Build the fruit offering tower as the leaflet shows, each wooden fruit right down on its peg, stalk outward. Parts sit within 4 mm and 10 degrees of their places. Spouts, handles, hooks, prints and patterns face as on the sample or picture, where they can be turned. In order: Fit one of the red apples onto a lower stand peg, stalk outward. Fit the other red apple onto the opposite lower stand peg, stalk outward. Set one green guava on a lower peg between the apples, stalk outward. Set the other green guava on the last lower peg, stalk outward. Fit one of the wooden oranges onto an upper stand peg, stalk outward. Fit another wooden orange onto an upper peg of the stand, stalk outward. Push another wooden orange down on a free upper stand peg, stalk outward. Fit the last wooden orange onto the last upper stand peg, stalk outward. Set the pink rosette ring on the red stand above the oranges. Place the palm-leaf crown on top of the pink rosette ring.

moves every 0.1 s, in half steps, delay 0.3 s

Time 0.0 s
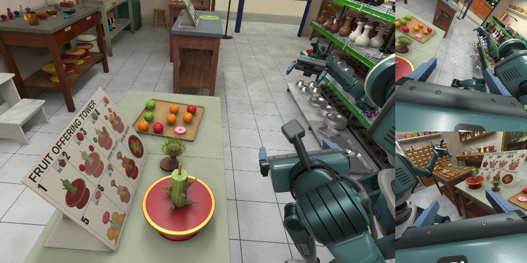C537 R610593471444517419418499557110e698620483 L555577343520532592595469491110e593611268

hold
B501499503
B504496513
B509491525
B513487538
B517484548
B520481558
B523478565
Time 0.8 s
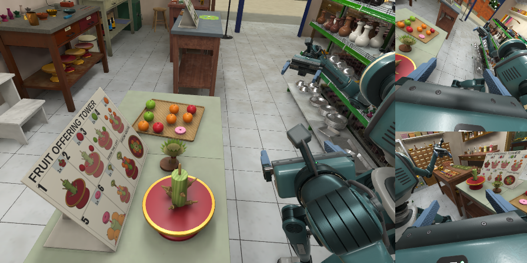C537 R603593471448517416415499552110e692620486 L555577341515532593595469496110e596611268

B525477571
B526476574
B526475575
B526476573
B525477570
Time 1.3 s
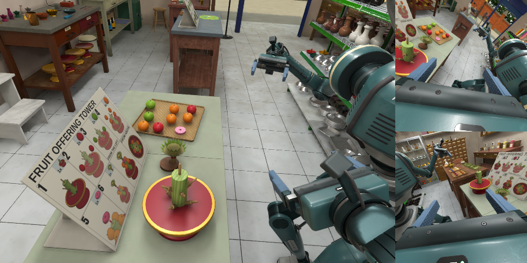C537 R571593467470517406405499530110e657620502 L556577329492532594593469519110e612612268

B523479565
B520481558
B517484549
B513487539
B509491527
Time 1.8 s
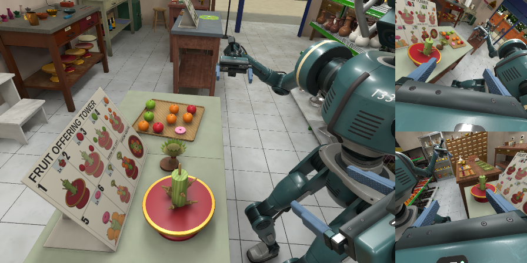C537 R538593453496517401400499504110e610620511 L560577317467532589585469543110e631612273

B505496514
hold
hold
hold
hold
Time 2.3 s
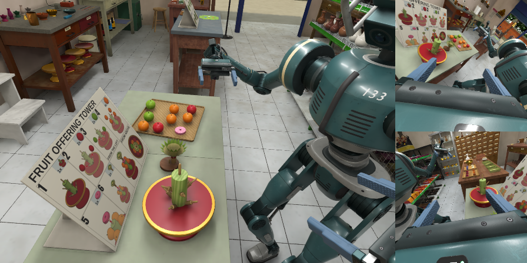C537 R526593445507517402400499493110e587620510 L562577312458532585580469552110e639612276

hold
hold
E491500
E468500
E438500
E416500
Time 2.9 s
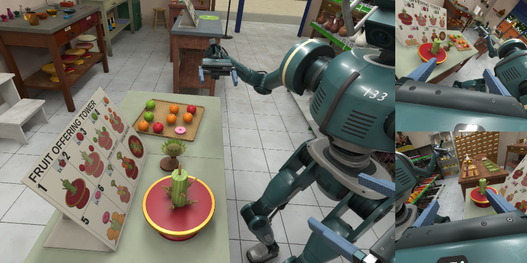C537 R526593445507517402400499493110e587620510 L562577312458532585580469551110e639611276

E413500
E432500
hold
hold
hold
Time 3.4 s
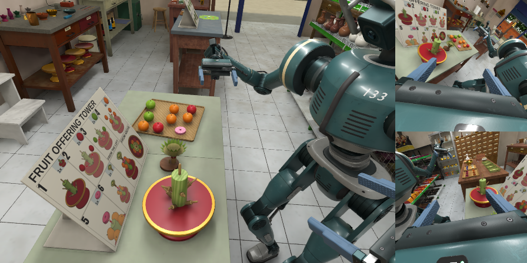C537 R526593445507517402400499493110e587620510 L562577312458532585580469551110e639611276

hold
hold
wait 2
R495508518506508496460 L484516509498498502470
R493518534512514492460 L467534521496496506500
R491526544516520491460 L453550533494496508500
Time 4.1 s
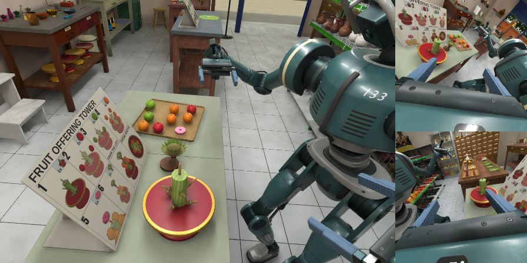C537 R526593445507517402400499493110e587620510 L562577312458532585580469551110e639611276

R489530548520524489465 L445564536494494510500
R486534552520526489500 L441574538494494510500
R486538558518528489500 L441576538494494508500
R486542564518528489500 L441576540494494508500
R488544568518528489500 L441576538494496508500
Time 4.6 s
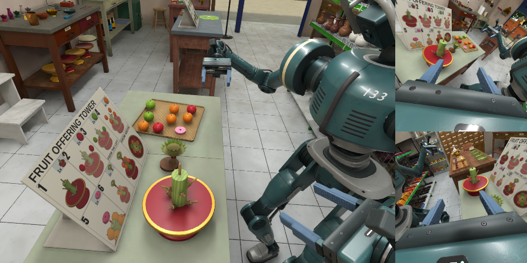C537 R524599456492530405401507511078e593619511 L551590319453533582580476556080e636617280

R486548572516530489500 L441578538494496506500
R484550574516530491500e534492503 L441580538494494506500
R486550576516530491500 L443578538494494508500
R486552576516532491500 L445578538494494508500e477532543
R486554576514532492500 L445578538492494508500e477530545
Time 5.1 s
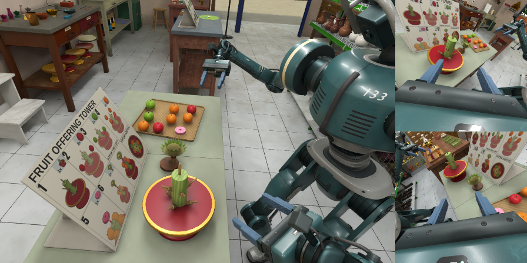C537 R520612474471547417409514539065e602618511 L534611330447534578579485560080e631627289

R484552576514532494500 L447576536492494508500
R484552576514532494500 L453568533492494508500
R486552572512532494500 L459558527494496506500
R486552568512534494500 L469544521496496504500
R486550566512534494500 L482532515496498502500
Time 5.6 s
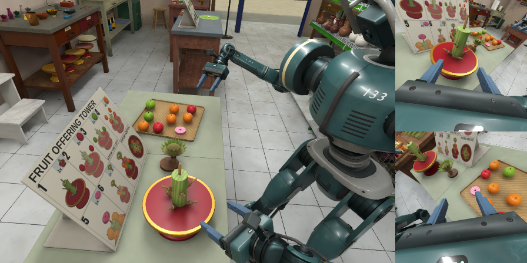C537 R516628498451562438428512568065e610617511 L518634342440535572576496565080e623636302

R486544560510534496500 L492518508498498502500
R486542554510534498500
R487540548510534498500
R487536540510534500500
R487534530508528500500 L500500500
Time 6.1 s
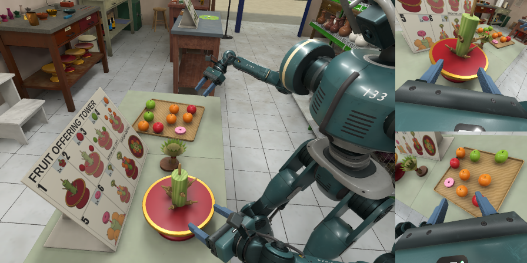C537 R512640513439569460451507587065e614618509 L513641345438535570575500566080e621638306

R489530518504518500500
R494518510502510500500
hold
hold
R500500500
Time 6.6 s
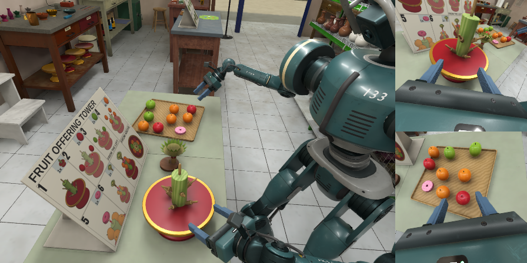C537 R509649522432571481474501597065e616621506 L513641345438535570575500567080e621638306

hold
R496512498
R490532494
R484550492
R482562489
R480562489
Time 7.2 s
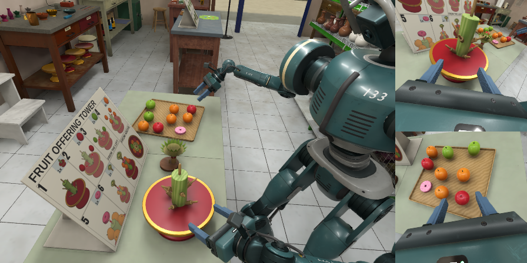C537 R509650522432571481474501597065e615621506 L513641345438535570575500567080e621638306

R480554493
R480542495
R486530498
R492518498
R496508498
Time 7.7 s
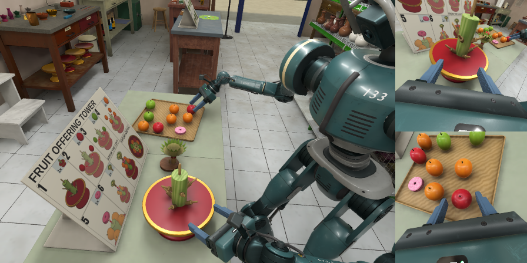C537 R503667519432571481474501596065e610627503 L513641345438535570575500567080e621638306

hold
R500500500500500498500
R500500500500500498460
R500500500500500500460
R502500500500500500460
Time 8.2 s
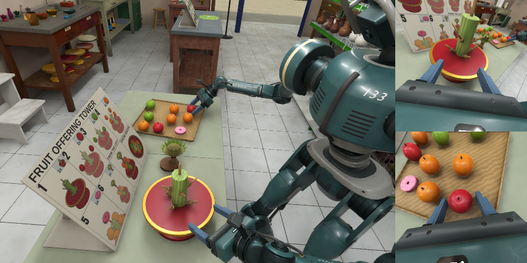C537 R502670518432571481474501596065e609627503 L513641345438535570575500567080e621638306

R502500500500500500460
R500500502500500500490
R500500500500500500490
R500500500500500500490
hold
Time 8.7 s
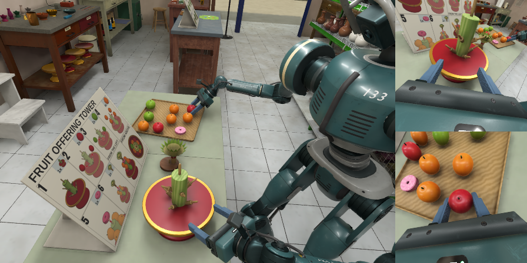C537 R502670518433572481474501596048e609627503 L513641345438535570575500567080e621638306

hold
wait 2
R498476496 L492508510
R496452488498500498500 L483516517
R491440462494502490500e492484516 L483522517
R486440434491504482500e477484519 L488522516
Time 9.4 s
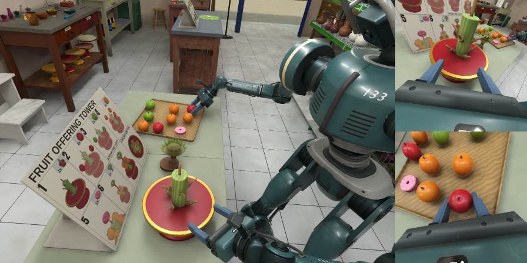C537 R502670518433572481474501596048e609627503 L513641345438535570575500567080e621638306

R479444415491504480500 L492524510
R477452405491504480500 L496524506
R477458403491504482500 L500522502
R477462401493504484500 L502522500
R477466401492504486500 L504532500
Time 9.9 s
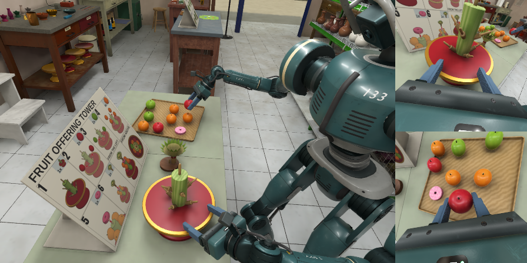C537 R497653500443579478478511597048e602622508 L509648349438535570575500567080e618639310

R477468399492502486500 L506542500
R475472397492502486500 L508546500
R473474397494504486500e416478497
R473476395494504486500e410478489
R473480395494504486500e408476483
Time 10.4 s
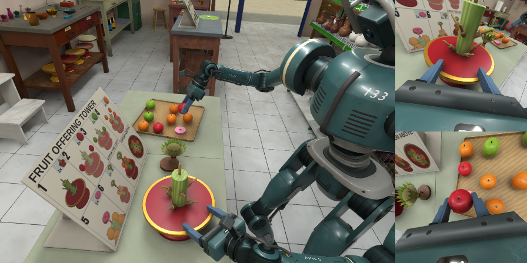C537 R492644476453585475483519597048e588618511 L509648350436531571574500567080e619640312

R475484395494504486500e409484469
R473484397494504486500e414502449
R473486395494504486500e416516429
R475490391494504486500e423522418
R475492391494504486500e427522408
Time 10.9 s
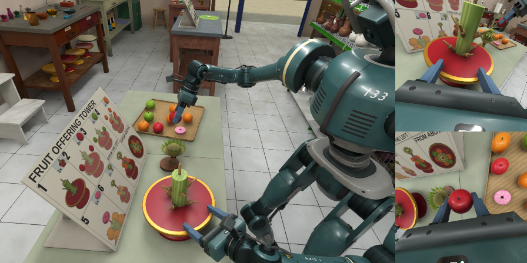C537 R485638447463589473490525596048e564612507 L509648350436530571574500567080e619640312

R475494391494504486500
R477496391496504486500
R477498391496504484500
R479502391496506484500
R483506389496506484500
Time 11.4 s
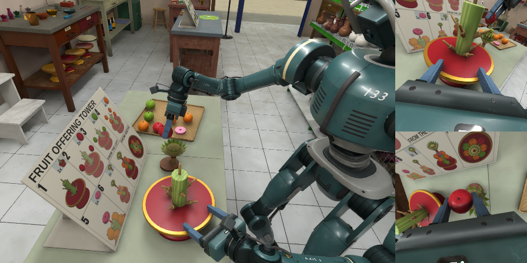C537 R479635415476592471498530595048e540617479 L509648350436530571574500567080e619640312

R485510391497506482500
R489514394495506480500
R495518406495506480500e489486410
R500522420497506482500
R508522442498504486500
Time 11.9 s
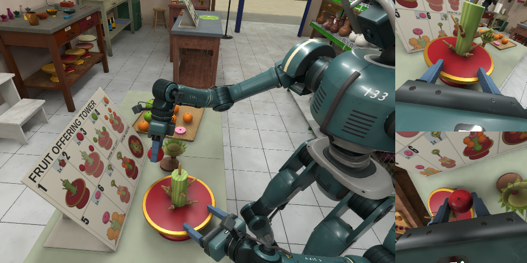C537 R476636388489594469508532595048e531615457 L509648350436530571574500567080e619640312

R511522464500504492500
R507514482
hold
hold
hold
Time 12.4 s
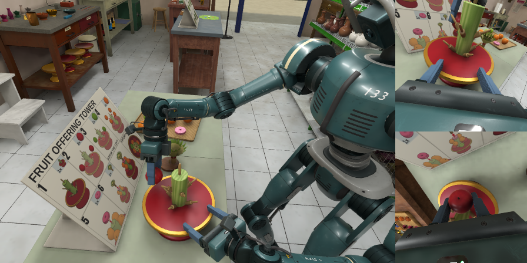C537 R478641372499595468516532593048e530612439 L509648350436530571574500567080e619640312

R496504500
hold
R494506500
R494506500
hold
R496504498
hold
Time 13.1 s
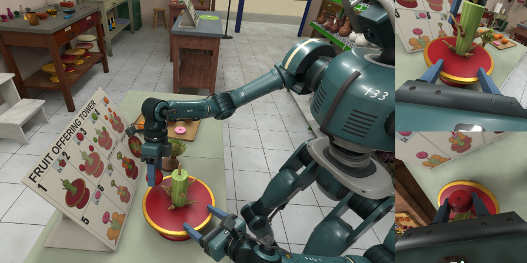C537 R478642372499595468516532593048e530612439 L509648350436530571574500567080e619640312

hold
R498504496
R502508492
R506512490
R510514490
R514518490
R516526489
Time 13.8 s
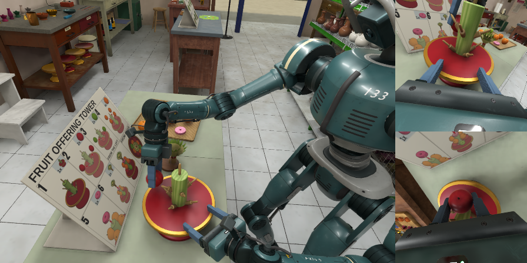C537 R479643371499595468516532593048e530613439 L509648350436530571574500567080e619640312

R512524490
R506518492
hold
hold
hold
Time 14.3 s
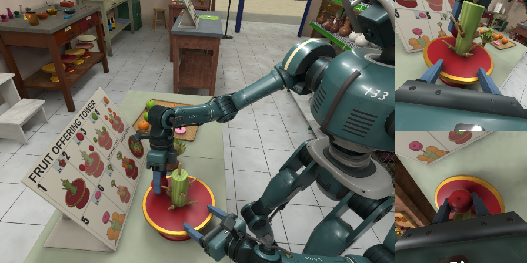C537 R482646369499595468516532593048e532615439 L509648350436530571574500567080e619640312

R502512496
R506514494
R508518492
R510520492
hold
R506516494
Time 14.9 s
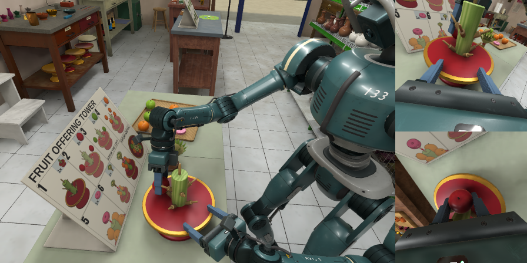C537 R483647368499595468516532593048e532616439 L509648350436530571574500567080e619640312

hold
hold
R502510496
R498506498500498496510
R498506498500498498508
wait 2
R496498502
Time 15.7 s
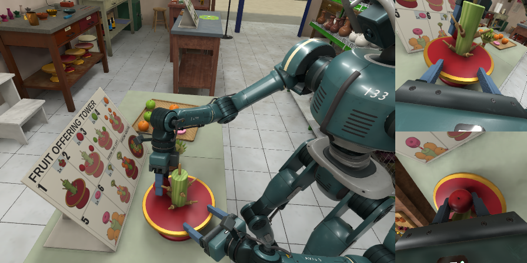C537 R484647368499595468516532593055e533617439 L509648350436530571574500567080e619640312

R498478508
R497458520500498500509
R495450544500494510500
R494452568499488518500e500506562
R491460588499484522500e508512578
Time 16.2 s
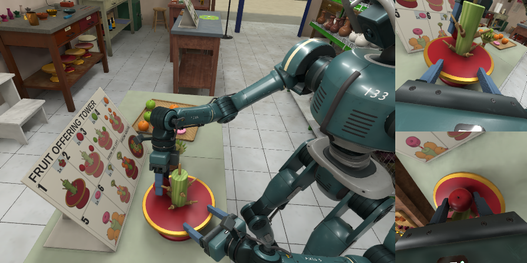C537 R484643370499595467515532593057e531615441 L509648350436530571574500567080e619640312

R489470598499484524500
R489480604501486524500
R489488606501486522500
R489494606501486520500
R489500606501488520500
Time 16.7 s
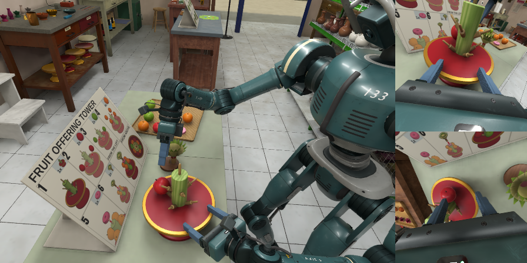C537 R482632392484593465497535594065e534617463 L509648350436530571574500567080e619640312

R489506604503488520500e547494590
R487510604503488518500
R485514604503490518500
R485520604503490520500
R487526604505490520500e566482570
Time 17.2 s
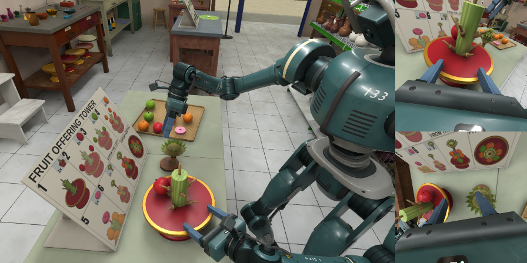C537 R480630418471589464481531593065e543616485 L509648350436530571574500567080e619640312

R485530602505490520500e566488556
R483534600505490520500e565496544
R483540600507490520500e561506530
R481548595507488522500
R479552589509488524500
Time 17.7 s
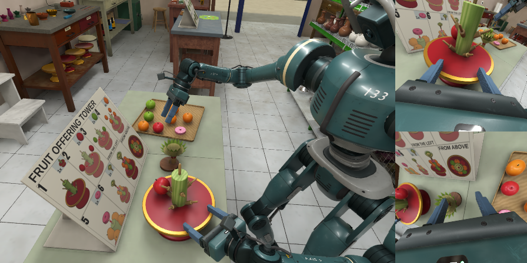C537 R477636450457583463464522591065e564611508 L509648350436530571574500567080e619640312

R478554577511490526500
R478552559509490524500
R481546535507494516500
R484538515506498508500
R488524504
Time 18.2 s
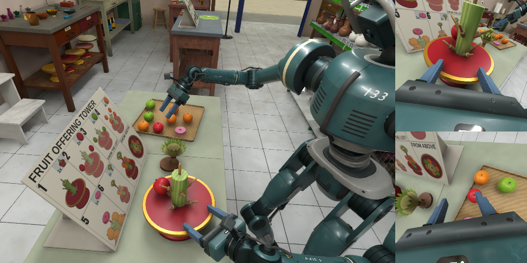C537 R473647473445575463453508588065e575616510 L509648350436530571574500567080e619640312

hold
R498504498500500500500
hold
hold
hold
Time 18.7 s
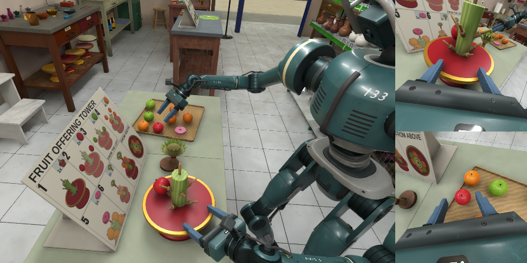C537 R470655478440571464449500586065e577619508 L509648350436530571574500567080e619640312

hold
R498502498
hold
R498502498
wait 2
R488524496
R478544491
R474552489
R478548489
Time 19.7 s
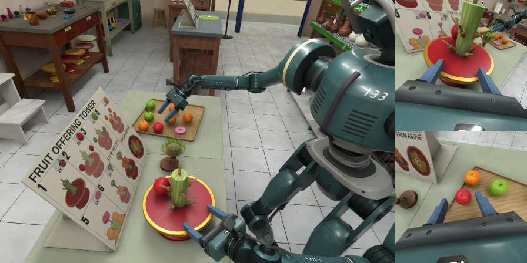C537 R469656477440571464449500586065e576619508 L509648350436530571574500567080e619640312

R482540489
R486530492
R492518496
hold
hold
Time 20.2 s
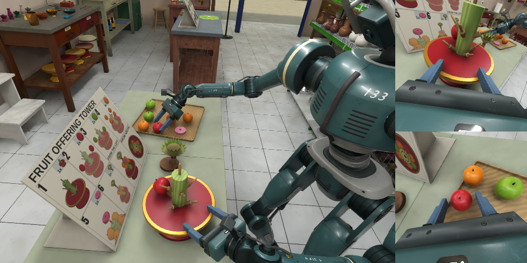C537 R464667475440571464449501586065e572623503 L509648350436530571574500567080e619640312

R498502500500500500460
R498502500500500500460
R498504498500500498460
R496504498500500498460
R496504498502500500490
R498504500502500500490
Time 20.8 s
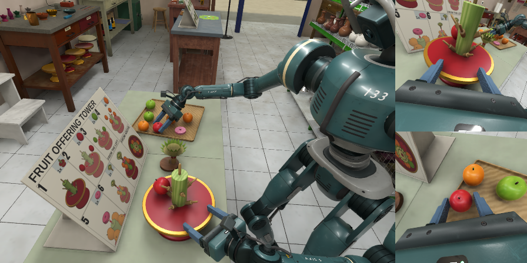C537 R464668475439571464449500586051e572623502 L509648350436530571574500567080e619640312

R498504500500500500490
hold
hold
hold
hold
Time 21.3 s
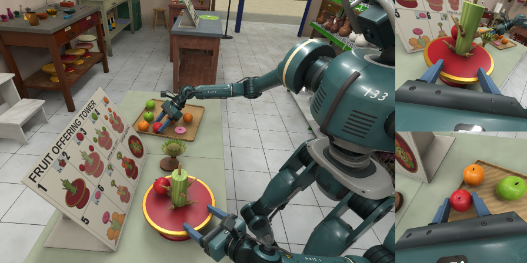C537 R464668475439571464449500586050e572623502 L509648350436530571574500567080e619640312

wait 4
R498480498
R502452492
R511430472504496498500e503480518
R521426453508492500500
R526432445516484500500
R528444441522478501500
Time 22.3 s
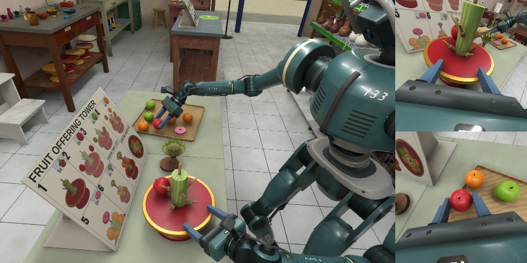C537 R466659472440572464448499586051e572620505 L509648350436530571574500567080e619640312

R528454439526474503500
R530460437526472503500
R532462435524472501500
R532462431524472501500
R534464427524470501500e458476493
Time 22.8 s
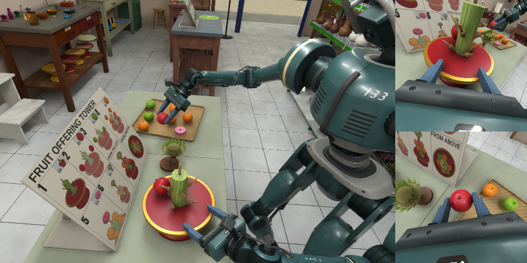C537 R473644458444576468435483574050e570614509 L509648350436530571574500567080e619640312

R536466423524470501500e455486483
R538468421524470499500e449494472
R539472419522470499500e445506458
R539476417522470499500
R539478415520470499500
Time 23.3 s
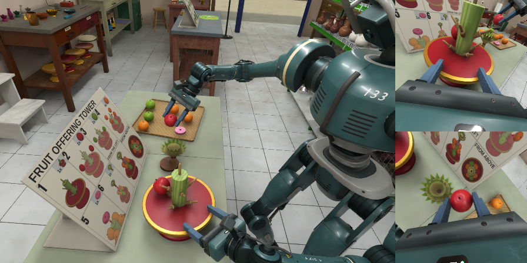C537 R485632437452583473417467544050e557606507 L509648350436530571574500567080e619640312

R539480413520468499500
R539484411520468499500
R539486411520468499500
R539490411518468497500e444488422
R537496413518468497500e446466436
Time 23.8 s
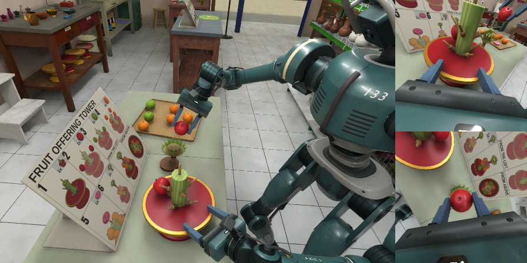C537 R495626416459588477409462514050e545609494 L509648350436530571574500567080e619640312

R537498415518466497500e448452436
R535502417516466496500e454450435
R535506419516466496500e462456431
R532510421516466495500e470464427
R530510425514466494500e476466427
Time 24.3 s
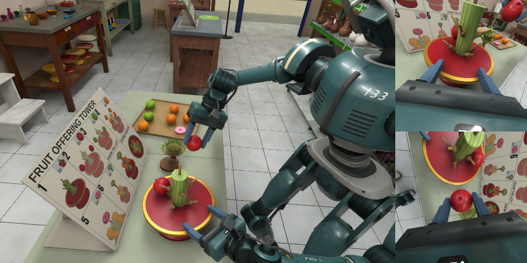C537 R508623390468593482410464475050e527601469 L509648350436530571574500567080e619640312

R526514429514466494500e482468431
R524516433514466494500
R520518437512466494500
R518522443512466494500
R514524446512466494500
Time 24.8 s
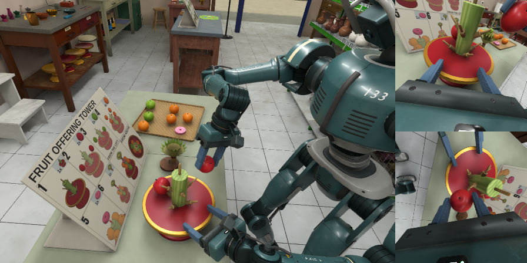C537 R516626372476596487421473445050e521594453 L509648350436530571574500567080e619640312

R510526450510466494500
R503534452508472494500
R497540458506478494500
R487540476
R478532491
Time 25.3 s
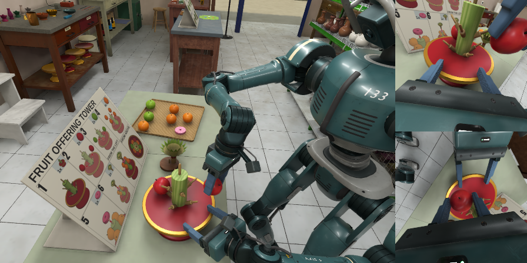C537 R520633356485599493443485419050e522592434 L509648350436530571574500567080e619640312

R482520499500500500500
hold
hold
hold
hold
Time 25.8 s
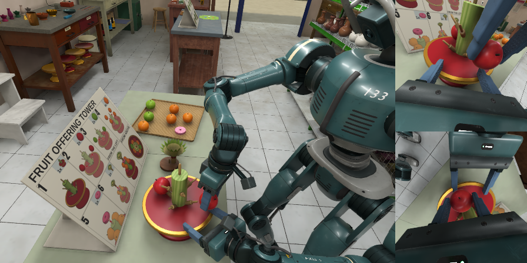C537 R518639353487599493447487416050e523594431 L509648350436530571574500567080e619640312

R496502498
hold
R496502496
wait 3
R490508504
R484512507
R482516507
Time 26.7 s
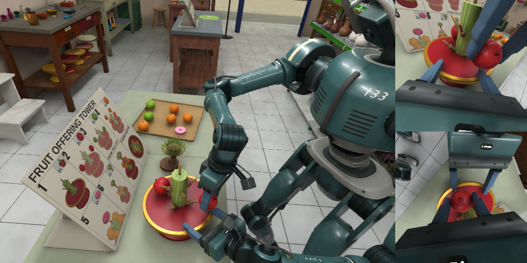C537 R518639353487599493447487416050e523594431 L509648350436530571574500567080e619640312

R482516505
R480520507
R480522509
R484516509
R490512506
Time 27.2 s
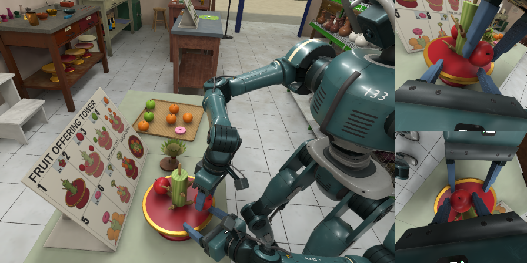C537 R514642355487599493447487416050e523595433 L509648350436530571574500567080e619640312

hold
hold
R490510506
R484514507
R480518509502502500500
R482520511
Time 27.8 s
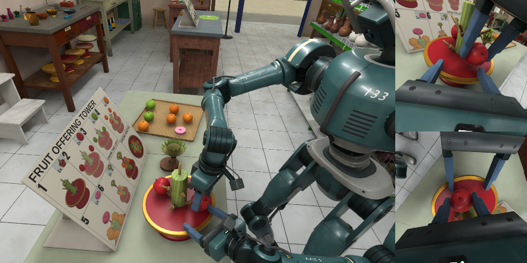C537 R512644356487599493447487416050e523596435 L509648350436530571574500567080e619640312

R484518509
hold
R484518509
hold
R482518511
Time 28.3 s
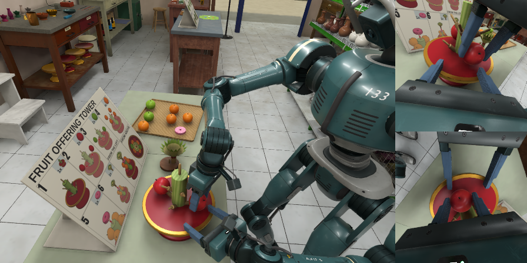C537 R511645356487599492447486416050e523596435 L510648350436530571574500567080e619640312

R478524515
R473530519
R471530519
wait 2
R482518511
R492510506506502502510
R494506504506502502508
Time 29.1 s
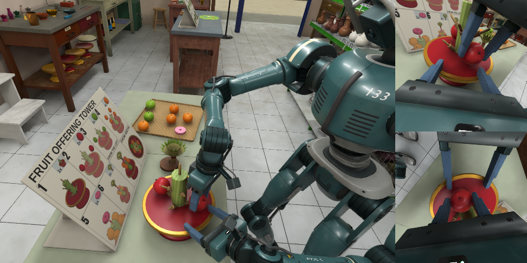C537 R511645356488599491448486416050e523596436 L510648350436530571574500567080e619640312

hold
hold
R498498498
R500478500
R502452506500500500507
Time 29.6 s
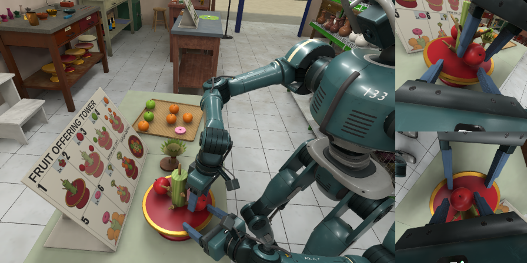C537 R510645357486599494447487416058e523596435 L509648350436530571574500567080e619640312

R501428518
R499414532
R495412546500506500500
R488416556498514502500e486448552
R486424560496522504500e490450558
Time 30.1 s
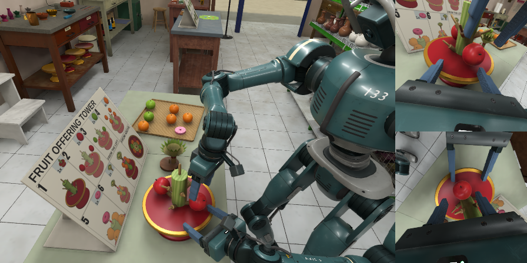C537 R511632360486599494447487416065e521591437 L509648350436530571574500567080e619640312

R484434560494530504500e494444560
R482442559492534506500e500452562 Le502502506
R480448559492536506500e504460562
R478450561490536506500e508458564 Le504492506
R478456563490534504500e512472564
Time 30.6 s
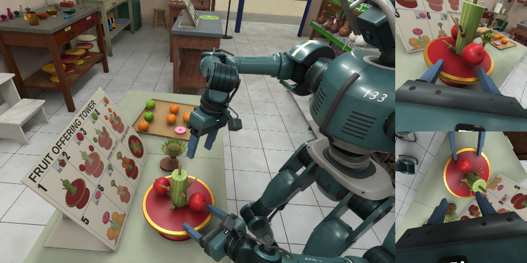C537 R508609377480598492430480431065e519575454 L509648350436530571574500567080e619641312

R476458565490534504500e516480567
R476460569488536506500e520486567
R474464573488534506500
R472470575488534506500
R472476575488534506500
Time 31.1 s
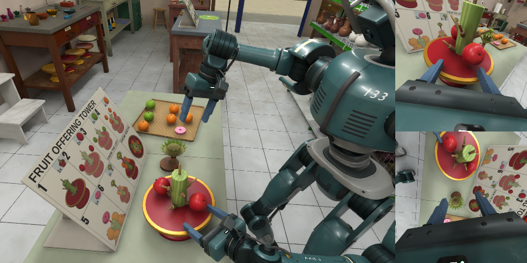C537 R503596396471595490413469461065e522568473 L509648350436530571574500567080e619641313

R472482575486534504500
R470486577486534504500
R470494579486532504500
R470500579484532506500
R467506581484532506500
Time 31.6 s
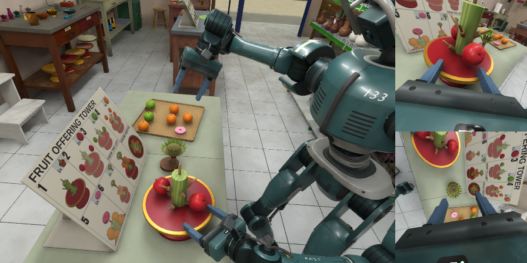C537 R497589415463592488408462492065e529568488 L509648350436530571574500567080e619641313

R468512579484532504500
R466520579482532503500
R466526579482532503500
R466532577482532503500
R466538575482532503500
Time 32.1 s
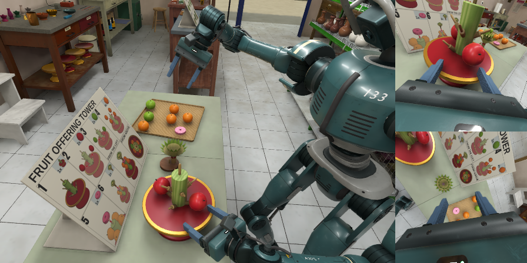C537 R489590438455588486412460526065e543571505 L509648350436530571574500567080e619641313

R466542575480530503500
R466548573480530503500
R466554571478530503500
R466558569478530505500
R466560567478530503500
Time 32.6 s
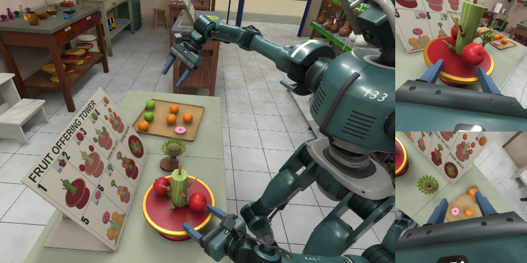C537 R480600461447583484428466561065e563572519 L509648350436530571574500567080e619641313

R466562561478528503500
R466566559478528503500
R466568557476528503500
R466568553476528503500
R464574551476526503500
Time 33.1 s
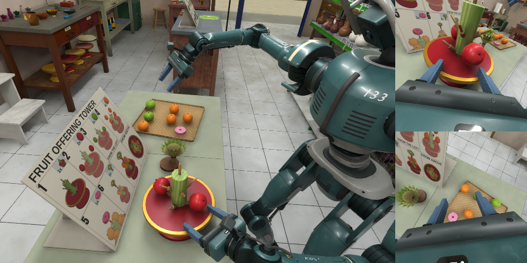C537 R473615478440578483448478582065e572570522 L509648350436530571574500567080e619641313

R462580549478524503500
R463586547484518502500
R461590541490510500500
R463584531496504500500
R467574519
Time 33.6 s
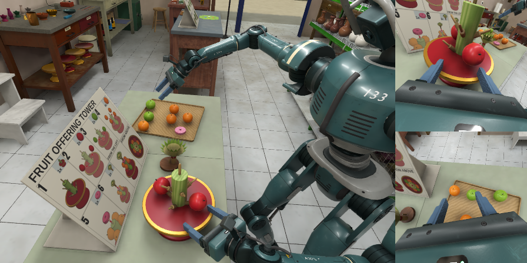C537 R464635493433572482470496595065e570571522 L509648350436530571574500567080e619641313

R474558509
R480544503
R488524500
R494510500500502500500
hold
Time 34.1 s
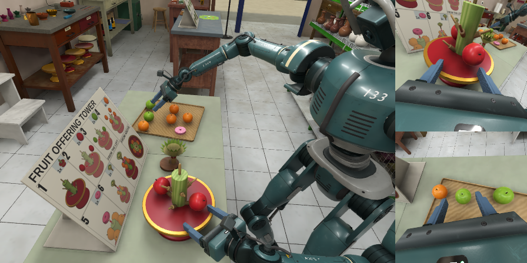C537 R456654499433571481472499596065e559577516 L509648350436530571574500567080e619641313

hold
R488522494
R478544491e467516477
R472554491e463528471
R472548493
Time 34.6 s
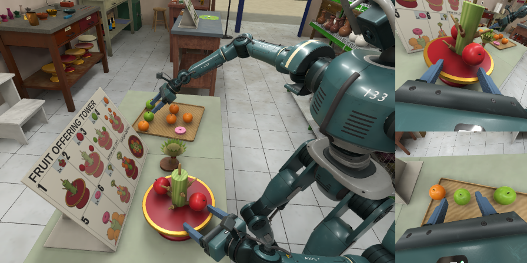C537 R455656499432571482473499596065e557579515 L509648350436530571574500567080e619641313

R482544495
R486530498
R492518498
hold
hold
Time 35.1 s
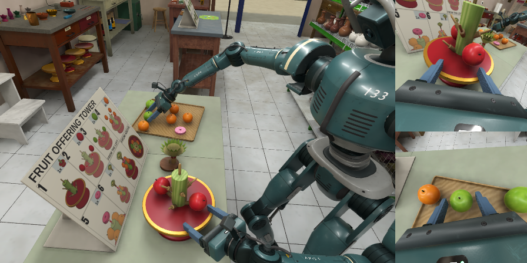C537 R449669497432571481473500596065e548588508 L509648350436530571574500567080e619640313

R498502500500500500460
R498502500500500500460
R498502500500500498460
R496502500500500498460
R496502500500500500490
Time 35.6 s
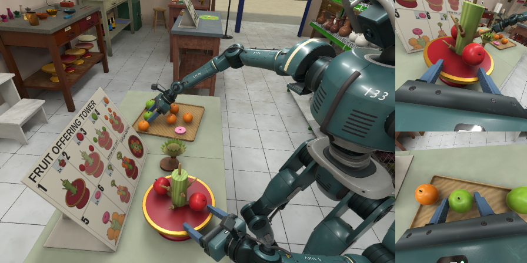C537 R449670497432571481473500596050e548588508 L509648350436530571574500567080e619640313

R498504498500500500490
R498504498502500500490
hold
hold
hold
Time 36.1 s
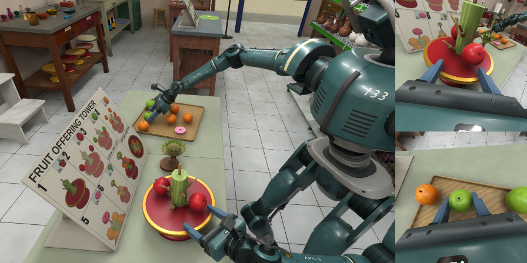C537 R449670497432571481473500596049e548588508 L509648350436530571574500567080e619640313

hold
R500478496498498500500
R504452488496498502500
R517436465490496508500
R528432437484492513500
R538434421482490515500
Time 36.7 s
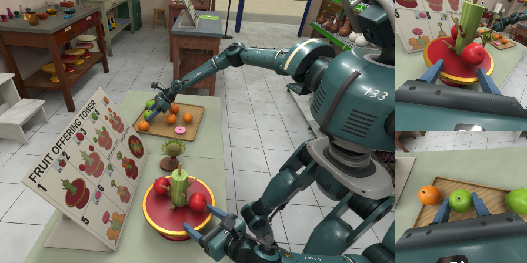C537 R449666497432571481472500596049e549587508 L509648350436530571574500567080e619640313

R541444417482490513500
R530464435488492510500
R517480457494494506500
R511490470496496504500
R511492472496498502500
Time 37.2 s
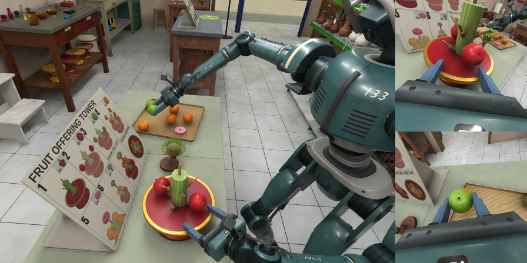C537 R459648478426557465465510593049e560576517 L509648350436530571574500567080e619640313

R511492472496498502500
R511490474496498502500
R511488472496498502500
R522482451494496506500
R536474421490494508500
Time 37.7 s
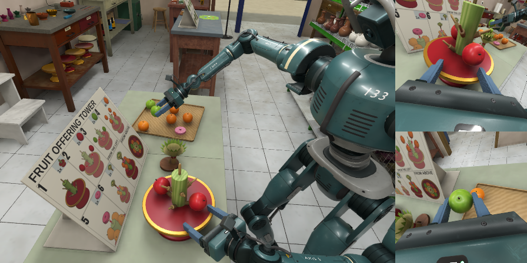C537 R463645472425554461462513592049e562575518 L509648350436530571574500567080e619640313

R545470407488494510500
R549472403488492512500
R549476399486492512500
R549482399486492510500
R547486399488492510500
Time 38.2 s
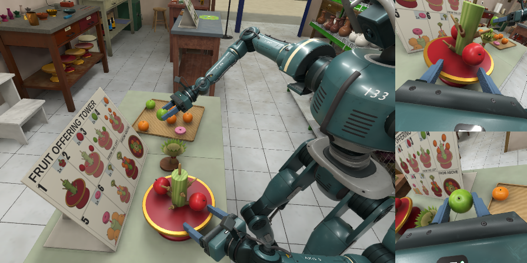C537 R474637451423542452456518588049e564573519 L509648350436530571574500567080e619640313

R547488399488492510500
R547490399486492510500
R547496399486492510500e469556475
R545500397486490512500
R545504397486490512500
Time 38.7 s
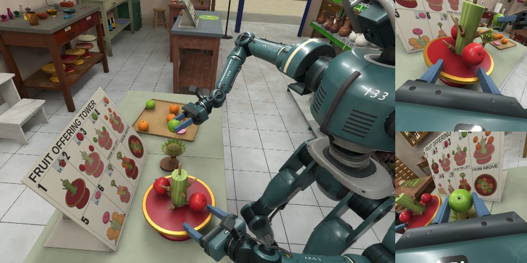C537 R487633427423529443448524582049e559578517 L509648350436530571574500567080e619640313

R541504397484490513500
R539510397482490513500
R533516405482490513500
R523518417484490511500
R512520434488490508500
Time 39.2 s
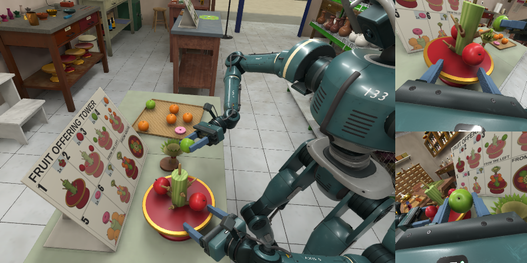C537 R501633396427509432437530572049e549601503 L509648350436530571574500567080e619641313

R501522452494494506500
R497518474498498502500
hold
hold
R496502500
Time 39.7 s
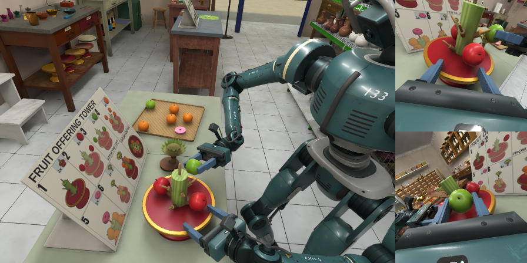C537 R505637380431496428430531565049e547615491 L509648350436530571574500567080e619641313

hold
R494504498
R492510494
R490514488
R490516486e493506484
R490518486
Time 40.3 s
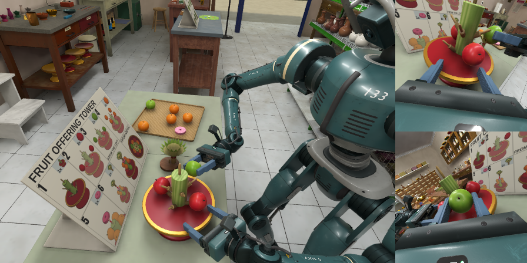C537 R505638380431496428431532565049e546615491 L509648350436530571574500567080e619641313

R490518486
R490516488
hold
R494510492
hold
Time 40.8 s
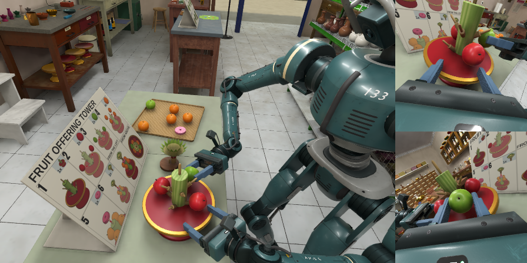C537 R503641377431496428431531565049e545617487 L509648350436530571574500567080e619640313

hold
R492512488
R490516484
R489518484
R489518484
R489518484
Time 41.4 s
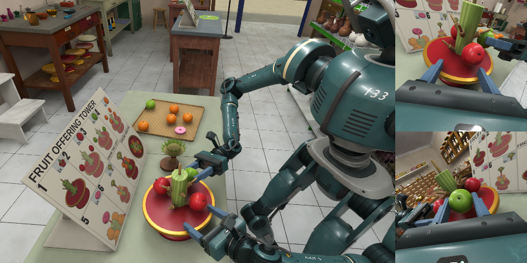C537 R503642376431496428431531565049e545618486 L509648350436530571574500567080e619640313

R491518484
hold
hold
hold
R494508494
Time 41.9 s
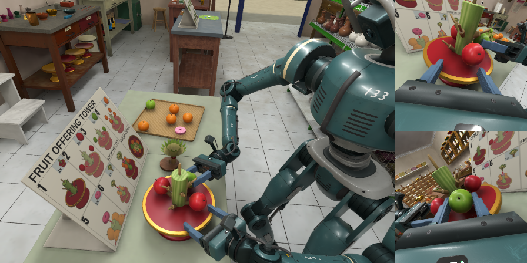C537 R502643374431495428430531565049e545620484 L510648350436530571574500567080e619640313

R496504496502500498510
R496504496502500498508
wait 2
R500502504
R513504518
R527504535500500500508
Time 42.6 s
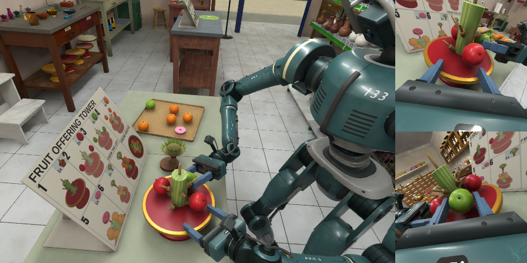C537 R502644374431496428431531565057e545620484 L509648350436530571574500567080e619640313

R532498561500500498500
R527492583502502496500
R513486596506510494500
R497482600508516490500
R485480602510520488500
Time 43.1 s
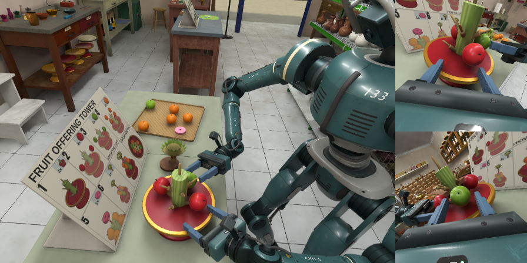C537 R508643384431497428431532565065e550614495 L509648350436530571574500567080e619640313

R477478601512520486500
R473480599512520486500
R469480599510520488500
R467482601510520488500
R463484601510520488500
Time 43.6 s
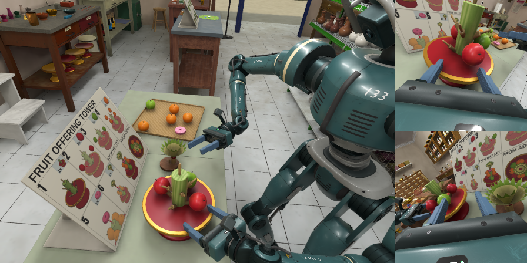C537 R507637410421509439444531577065e555597510 L509648350436530571574500567080e619640313

R461486599510520488500
R459488599510518490500
R457492601510518490500e536438511
R457496601510518488500
R455498599508518488500
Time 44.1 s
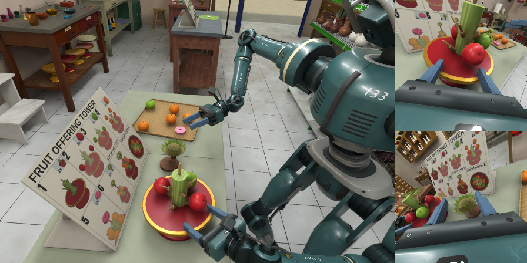C537 R498632438413524456463528588065e563573519 L509648350436530571574500567080e619640313

R455502597510518488500
R453506599510518488500
R451510599510518488500
R451514599510520488500
R451518597510520488500
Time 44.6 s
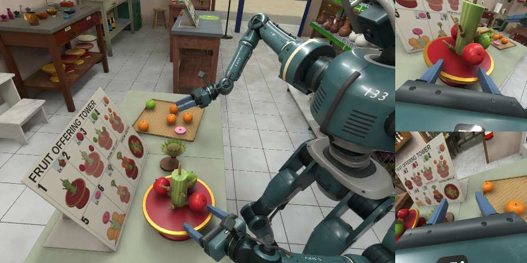C537 R487631466410536474481523596065e572558521 L509648350436530571574500567080e619641313

R451522595512520488500
R449526594512520488500
R449532592512522486500
R449538588512522486500
R447544584512522486500
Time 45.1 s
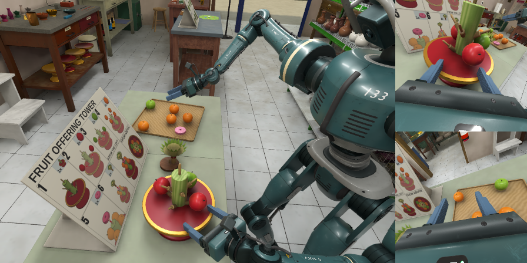C537 R473635496412548496503512599065e570557520 L509648350436530571574500567080e619641313

R448548578510520488500
R454550565508514490500
R460550549504508494500
R469544529
R478536513
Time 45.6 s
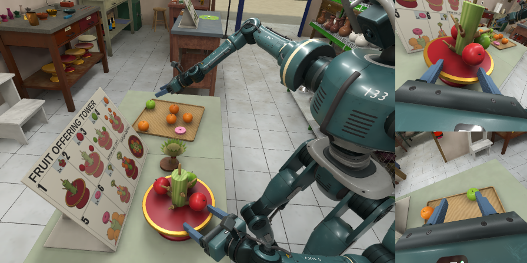C537 R460644518419556516521502598065e562566518 L509648350436530571574500567080e619641313

R486520504
hold
R496504498
hold
hold
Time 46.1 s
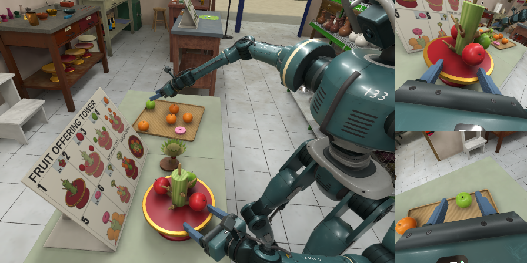C537 R454654525421558520524500597065e560582517 L509648350436530571574500567080e619641313

R488522504
R480544507
R476554507
R476550505
R480542503
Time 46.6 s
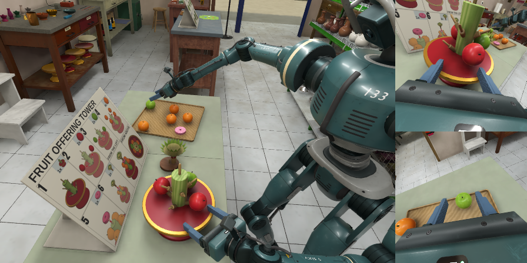C537 R453655526421558520524500597065e560585516 L509648350436530571574500567080e619641313

R486530502
R492516500
R496506500500502500500
hold
R496504498500500500460
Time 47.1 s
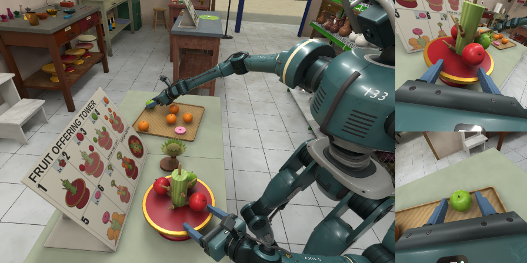C537 R448667527421558520524500597065e555598510 L509648350436530571574500567080e619641313

R496504498500500500460
R498502500500500500460
R498502500502500498460
R498502500502500498490
R498502498500500500490
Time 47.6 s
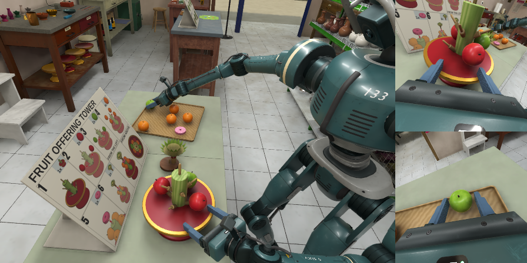C537 R447667527421558520525500597050e555598510 L509648350436530571574500567080e619641313

R498502498500500500490
hold
R496504500
hold
hold
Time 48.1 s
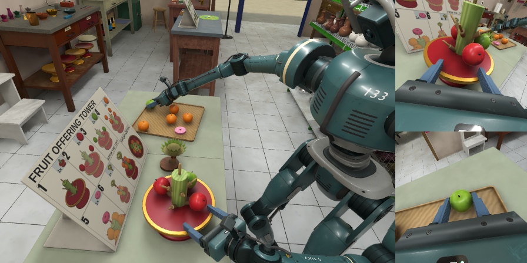C537 R448667527421558521525499597048e555598510 L509648350436530571574500567080e619641313

hold
hold
R498478496
R498450492
R503426476
R505418456
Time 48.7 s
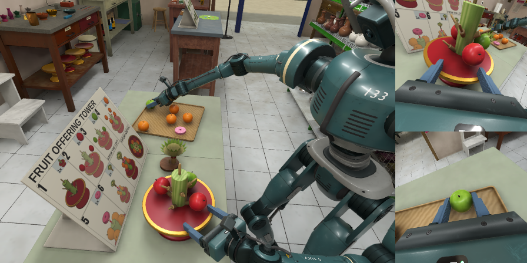C537 R447666527421558521525499597048e556597510 L509648350436530571574500567080e619641313

R506418438
R508424426
R510432420
R511438416500498498500
R509442410502496496500
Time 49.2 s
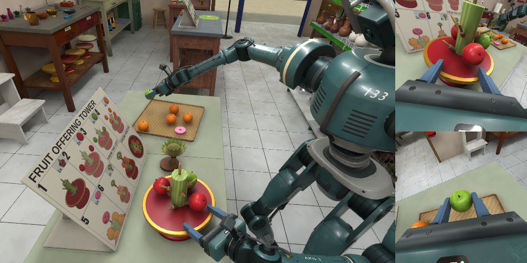C537 R449644514421558521525499597048e559580516 L509648350436530571574500567080e619641313

R511448408504496494500
R511452406506494492500
R511456402510490488500
R513460400510490486500
R513464402510490486500e461544469
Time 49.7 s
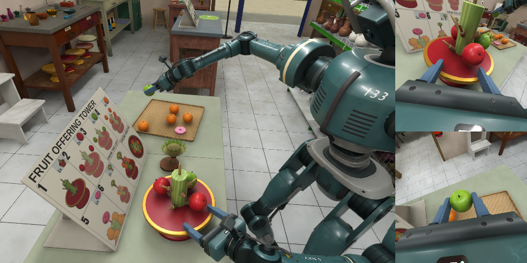C537 R453628493422559521523496597048e560577517 L509648350436530571574500567080e619641313

R513468400510490488500
R513472398510490488500
R513478398510490486500
R513480396510488486500
R513482394510488488500
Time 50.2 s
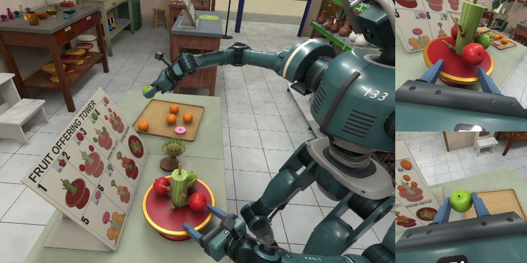C537 R458616463428567519511484598048e548591507 L509648350436530571574500567080e619641313

R513486394510490488500
R513490392508490488500
R513494392508488488500
R513498392508488488500
R513502392508488486500
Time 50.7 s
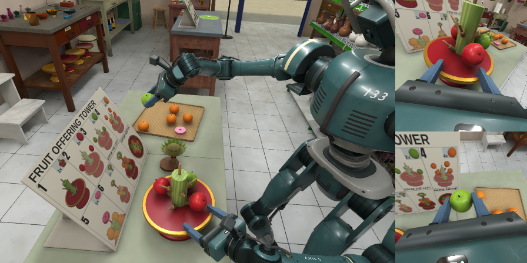C537 R463611434434573518498474597048e532598485 L509648350436530571574500567080e619641313

R513506390508488486500
R513510390508486488500
R515514392506486488500
R515516392506486488500
R515520392508486486500
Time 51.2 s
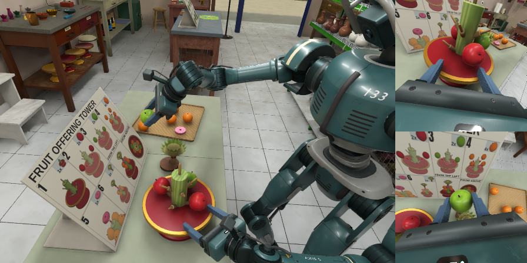C537 R468610404440578517484467593048e523597460 L509648350436530571574500567080e619641313

R515526392508484486500
R515530394506484486500
R517534396506484486500
R519538397506482486500
R519542399506480484500
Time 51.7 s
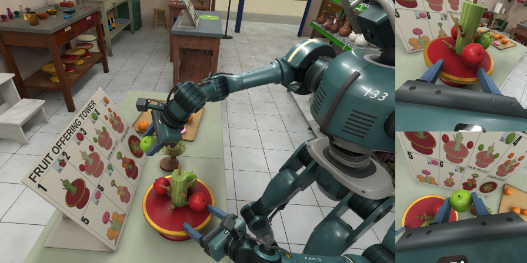C537 R473615378447583516469463587048e522595439 L509648350436530571574500567080e619641313

R521548403509476482500
R525554409509474482500
R526558427507474482500
R526560449507474480500
R519552477504482486500
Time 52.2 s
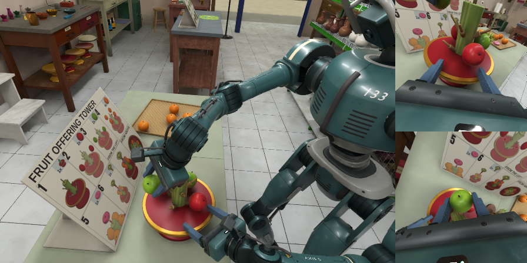C537 R479626351457589514447463576048e529590414 L509648350436530571574500567080e619641313

R514538498502490492500
R506522506
R500510502
hold
hold
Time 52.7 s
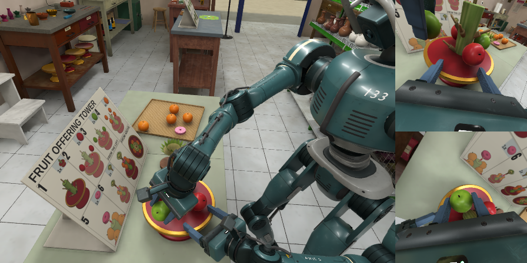C537 R485638343466593512431467565048e535591403 L509648350436530571574500567080e619641313

R500508506
R504514512
R504518514
R506518514
R504522516502500498500
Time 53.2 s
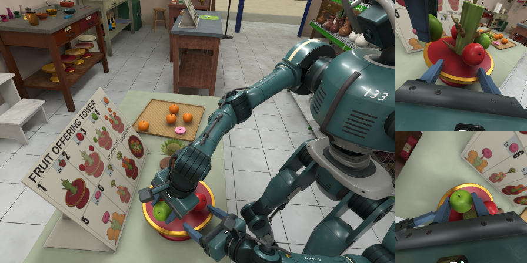C537 R486639344466593512431467565048e535593405 L509648350436530571574500567080e619641313

R501524518
R501522516
hold
hold
hold
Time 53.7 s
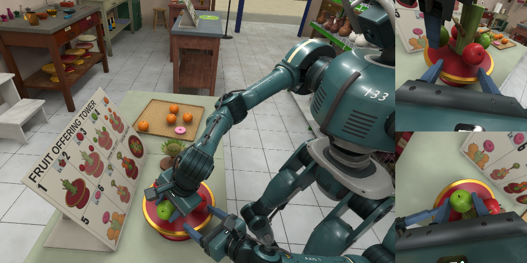C537 R488643347466593512431467564048e533598410 L509648350436530571574500567080e619641313

R498512508
R502516512
R502522516
R502522516
R500518512
R500518512
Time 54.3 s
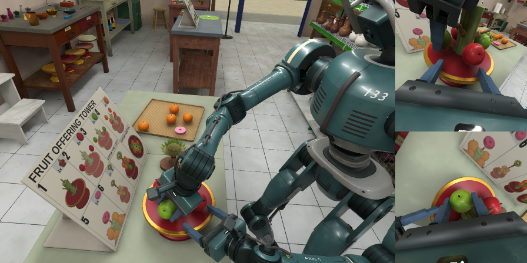C537 R489644349466593512431467564048e532600413 L509648350436530571574500567080e619641313

hold
hold
R498512506
R498506502504502496510
R498504502502502496508
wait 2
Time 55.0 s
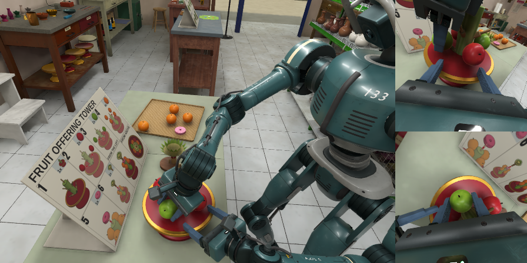C537 R489644349465593511431467564048e532600413 L509648350436530571574500567080e619641313

R498500496
R506480494
R514454496500500500509
R516426506e482468515
R515410518e469446527
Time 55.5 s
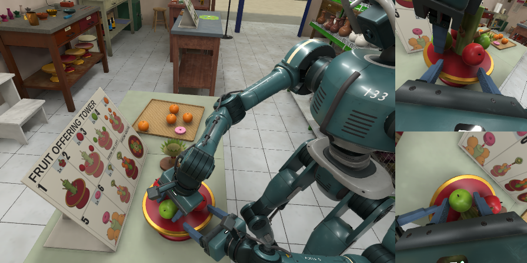C537 R489644349467594512431467565056e532599413 L509648350436530571574500567080e619641313

R509406538502508502500e463430541
R502410554502516506500e462422551
R496418566500524508500e468426559
R492424574500532510500e474424557
R489430582500536514500e480422565 Le504504496
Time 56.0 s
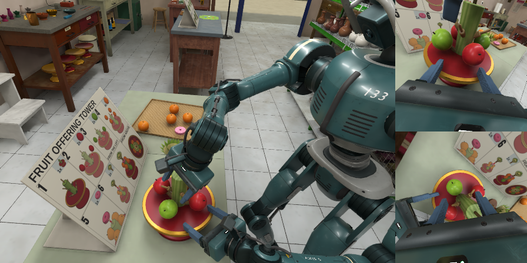C537 R494621355465593514435465567065e524584421 L509648350436530571574500567080e619641313

R489438588500536514500e486426570
R487444594498534516500e494424578
R489452600498534516500e501426584
R491462604498534516500e509432588
R493470606495534518500e517436591
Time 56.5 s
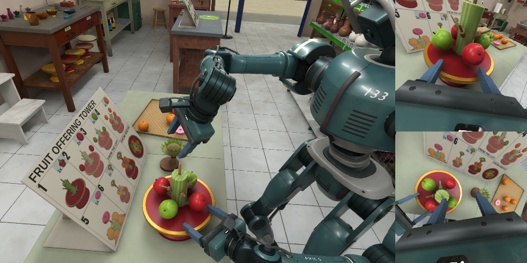C537 R493602374459589522459460582065e519568436 L509648350436530571574500567080e619640313

R495484610495532518500e525444593
R499494610495530518500e533448591
R501506608495530518500e537458587
R505516608495530518500e539472583
R507528606495528518500e536498581
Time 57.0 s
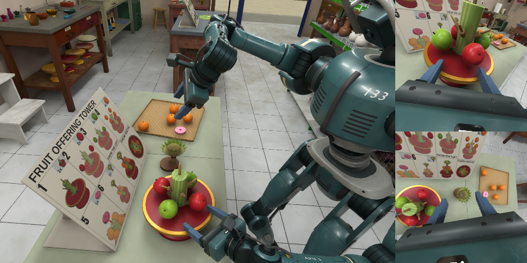C537 R491592404453582532494460591065e523550461 L509648350436530571574500567080e619640313

R507536602495526518500e529524581
R509542598495524518500e530540579
R511550596495524518500e534546577
R513556594495524520500e538556573
R513560592495524520500e542564569
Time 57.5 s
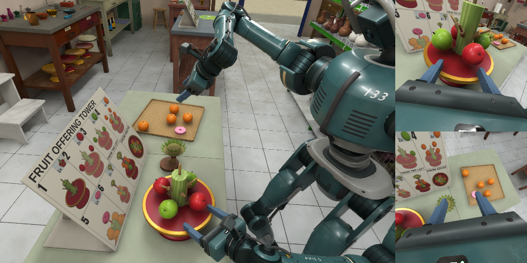C537 R494598437448574542528468591065e535549489 L509648350436530571574500567080e619640313

R513564588495522520500
R513568584495522520500
R514570580495520520500
R512574578493520522500
R510578576493520522500
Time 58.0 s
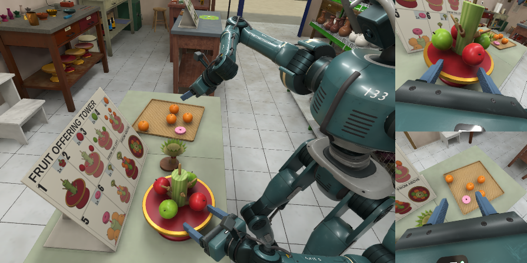C537 R498612460445567549550479584065e544562505 L509648350436530571574500567080e619640313

R508580574495518518500
R506582570498512514500
R502584564498506508500
R496580554500504504500
R493572542
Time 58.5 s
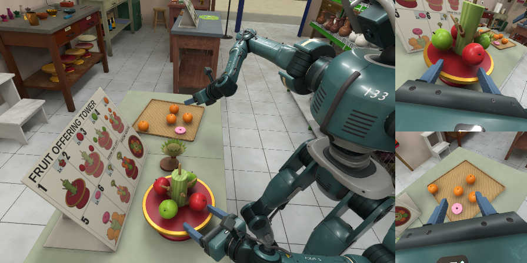C537 R502632482442559556567496574065e560575517 L509648350436530571574500567080e619640313

R489558528
R487542518
R492522508
R496508500
hold
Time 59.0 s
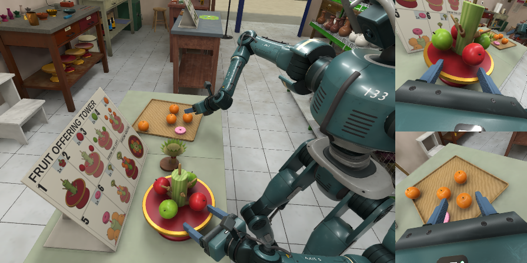C537 R502653496441557558570499572065e561576517 L509648350436530571574500567080e619640313

hold
R490522506
R482542513
R480552513e469506479
R482550513e477512483
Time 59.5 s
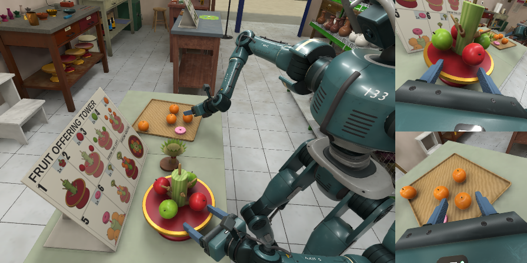C537 R501655497441557558570499572065e560576517 L509648350436530571574500567080e619640313

R486540512
R488528508
R492516502
hold
hold
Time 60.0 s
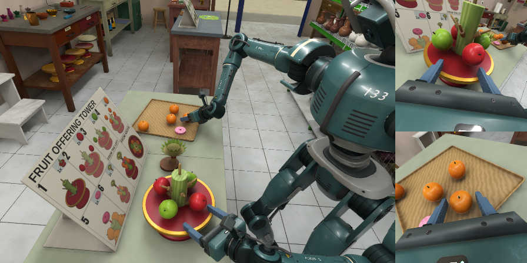C537 R497668501441557558570499572065e552579512 L509648350436530571574500567080e619640313

R498502500500500500460
R498502500500500500460
R498502500500500498460
R498502498500500498460
R498502498500500500490
R498502498500500500490
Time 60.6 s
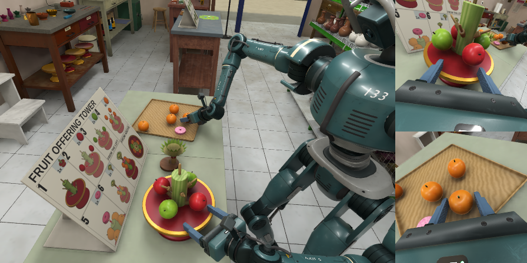C537 R497668502441557557570500572055e551579512 L509648350436530571574500567080e619640313

R498502498500500500490
hold
hold
R496502500
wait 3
R496480494498498498500
R496460484496496498500
R493450456486494500500
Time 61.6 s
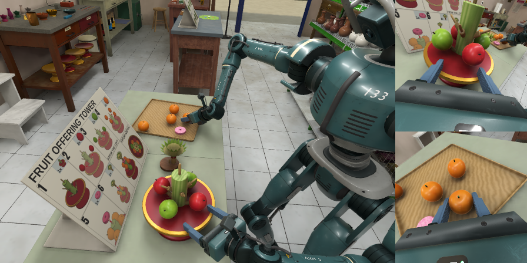C537 R497668501441557557570500572050e551579512 L509648350436530571574500567080e619640313

R488448426476490499500
R485450407474488499500
R485456399476488499500
R485460393478488499500
R485462391480490499500
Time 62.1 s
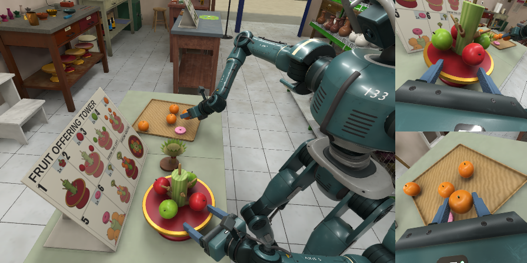C537 R495656490439564546565509575050e559576517 L509648350436530571574500567080e619640313

R487464394480490497500
R487466394482490497500e459502469
R487468394482492497500
R487470392482492497500
R485468389482492497500
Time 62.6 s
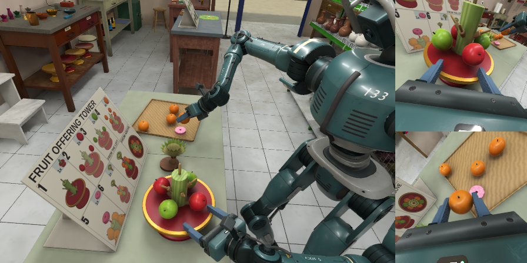C537 R492645461436572525558524578050e550576511 L509648350436530571574500567080e619640313

R487470392482492497500
R487472392482492497500
R487472390480492497500e454490443
R489474388480490497500e456486439
R489476390480490495500
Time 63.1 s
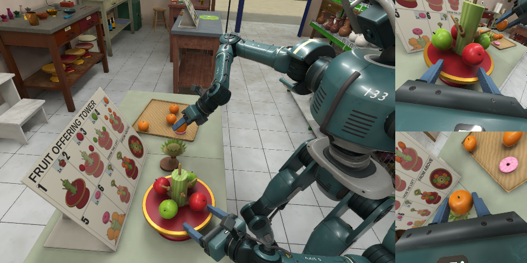C537 R490637434436576510553535577050e538575500 L509648350436530571574500567080e619640313

R489478390478490495500
R491480390476490495500
R493486400476490495500
R497492412478490495500
R498502432482492495500
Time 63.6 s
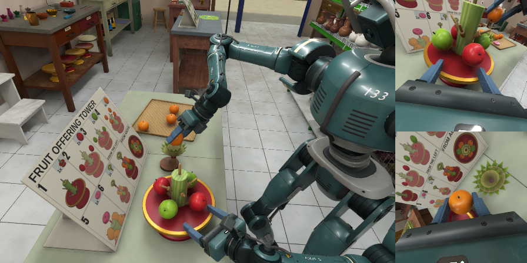C537 R488628401439578487548549573050e525573480 L509648350436530571574500567080e619640313

R499506454488494498500
R499506476
hold
R496504500500500498500
R496504500
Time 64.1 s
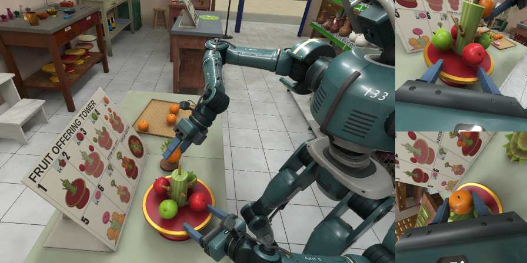C537 R488627382443577471544559568050e522575472 L509648350436530571574500567080e619640313

hold
R496504498
R498510492
R500514486
R501516482
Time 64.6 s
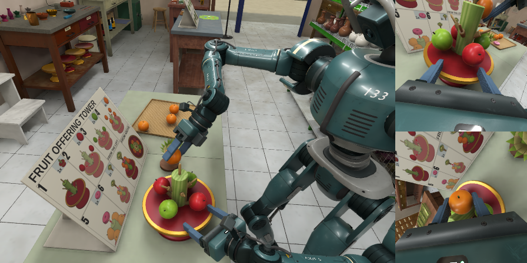C537 R488627382443577470544559567050e522575472 L509648350436530571574500567080e619640313

R501518482e495500482
R505520482
R506518484
R506516488
R504512490
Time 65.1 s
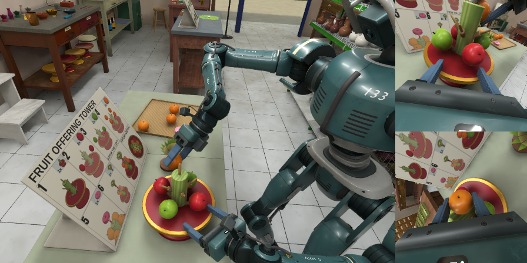C537 R489630378443577470544559568050e521576469 L509648350436530571574500567080e619640313

hold
hold
R502512490
R504516484
R507520480
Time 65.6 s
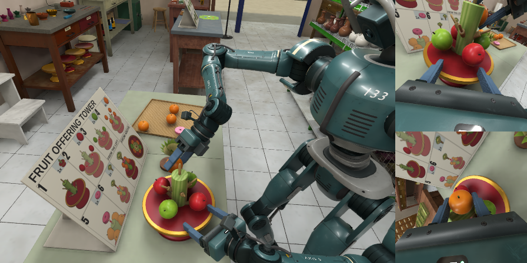C537 R490632377442576471544559567050e521577467 L509648350436530571574500567080e619640313

R507520482
R506516486
hold
hold
R502508494
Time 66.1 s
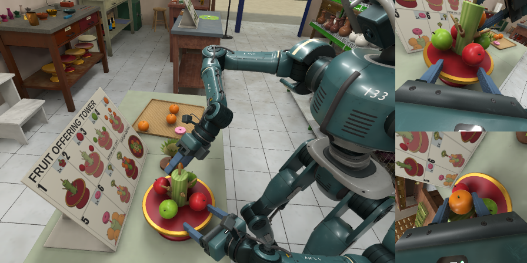C537 R490633375442576471544559567050e520578464 L509648350436530571574500567080e619640313

R498506496500498498510
R498504498500498498508
hold
hold
R500500500
R510484506
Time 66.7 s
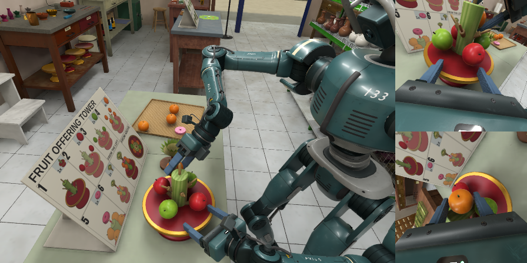C537 R490634374443577471544559568058e520578465 L509648350436530571574500567080e619640313

R521468517502500500507
R525462541508498502500
R522466567516496504500
R513476588520496507500
R507486600522496507500
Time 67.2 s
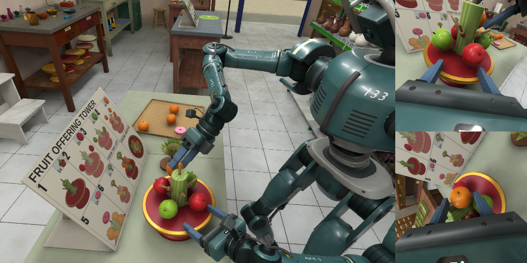C537 R495627379442577472543558569065e521575469 L509648350436530571574500567080e619640313

R501494606522496507500e538482579
R495500606520496505500
R491506606518496505500
R491512606518496505500
R489514606518496505500
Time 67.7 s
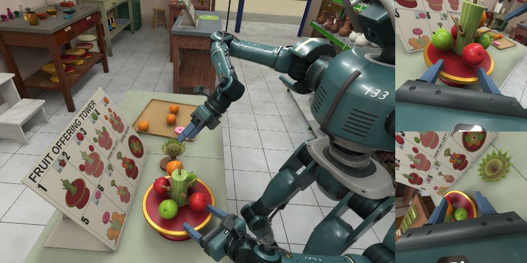C537 R497622407438577484537547581065e530570490 L509648350436530571574500567080e619639313

R487518604516498502500
R487524604516498502500
R485528604516498502500
R483530602516498502500e579514548
R483534600516496502500e575514540
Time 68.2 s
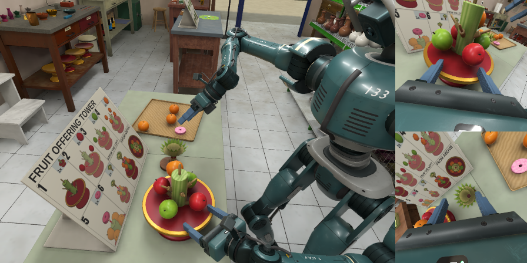C537 R495626433436576493532536587065e546572507 L509648350436530571574500567080e619639313

R483536598516496502500e569508530
R481538597516498502500e559502522
R479544595516498500500e547500517
R479548595518498501500e538502511
R477552591520498503500
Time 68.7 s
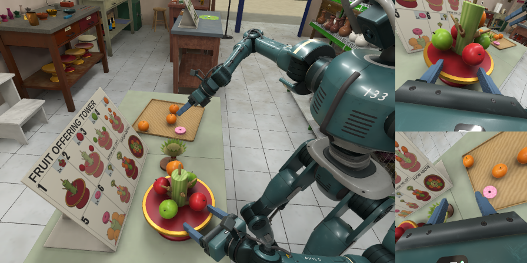C537 R491635464433574503528522593065e570575521 L509648350436530571574500567080e619640313

R475552585520496503500
R476554573520496501500
R478550557518498501500
R481542535512500500500
R483534519506500500500
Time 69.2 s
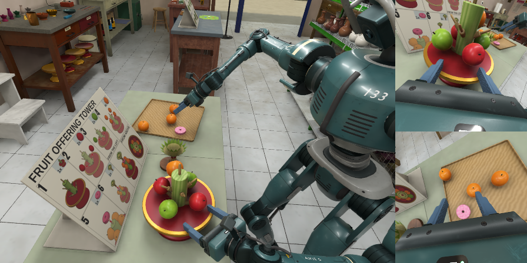C537 R486647486432572512525507597065e575575523 L509648350436530571574500567080e619641313

R490520508
R496508502
hold
hold
R486522500
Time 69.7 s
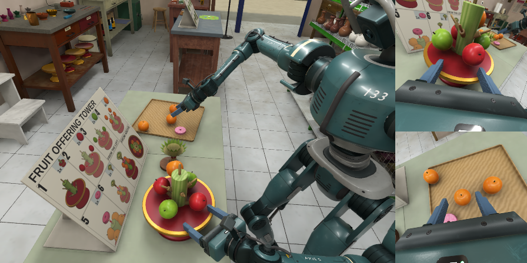C537 R483656494431571517524500597065e570575522 L509648350436530571574500567080e619641313

R476544503
R474552503
R478550503
R482542503
R486530502
R490516500
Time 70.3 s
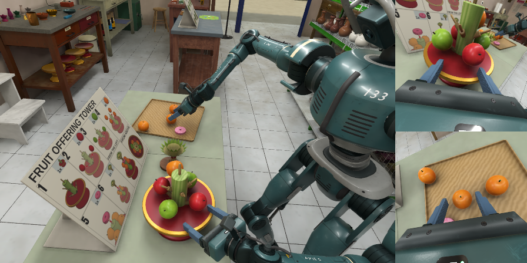C537 R479663495431571517524500597065e564576519 L509648350436530571574500567080e619641313

hold
hold
R498502500500500498460
R498502500500500498460
R498502500502500500460
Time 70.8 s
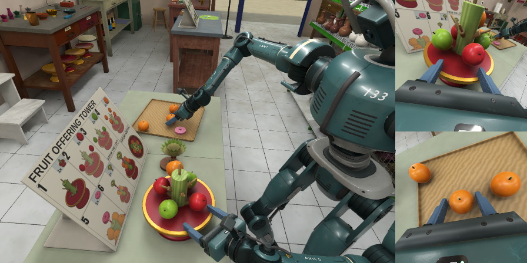C537 R476669495431571517524500597065e558578516 L509648350436530571574500567080e619641313

R498502500502500500460
R498504498500500500490
R498502498500500500490
R498504498500500498490
hold
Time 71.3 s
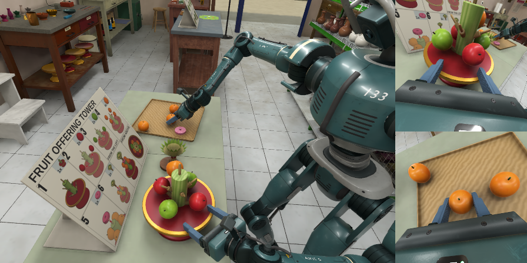C537 R477669495431571518524499597049e558578516 L509648350436530571574500567080e619641313

hold
hold
hold
R498482494500498502500
R500460484500496504500
R507448458500488512500
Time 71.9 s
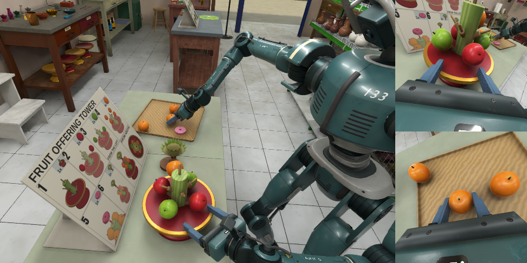C537 R477669495432571517524499597049e558577516 L509648350436530571574500567080e619641313

R516450430499480518500
R523452411499478522500
R527456401499478522500
R527460397499480520500
R529464397499482518500
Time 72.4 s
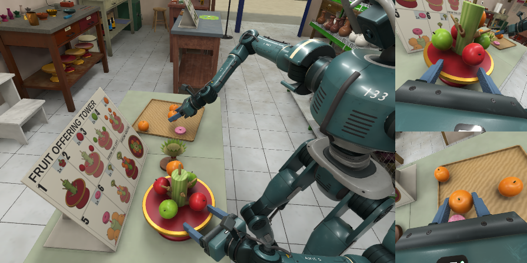C537 R480657484423563509513502599049e564576519 L509648350436530571574500567080e619641313

R529466395500484516500
R529468395500484516500
R529470395500484516500e443512466
R529470395502486516500
R527468395502486516500
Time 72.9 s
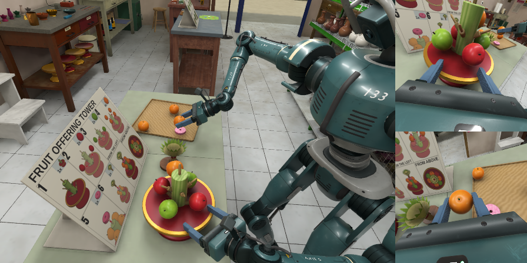C537 R489646456413548494495504600049e560577517 L509648350436530571574500567080e619641313

R529472395500486516500
R529474395500488516500
R529474393502488516500e429532414
R529474393502486516500e435528406
R529474393501486518500
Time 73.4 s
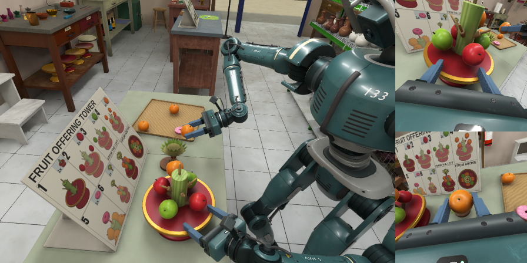C537 R498637427407533482481502598049e543582505 L509648350436530571574500567080e619640313

R529474393501488518500
R527476393499486520500
R525478391499484522500e471524397
R525478393501484524500e483528401
R521482401501484524500e498538422
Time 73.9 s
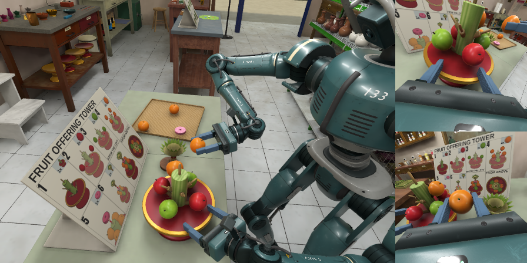C537 R507629398406518471470497595049e527591479 L509648350436530571574500567080e619640313

R515488414501486524500e506538444
R504496436501488520500e509532464
R495504456500490514500
R493506478500494508500
hold
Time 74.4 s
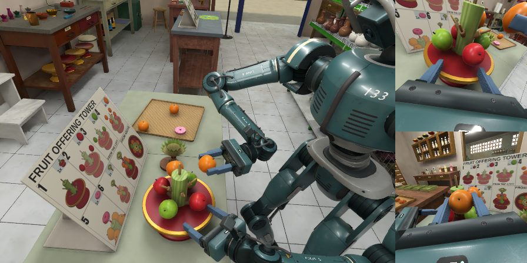C537 R514624370410495457458487590049e524602453 L509648350436530571574500567080e619640313

R496504498
hold
R494504500
R490508498500502498500
R486514496
R482518493502500498500
R480518493
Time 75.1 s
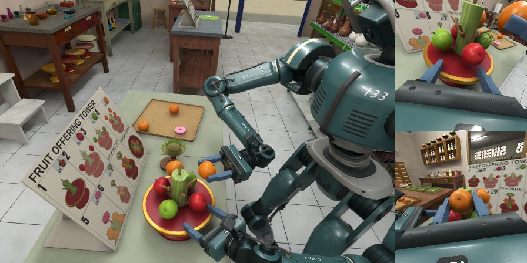C537 R513624368411491455457486589049e524602452 L509648350436530571574500567080e619640313

R480516495
R482516497
R482514497
hold
hold
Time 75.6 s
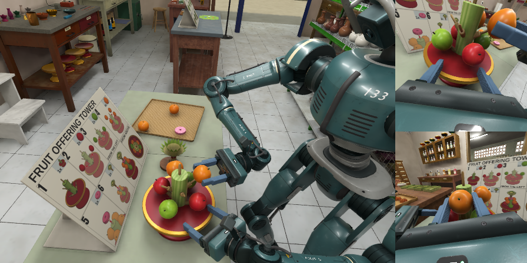C537 R510627367411492455457486589049e525603452 L510648350436530571574500567080e619640313

hold
R480516497
R476520495
R474520495
R474520495
R474520495
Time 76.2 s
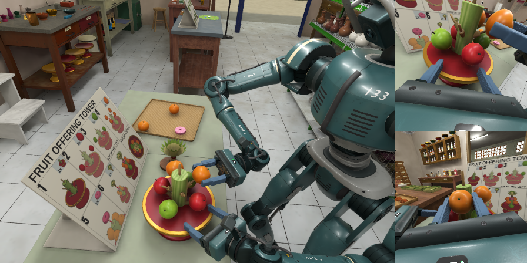C537 R509628366411491455456486589049e525603452 L510648350436530571574500567080e619640313

R474520497
R476518497
hold
hold
R486510500
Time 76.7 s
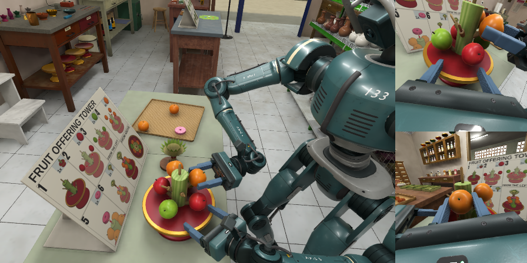C537 R506630366411491455456486589049e525604452 L510648350436530571574500567080e619640313

R492506500502502496510
R494506498502502498508
R494504498
hold
R500502502
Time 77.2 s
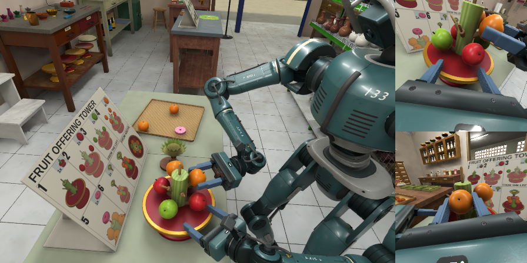C537 R506631366411492455456486589056e525604452 L509648350436530571574500567080e619640313

R518504511
R535508523500502496508
R535510545500508490500
R522512569498514486500
R505514590497518482500e518514571
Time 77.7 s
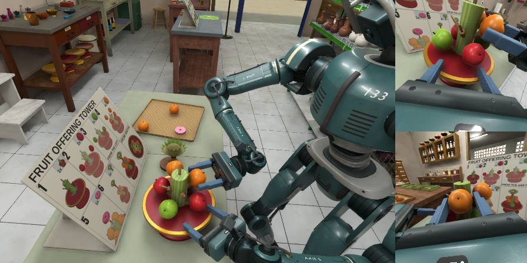C537 R509631367411492456457486589058e525605453 L509648350436530571574500567080e619640313

R491514602497522478500
R483512608497522480500
R479512605497520482500
R475512605496518484500
R473512605498516484500
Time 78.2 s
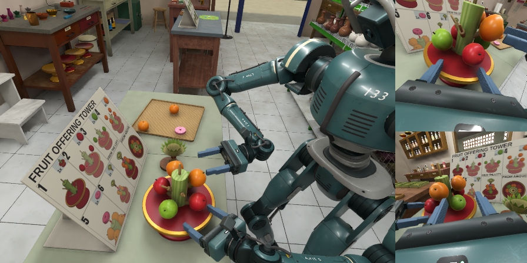C537 R512633390405507470470494595065e530606472 L509648350436530571574500567080e619640313

R473512605498516486500e533452585
R473512605498518486500
R473512603498518486500
R471512605498516488500
R471514605498516488500
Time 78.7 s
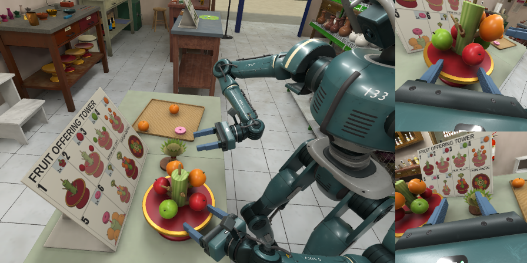C537 R507636417403519484483499599065e537598492 L509648350436530571574500567080e619640313

R473514603498516488500
R475514603498516488500
R473514603498516488500
R473514605498518488500
R475514603498518488500
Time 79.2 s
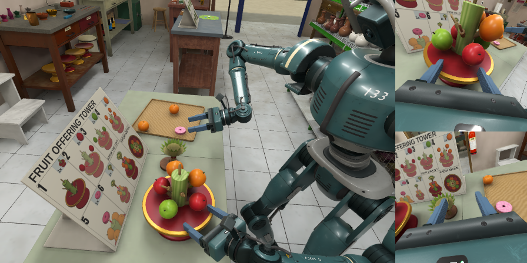C537 R499639449405531500501503600065e556581514 L509648350436530571574500567080e619640313

R475516603498518488500
R475518605498518486500
R477520603498520486500e540482515
R477522603498522488500e530492509
R475526601498524486500
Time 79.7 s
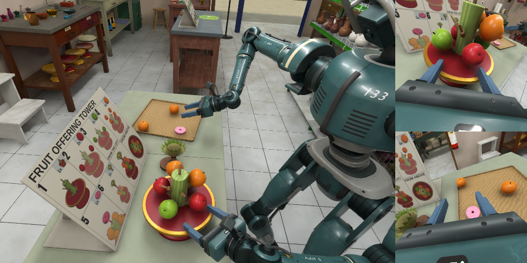C537 R493642475410541513516503599065e568572521 L509648350436530571574500567080e619640313

R477530599498526484500
R477532585498524486500
R480532569498522488500
R483532547500516492500
R485528528500510494500
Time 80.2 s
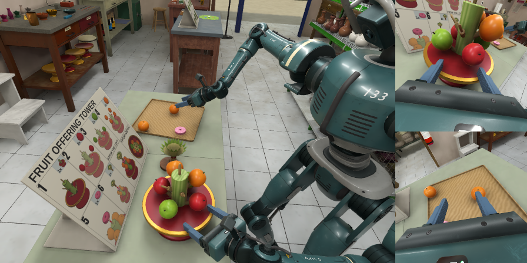C537 R487649507422553532539502592065e574569523 L509648350436530571574500567080e619641313

R490518512
hold
hold
hold
R490524504
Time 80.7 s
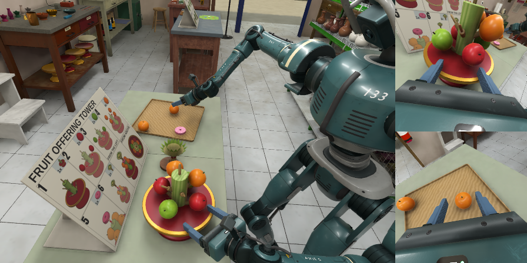C537 R484655516429558540549500587065e570572521 L509648350436530571574500567080e619641313

R480544509
R478554509
R480550509
R482540507
R486530506
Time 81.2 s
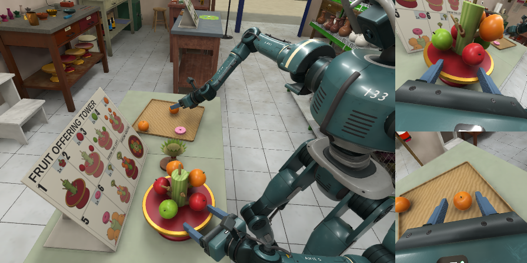C537 R481663518429558540548500587065e564575519 L509648350436530571574500567080e619641313

R492516502
hold
hold
R498502498500500500460
R498502498500500500460
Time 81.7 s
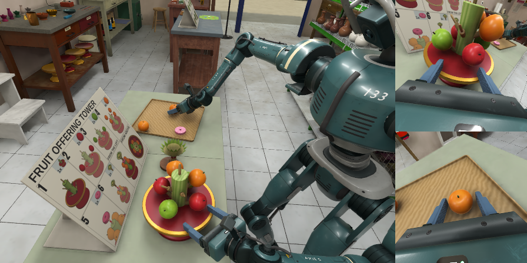C537 R478669519429558540548500587065e560578517 L509648350436530571574500567080e619641313

R498504498500500500460
R496504500500500500460
R496504500500500498490
R496504500500500498490
R498504500500500500490
hold
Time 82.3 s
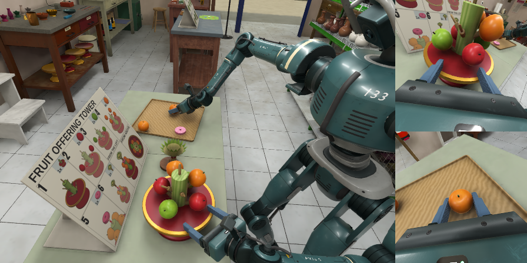C537 R478669519429558540549500587049e560578517 L509648350436530571574500567080e619641313

hold
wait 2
R498480496502500498500
R498454490504496496500
R501438474508488490500
R503434458512480484500
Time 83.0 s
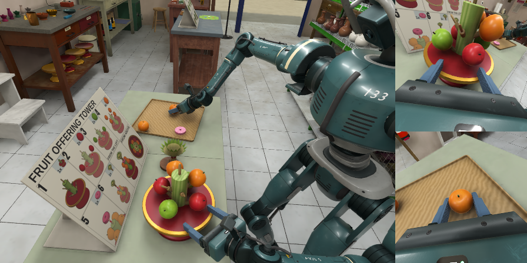C537 R478669519428557540548500587049e560578517 L509648350436530571574500567080e619641313

R504436446515474482500
R506440436515472482500
R508442426515472482500e522492509
R509440418517472483500
R511442412515472482500
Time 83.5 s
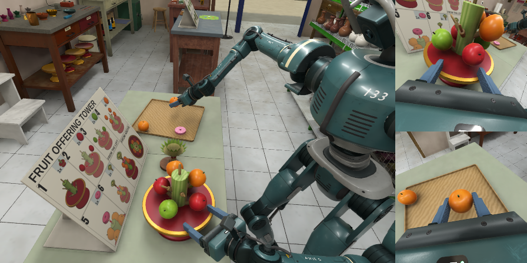C537 R480651509429562534533486593049e570571522 L509648350436530571574500567080e619641313

R511446410514474484500
R511448408512474486500
R511450406512474486500
R511452404512476488500
R509454404512476488500
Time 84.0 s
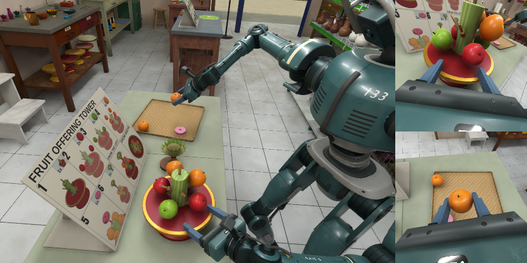C537 R483636489431568526508471596049e571570522 L509648350436530571574500567080e619640313

R511458404510476488500
R511460402510476490500
R511464400510476490500
R511466398510476490500e425508452
R511468396510476492500
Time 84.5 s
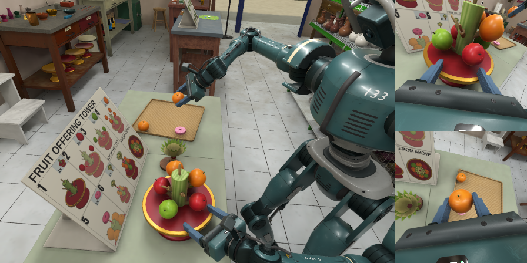C537 R488621460434574517480461590049e557575516 L509648350436530571574500567080e619640313

R511470396510476492500
R511476396510476492500
R511478394508474492500
R511480392508474492500
R511482394508474492500
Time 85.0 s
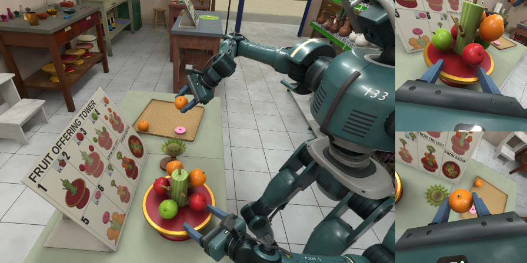C537 R492611432437577510457455578049e537576498 L509648350436530571574500567080e619640313

R511486392510472494500
R511492392510472494500e461476411
R511496392508472494500e471466413 Le504500500
R511500392508470494500e479472413
R511504390508468494500e483488409 Le502504496
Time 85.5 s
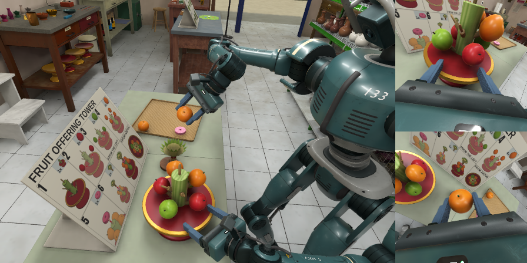C537 R497606403440580502436452560049e523573474 L509648350436530571574500567080e619640313

R509506390508468494500
R509514392508468496500
R511522394508466496500
R509528394508470498500
R507534398506478498500
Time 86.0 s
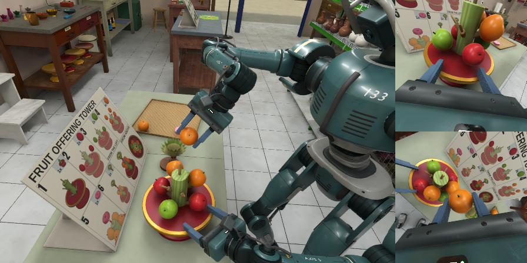C537 R500605376445583493421451538049e519569454 L509648350436530571574500567080e619640312

R505546404502488498500
R501556414
R494562446498498500500
R489562478
R484552504
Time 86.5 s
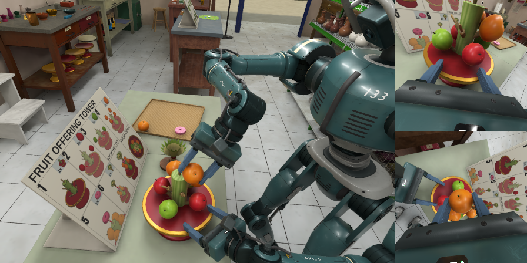C537 R504615346449585487414451515049e522573426 L509648350436530571574500567080e619640313

R486538516
R492522514
hold
hold
hold
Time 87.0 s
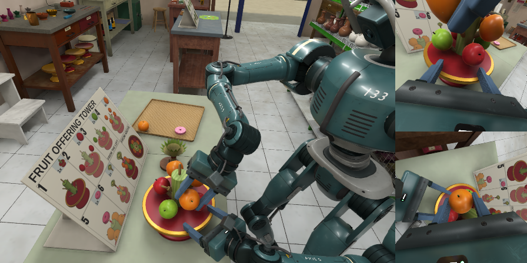C537 R502627343449585486414451514049e522579426 L509648350436530571574500567080e619640313

R494510506502502500500
R492516512
R492518516
R490518516
R487522518
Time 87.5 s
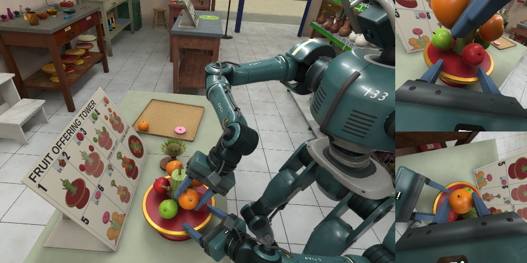C537 R502628345448585487414450515049e522579427 L509648350436530571574500567080e619640313

R487524518
R487522518
hold
hold
R492516510
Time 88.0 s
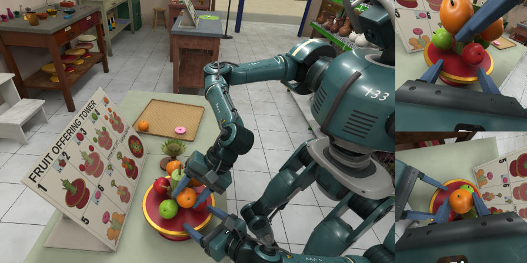C537 R500631348448584485415450515049e521581431 L510648350436530571574500567080e619640312

hold
R490522516
R487526522
R485530526
R485530526
R487526520
R487524518
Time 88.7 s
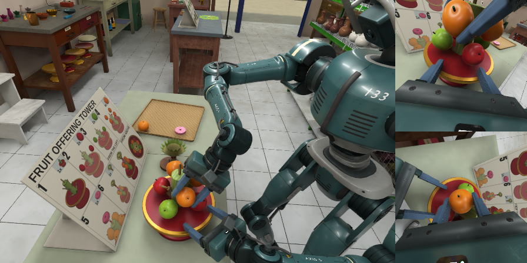C537 R500632349448584485415450515049e520582433 L510648350436530571574500567080e619640313

hold
hold
R492516510
R496508504506502496510
R496506502506502496508
hold
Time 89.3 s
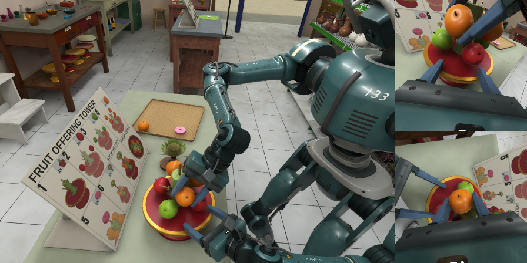C537 R499633350448584484415450515049e520582434 L510648350436530571574500567080e619640313

hold
R500500498500500500500
R510482502
R522460509500500500508
R527436521
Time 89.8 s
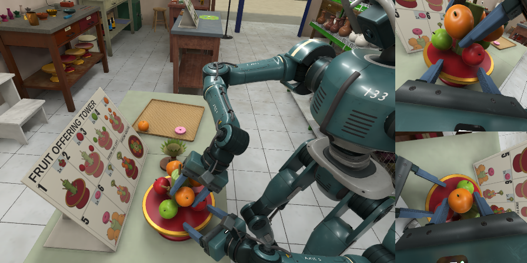C537 R499634351449585487414451514057e520582433 L509648350436530571574500567080e619640313

R527422535500502500500
R519416549498506500500
R508416558496510500500
R498420568492518502500e498446560
R492424574488526504500e502442568
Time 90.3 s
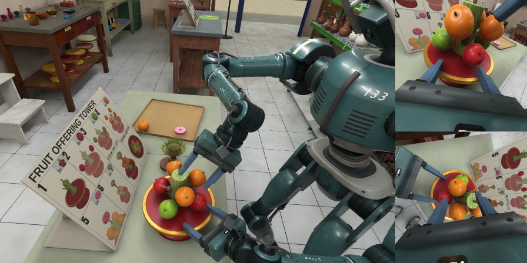C537 R506618357448584487415450515065e519575437 L509648350436530571574500567080e619640312

R484428580486530506500e506456572
R479436581484530506500e510472576
R475444587484528506500
R471450591484528505500
R465460595484528506500
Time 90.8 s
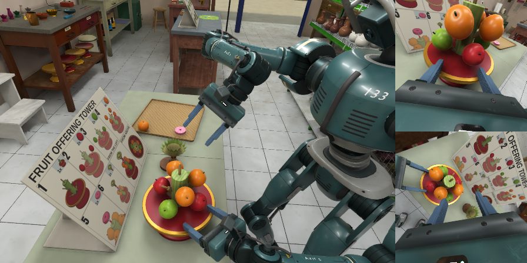C537 R505596377442581489422450538065e519563454 L509648350436530571574500567080e619640313

R463472597484528506500
R461486597482526505500
R457498597482526505500
R455510599482526505500
R455522597482524507500
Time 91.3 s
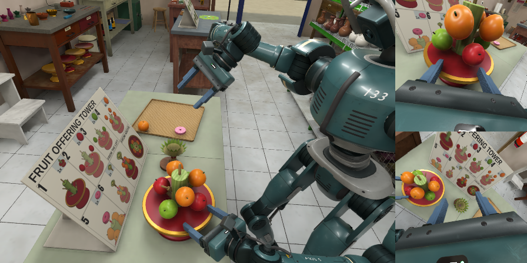C537 R497584406435575491440456567065e527562483 L509648350436530571574500567080e619641312

R455534591482524507500
R453544589482522505500
R453552583482522505500
R456560579484520507500
R456566575484520507500
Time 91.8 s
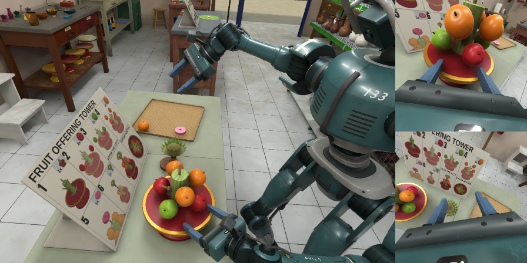C537 R485590432428569494461467586065e544570506 L509648350436530571574500567080e619641312

R456570573482520505500
R456574569482518505500
R458576563482518507500
R458580559482518507500
R458584557482518505500
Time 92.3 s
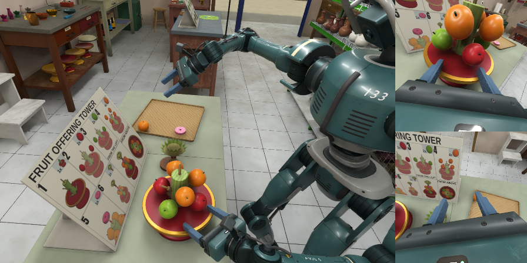C537 R474608453423564496479481596065e559573517 L509648350436530571574500567080e619641312

R456586553482516505500
R456588549484514505500
R459590543490510504500
R459590539494506502500
R461584529
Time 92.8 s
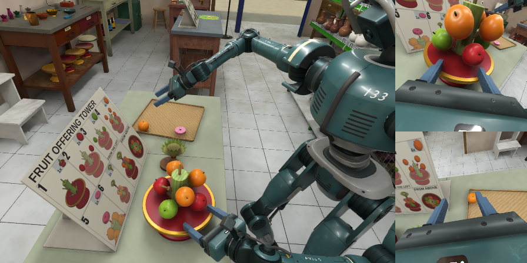C537 R464628468419559498494495600065e562574518 L509648350436530571574500567080e619641312

R465572519
R472558509
R478542503
R488522502e484502490
R494508500e494496496
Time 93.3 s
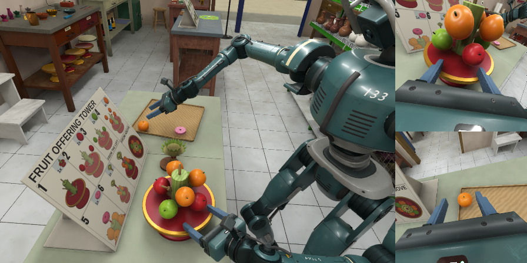C537 R455650476418558499498500600065e554579514 L509648350436530571574500567080e619641312

hold
hold
R488524500
R478546499
R474554497500500500500
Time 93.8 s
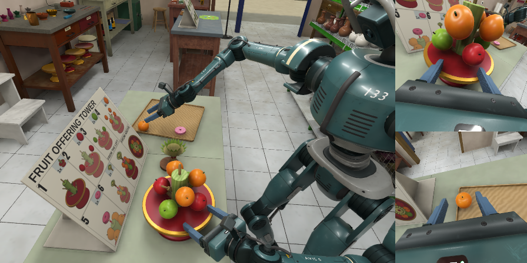C537 R453653477418558499498499600065e551581511 L509648350436530571574500567080e619640313

R476550499
R480540499
R484530500
R490518500
hold
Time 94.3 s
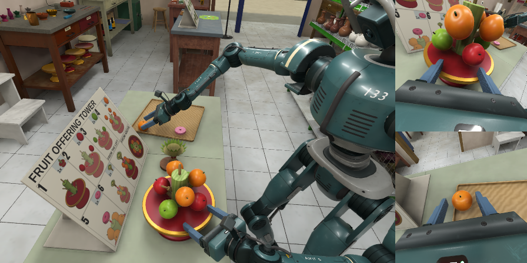C537 R447665477418558499498500600065e545588505 L509648350436530571574500567080e619640313

hold
R498504498500500500460
R498504498500500500460
R498504500500500500460
R496502500500500500460
R496502500500502500490
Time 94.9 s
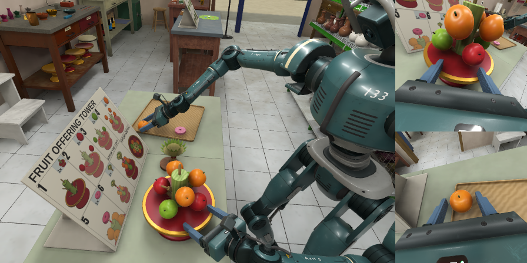C537 R446667477418557499498500600064e544589504 L509648350436530571574500567080e619640313

R496502498500500498490
R498502498502500498490
hold
R498504500500500500500
hold
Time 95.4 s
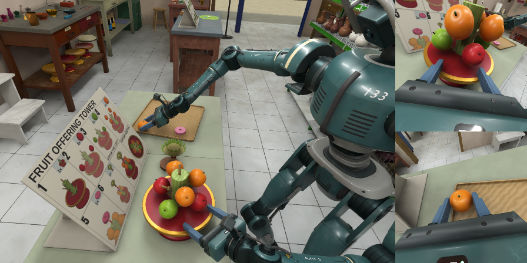C537 R446667477418557498498500600050e544589504 L509648350436530571574500567080e619640313

hold
hold
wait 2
R498478494500500498500
R500454486502498494500
R505440464504496484500
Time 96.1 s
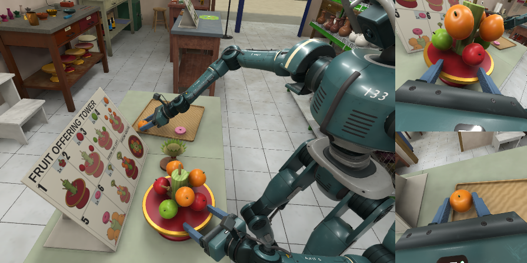C537 R446667477418557499498500600050e544589504 L509648350436530571574500567080e619640313

R510438440507494476500
R514440420507492472500
R517446410507492472500
R519450405505492472500
R517454402505492476500e461474463
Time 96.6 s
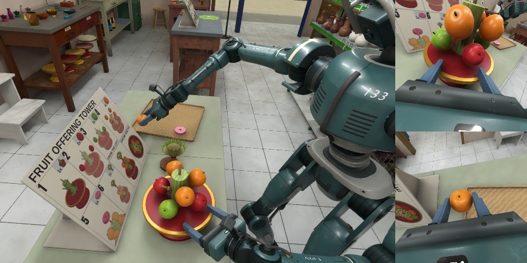C537 R448652468426567499495496600050e544581506 L509648350436530571574500567080e619640313

R517456400505494478500e459476455
R517458398505494478500
R517464398503494478500
R515466396503494480500
R515468394503494482500
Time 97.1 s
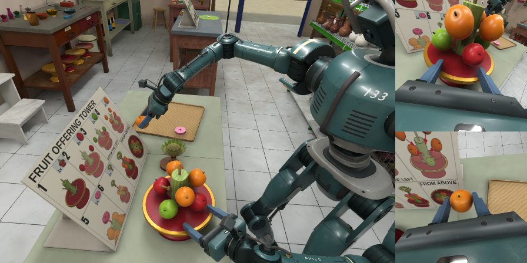C537 R455637439445583498487493599050e534574495 L509648350436530571574500567080e619640313

R515472394503492480500
R517476394503492480500e467480417
R517478392503494480500e471478409
R517480392503494480500
R517484390501492480500
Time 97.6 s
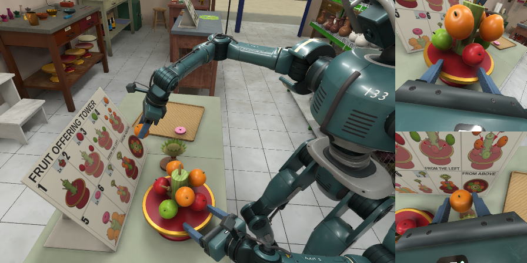C537 R460628411461592498479494598050e523570474 L509648350436530571574500567080e619640313

R519488391501492480500
R519494391503492478500
R521498391501492478500
R523502393501492480500
R525508405500494488500
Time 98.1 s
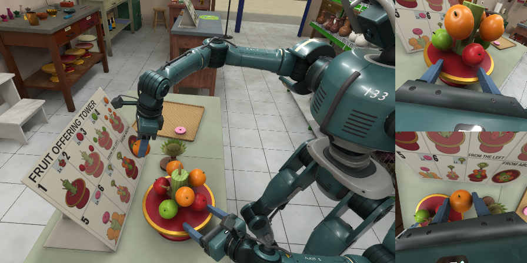C537 R466623384478597497472496596050e519568451 L509648350436530571574500567080e619640313

R527512419500498494500
R524518449e513502452
R521522473
R512516488
hold
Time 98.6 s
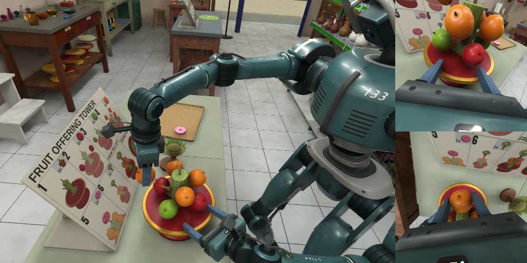C537 R474624359491600497467499594050e523570421 L509648350436530571574500567080e619640313

R498504500
hold
hold
hold
R496504498
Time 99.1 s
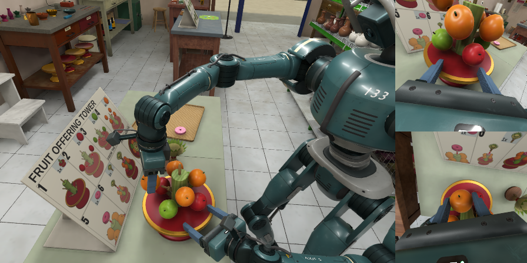C537 R477626357490599497467499595050e524571420 L509648350436530571574500567080e619640313

R498506498
R502510500
R508514502
R510518504500500498500
R512520504
R514522504
R512522502
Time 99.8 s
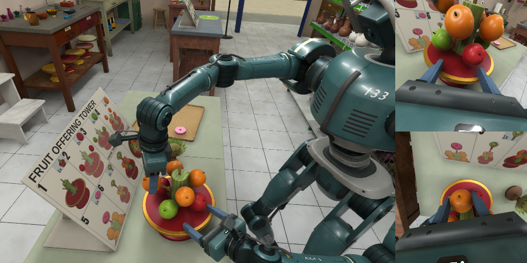C537 R478627357490599497468500595050e523571422 L509648350436530571574500567080e619640313

R510522502
hold
hold
R508518502
R514522502
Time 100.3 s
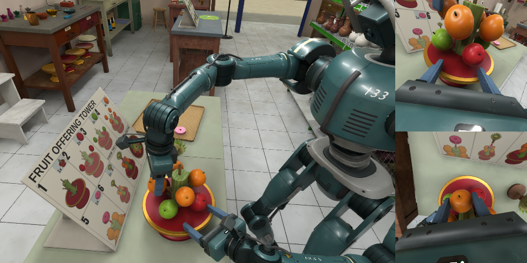C537 R481630358490599496468500595050e522572426 L509648350436530571574500567080e619640313

R518526505
R518528505
R512524502
hold
hold
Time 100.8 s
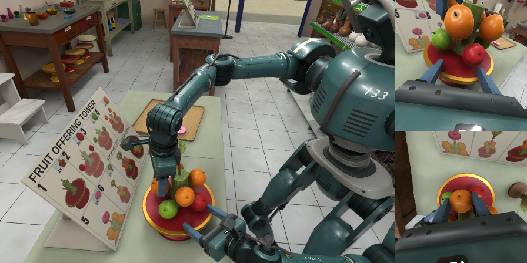C537 R483632359489599496468500595050e521573428 L509648350436530571574500567080e619640313

R504514500 L504524498
R500508500504500494510 L502506500
R500506500504500496508 L498502500
hold
hold
R500496500 L504500496
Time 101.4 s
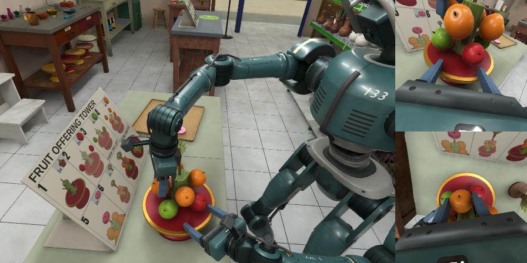C537 R483632359491600497468500595052e521573428 L510649350437533570575500567080e619640312

R502476500 L515492482
R504454506500502502506e498470512 L529482467
R507450526502510508500e493462536 L537472459
R510456550505518516500 L537466459500500500530
R512468576507522520500 L527464471
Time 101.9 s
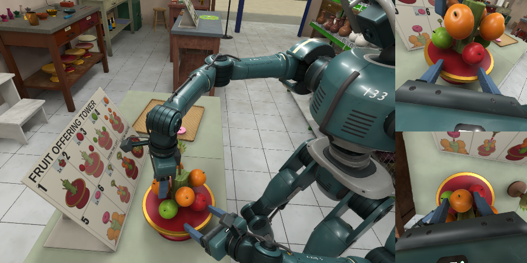C537 R483629359491600498468499595058e521570428 L512647347438535570575500567080e622639308

R513480596507524522500 L514468484
R515490607505524522500 L504480494
R515498611503522520500e505486598
R515508611503520520500e513488600
R515514609503518518500
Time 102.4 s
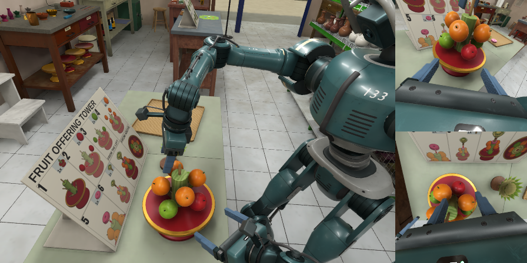C537 R486620375476597505484491598064e519564445 L519639340438535570574500567103e627637303

R513518608502518516500
R513522608501518518500
R513526608501516518500
R513530606502516516500
R511534604502516516500
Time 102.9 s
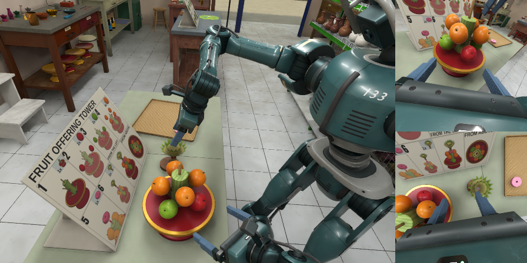C537 R490622405460591512505489599064e523562472 L519638339438535570575500567110e627637302

R511538602499514518500
R509540602499514518500
R509544600499516518500
R507548598499516520500
R507550596497514520500
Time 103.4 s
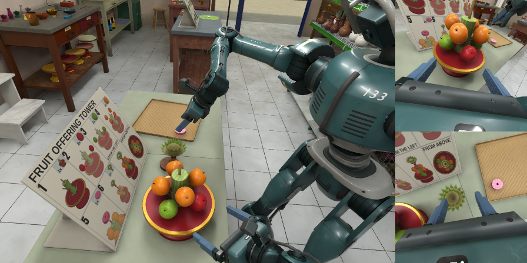C537 R494631437446582519522492597064e538571501 L519638339438535570575500567110e627637302

R505552594497512518500
R503556590500508514500
R500558578500504508500
R496554562
R493544542
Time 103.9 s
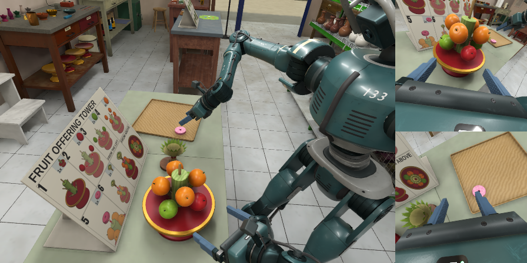C537 R495645463436572525535499593064e557576515 L519638339438535570575500567110e627637302

R491534526
R494520510
hold
hold
hold
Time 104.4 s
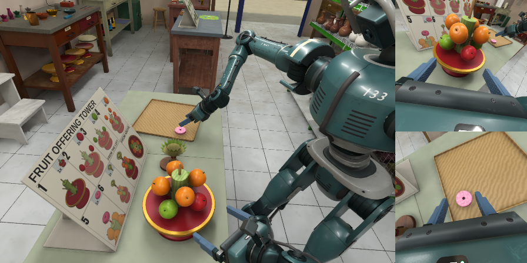C537 R494657476434571526536500593064e560576517 L519638339438535570575500567110e627637302

hold
hold
R502498500
R504498500
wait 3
R490522504
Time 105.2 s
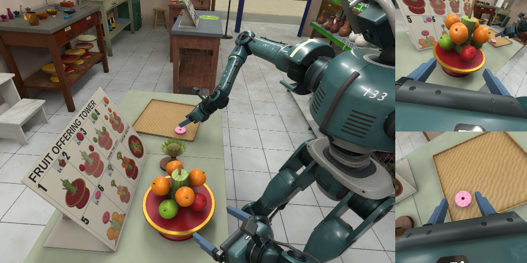C537 R494657476434571526536500593064e560576517 L519638339438535570575500567110e627637302

R480542507
R478550509
R480546507
R484538505
R488528506
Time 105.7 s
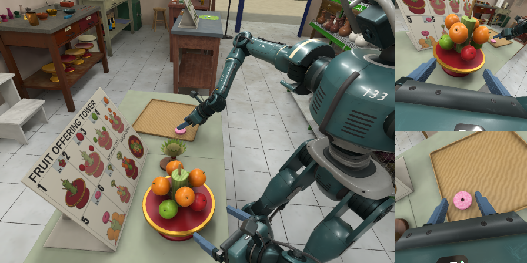C537 R492663477434571526536500593064e557577516 L519638339438535570575500567110e627637302

R494514504
R500504502500502500500
hold
R500500498500500500496
hold
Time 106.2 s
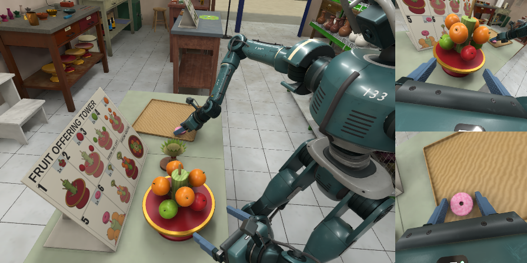C537 R488671479434571526537500593064e552580512 L519638339438535570575500567110e627637302

R500500500500500500496
R500500500500500500496
R500500500500500500496
R500500500500500500496
R500500500500500500496
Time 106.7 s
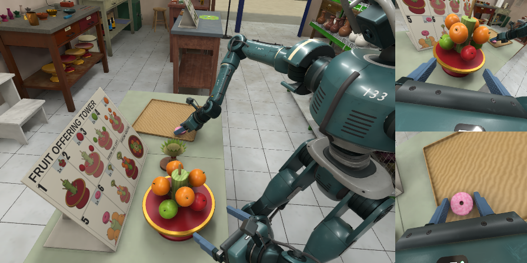C537 R489671478434571526537500593056e552580512 L519638339438535570575500567110e627637302

hold
R500500500500500500496
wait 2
R500478496
R500456486
R501440462500498500500
R502436436500496500500
R502436422500496500500
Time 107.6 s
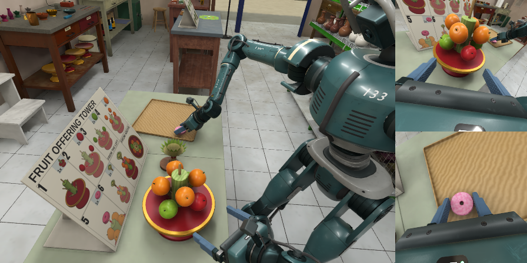C537 R489669478434571526537500593052e552579512 L519638339438535570575500567110e627637302

R505440414500496500500
R505442410
R503444410500498500500
R503446408500496500500e442486446
R505448408e440482438
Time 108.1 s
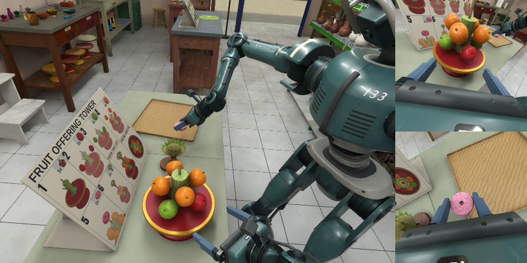C537 R490650459434571524534500594052e546578508 L519638339438535570575500567110e627637302

R505448408500498500500e444488434
R503450408500498500500e446488426
R503452406500498500500
R505452404
R505452406500498500500
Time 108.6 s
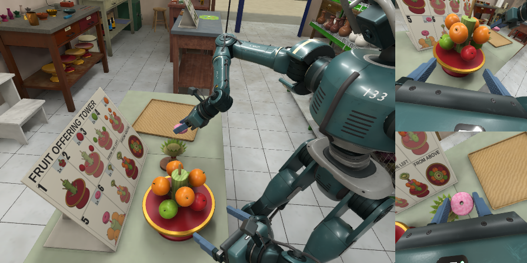C537 R491635433433571523532500595052e531574491 L519638339438535570575500567110e627637302

R503452406500496500500
R503454404
R505456402500496500500
R505456402
R505458402498496500500e495462404
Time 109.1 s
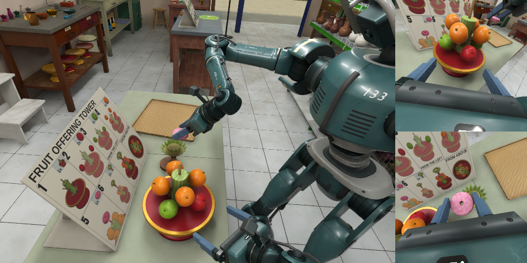C537 R492623410433571522530499595052e522571472 L519638339438535570575500567110e627637302

R505460402498496502500e503450406
R505462404500496502500
R503470414500496500500
R502480426
R502492444498496500500
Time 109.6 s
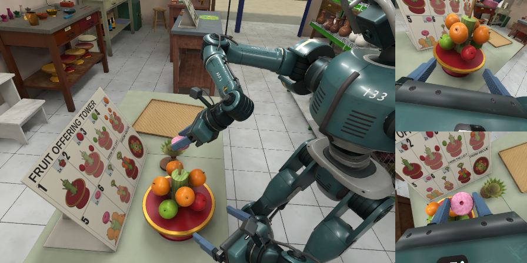C537 R493611380431570519527500596052e520561441 L519638339438535570575500567110e627637302

R501504462
R501506482
hold
hold
hold
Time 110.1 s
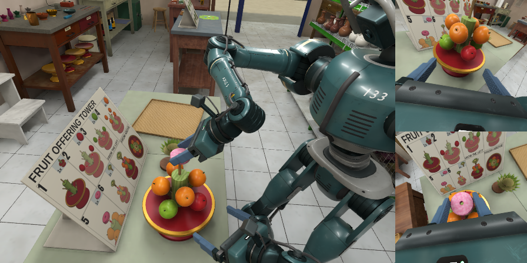C537 R494608364431571517525500597052e522561429 L519638339438535570575500567110e627637302

hold
R500508500502500500500
R500514500
R498518498
R500516498
R500516500
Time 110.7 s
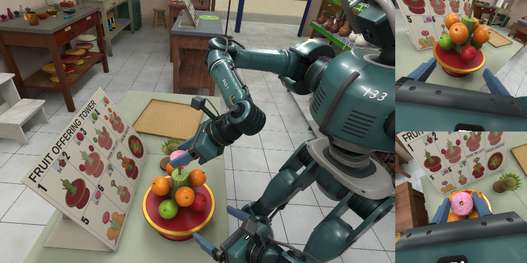C537 R494608364431570518524500597052e522562429 L519638339438535570575500567110e627637302

R500516500
R500522502
R500528500
R500530500
R500528500
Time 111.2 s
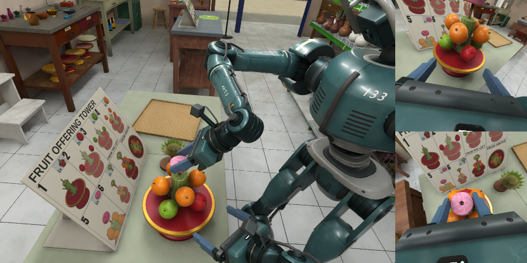C537 R494613364431570518524499597052e522565428 L519638339438535570575500567110e627637302

R500522500
R500514500
hold
R500502500
hold
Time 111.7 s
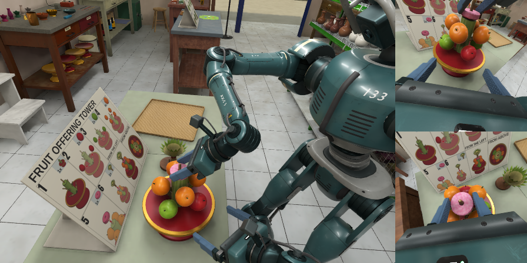C537 R494620364431570518524499597052e521568428 L519638339438535570575500567110e627637302

hold
R500502500500500500510
R500502500500500500508
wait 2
R508490498
R524472495
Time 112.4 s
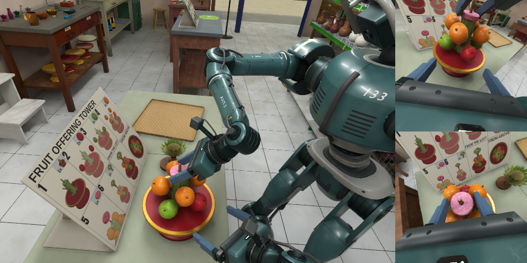C537 R494621364431570518524500597060e521569427 L519638339438535570575500567110e627637302

R534460495500494502496
R532458503498484506500
R515468518496474508496
R493484536496468510500e488476576
R478502555498468512496
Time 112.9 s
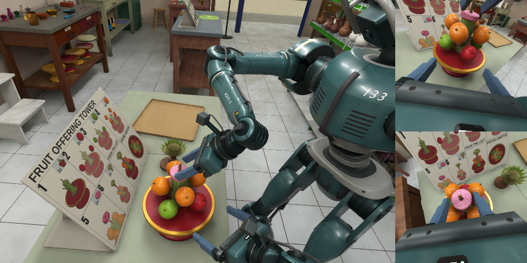C537 R498616363430570516523500597056e522566427 L519638339438535570575500567110e627637302

R474516569498468512500
R476530579498468512496
R479538587498470514500
R489544590498474514500
R499548588498476512500
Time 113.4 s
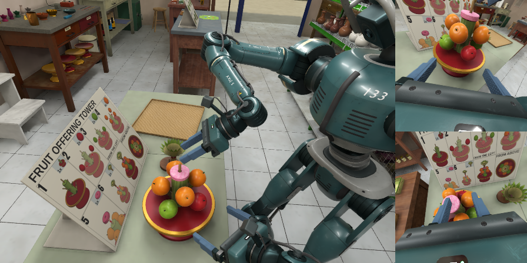C537 R497613374423563493494504600048e519562449 L519638339438535570575500567110e627637302

R507550586498478512500
R515552585498478512500
R521554581498480512497
R526554579498480514500e581542599
R528556577500482514500e587540591
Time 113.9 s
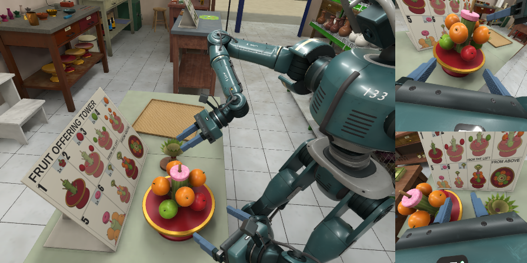C537 R495627401420552470467504594044e531572490 L519638339438535570575500567110e627637302

R526560577500484514500e584528573
R522566573500486510500e565512548
R518574565500492506500e539510527
R503572548e508514504
R481562523
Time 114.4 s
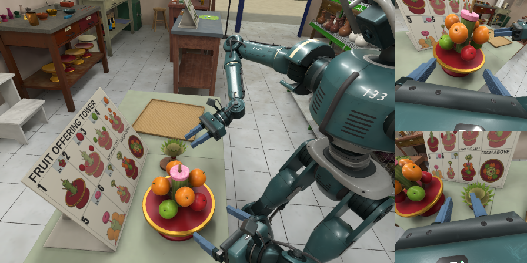C537 R502641420421543456452500588041e548580509 L519638339438535570575500567110e627637302

R468548503
R468534491
R476516489
R488504494
R496500498
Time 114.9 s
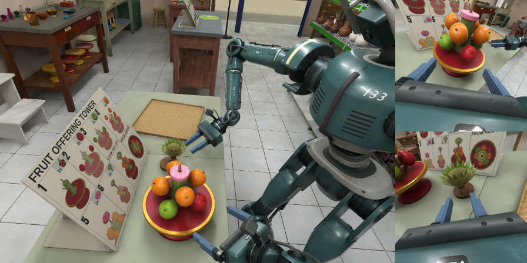C537 R500660430422541453448499586041e548585509 L519638339438535570575500567110e627637302

hold
hold
R482508489
R465518477
R457522475
R459520477
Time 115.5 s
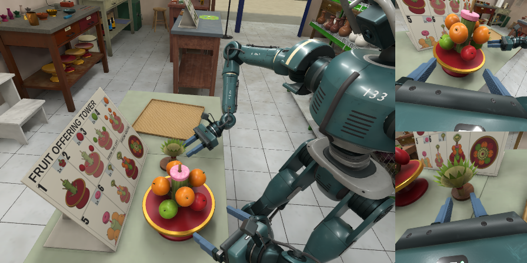C537 R498662429422541453449499586041e547585508 L519638339438535570575500567110e627637302

R467516481
R476512485
R488508494
R498502498
hold
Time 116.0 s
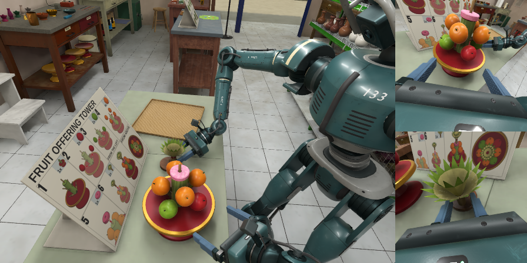C537 R487667423422541453448499586041e540590499 L519638339438535570575500567110e627637302

R500500500500500500497
R500500500500500500496
hold
R500500500500500500497
hold
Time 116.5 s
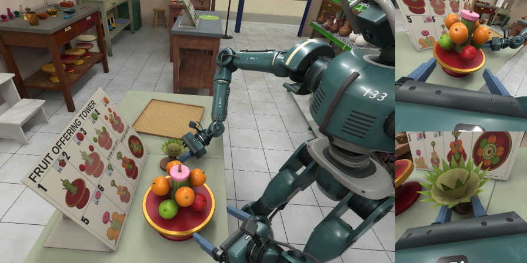C537 R486668422422541453448499586038e539590499 L519638339438535570575500567110e627637302

R500500500500500500497
hold
R500500500500500500497
hold
R500500502500500500497
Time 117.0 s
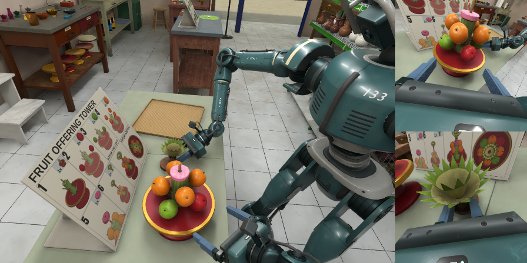C537 R486668422422541453448499586031e539590499 L519638339438535570575500567110e627637302

hold
R500500500500500500497
hold
R500500500500500500497
R500500500
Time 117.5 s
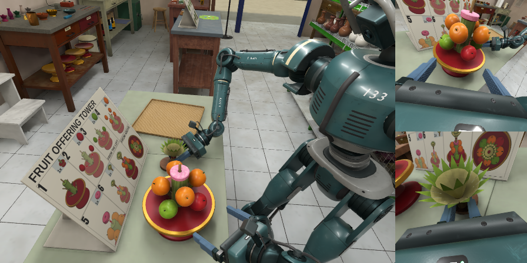C537 R486668422422541453448499586022e540590499 L519638339438535570575500567110e627637302

hold
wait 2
R500474500
R500446498e509470518
R503426482500496500500e509464518
R507418464500492500500e507464516
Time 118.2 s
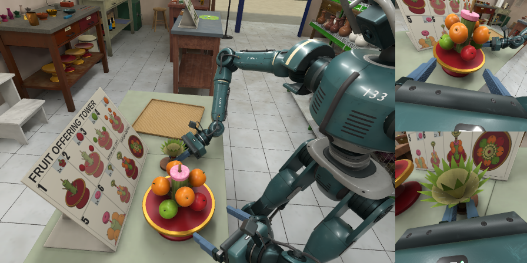C537 R486668422422541453448499586020e540590499 L519638339438535570575500567110e627637302

R510416446500492500500
R510416432500492500500
R510418424500490500500
R512420420500490500500
R512424420500492500497
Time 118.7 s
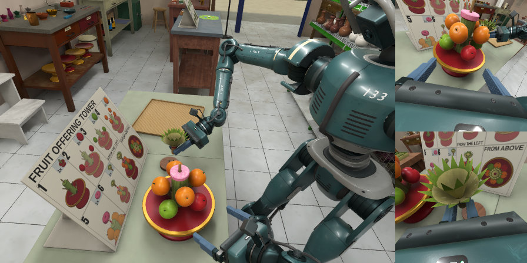C537 R487648415424541450445499584020e541582503 L519638339438535570575500567110e627637302

R513426418500492500496e460466451
R513428416498492500509
R513430414500492500500
R513432414500490500500
R513436414500490500500
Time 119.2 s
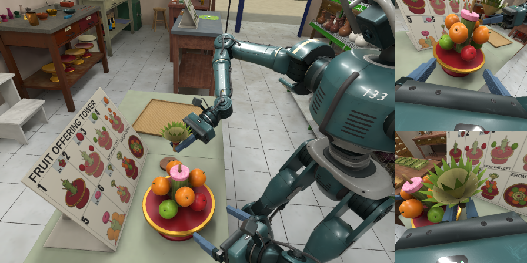C537 R490627393428541444438499579019e533574494 L519638339438535570575500567110e627637302

R512446420500490500500
R512460428500490502500
R508480446498492502500
R505498464498494500500
R503504482
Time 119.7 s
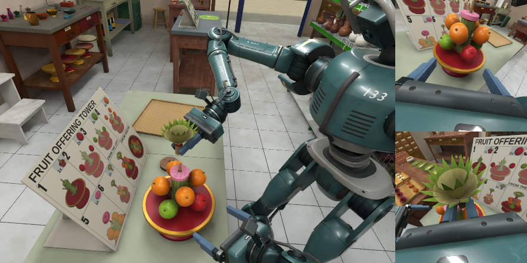C537 R494608368434541438431499572019e523563473 L519638339438535570575500567110e627637302

R500502494500498500500
Re500494498
hold
hold
hold
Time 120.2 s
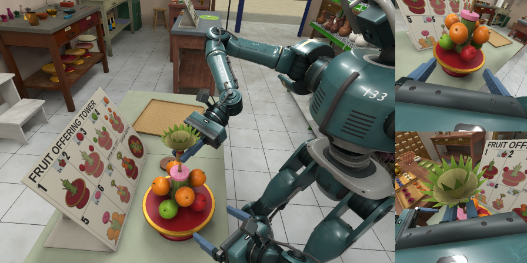C537 R495607361436541435428499570019e522563469 L519638339438535570575500567110e627637302

hold
R502508502
R502516502
R500518500
R500516500
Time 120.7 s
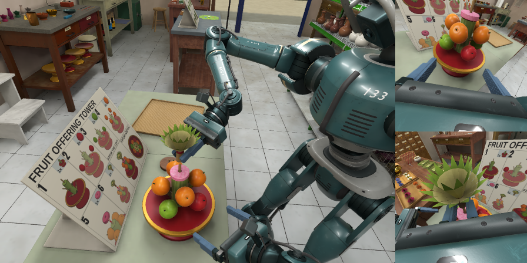C537 R495607361436541435428499570019e522563469 L519638339438535570575500567110e627636302

R500516500
R500516500
hold
hold
hold
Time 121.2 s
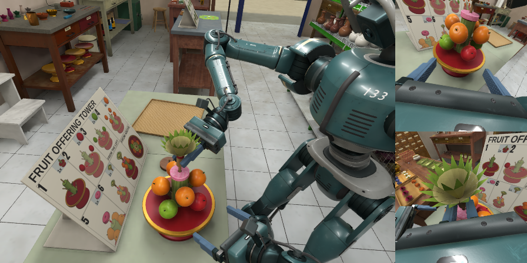C537 R495612362436540434428499569019e521566469 L519638339438535570575500567110e627636302

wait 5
R502510502
R502520502
R500524502
R500518502
R500512502
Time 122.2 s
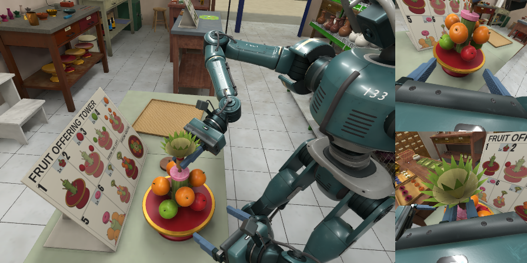C537 R495613362436540435428499570019e521567469 L519638339438535570575500567110e627636302

hold
hold
hold
R502502502
R500500502500500500514
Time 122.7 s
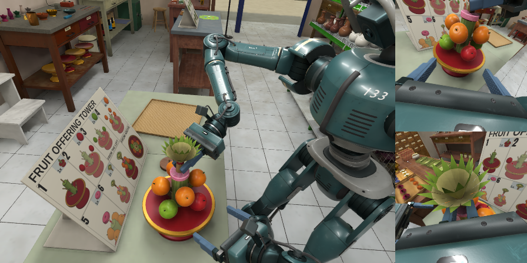C537 R495617362436540434428499569020e521569468 L519638339438535570575500567110e627636302

hold
hold
hold
R504498502
R516490514
R529480529500500500540
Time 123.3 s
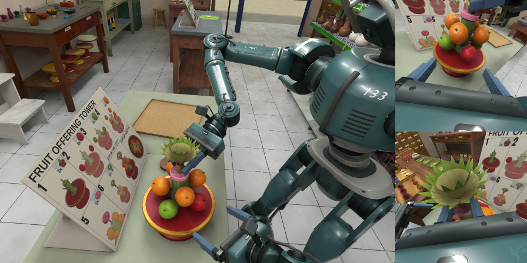C537 R495617362436541434428499569034e521569469 L519638339438535570575500567110e627637302

R545470545502500500540
R552464554502500500540
R548458550500500500540
R539456539500500500540
R527462527500500500540e517474529
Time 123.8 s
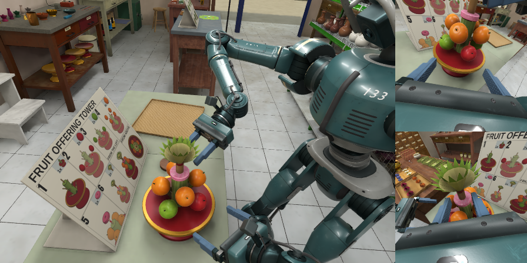C537 R504610371436541435428499569056e524566478 L519638339438535570575500567110e627636302

R519470519500500500536
R510484508
hold
R500500500
hold
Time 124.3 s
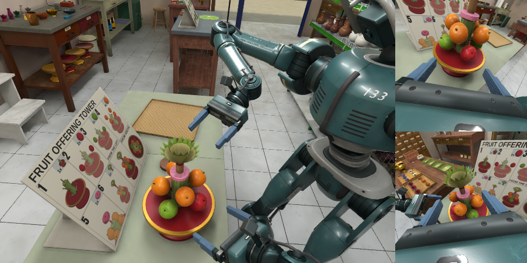C537 R511602378436541435428499569097e528562485 L519638339438535570575500567110e627637302

R500500500
hold
hold
hold
hold
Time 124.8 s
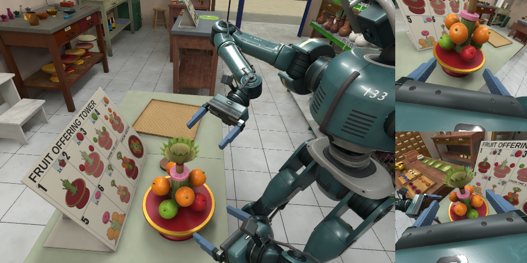C537 R511601378436541435428499569110e529561485 L519638339438535570575500567110e627637302

hold
hold
hold
hold
hold
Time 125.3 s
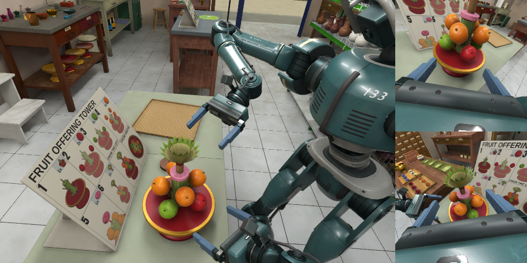C537 R511601378436541435428499569110e529561485 L519638339438535570575500567110e627637302

done
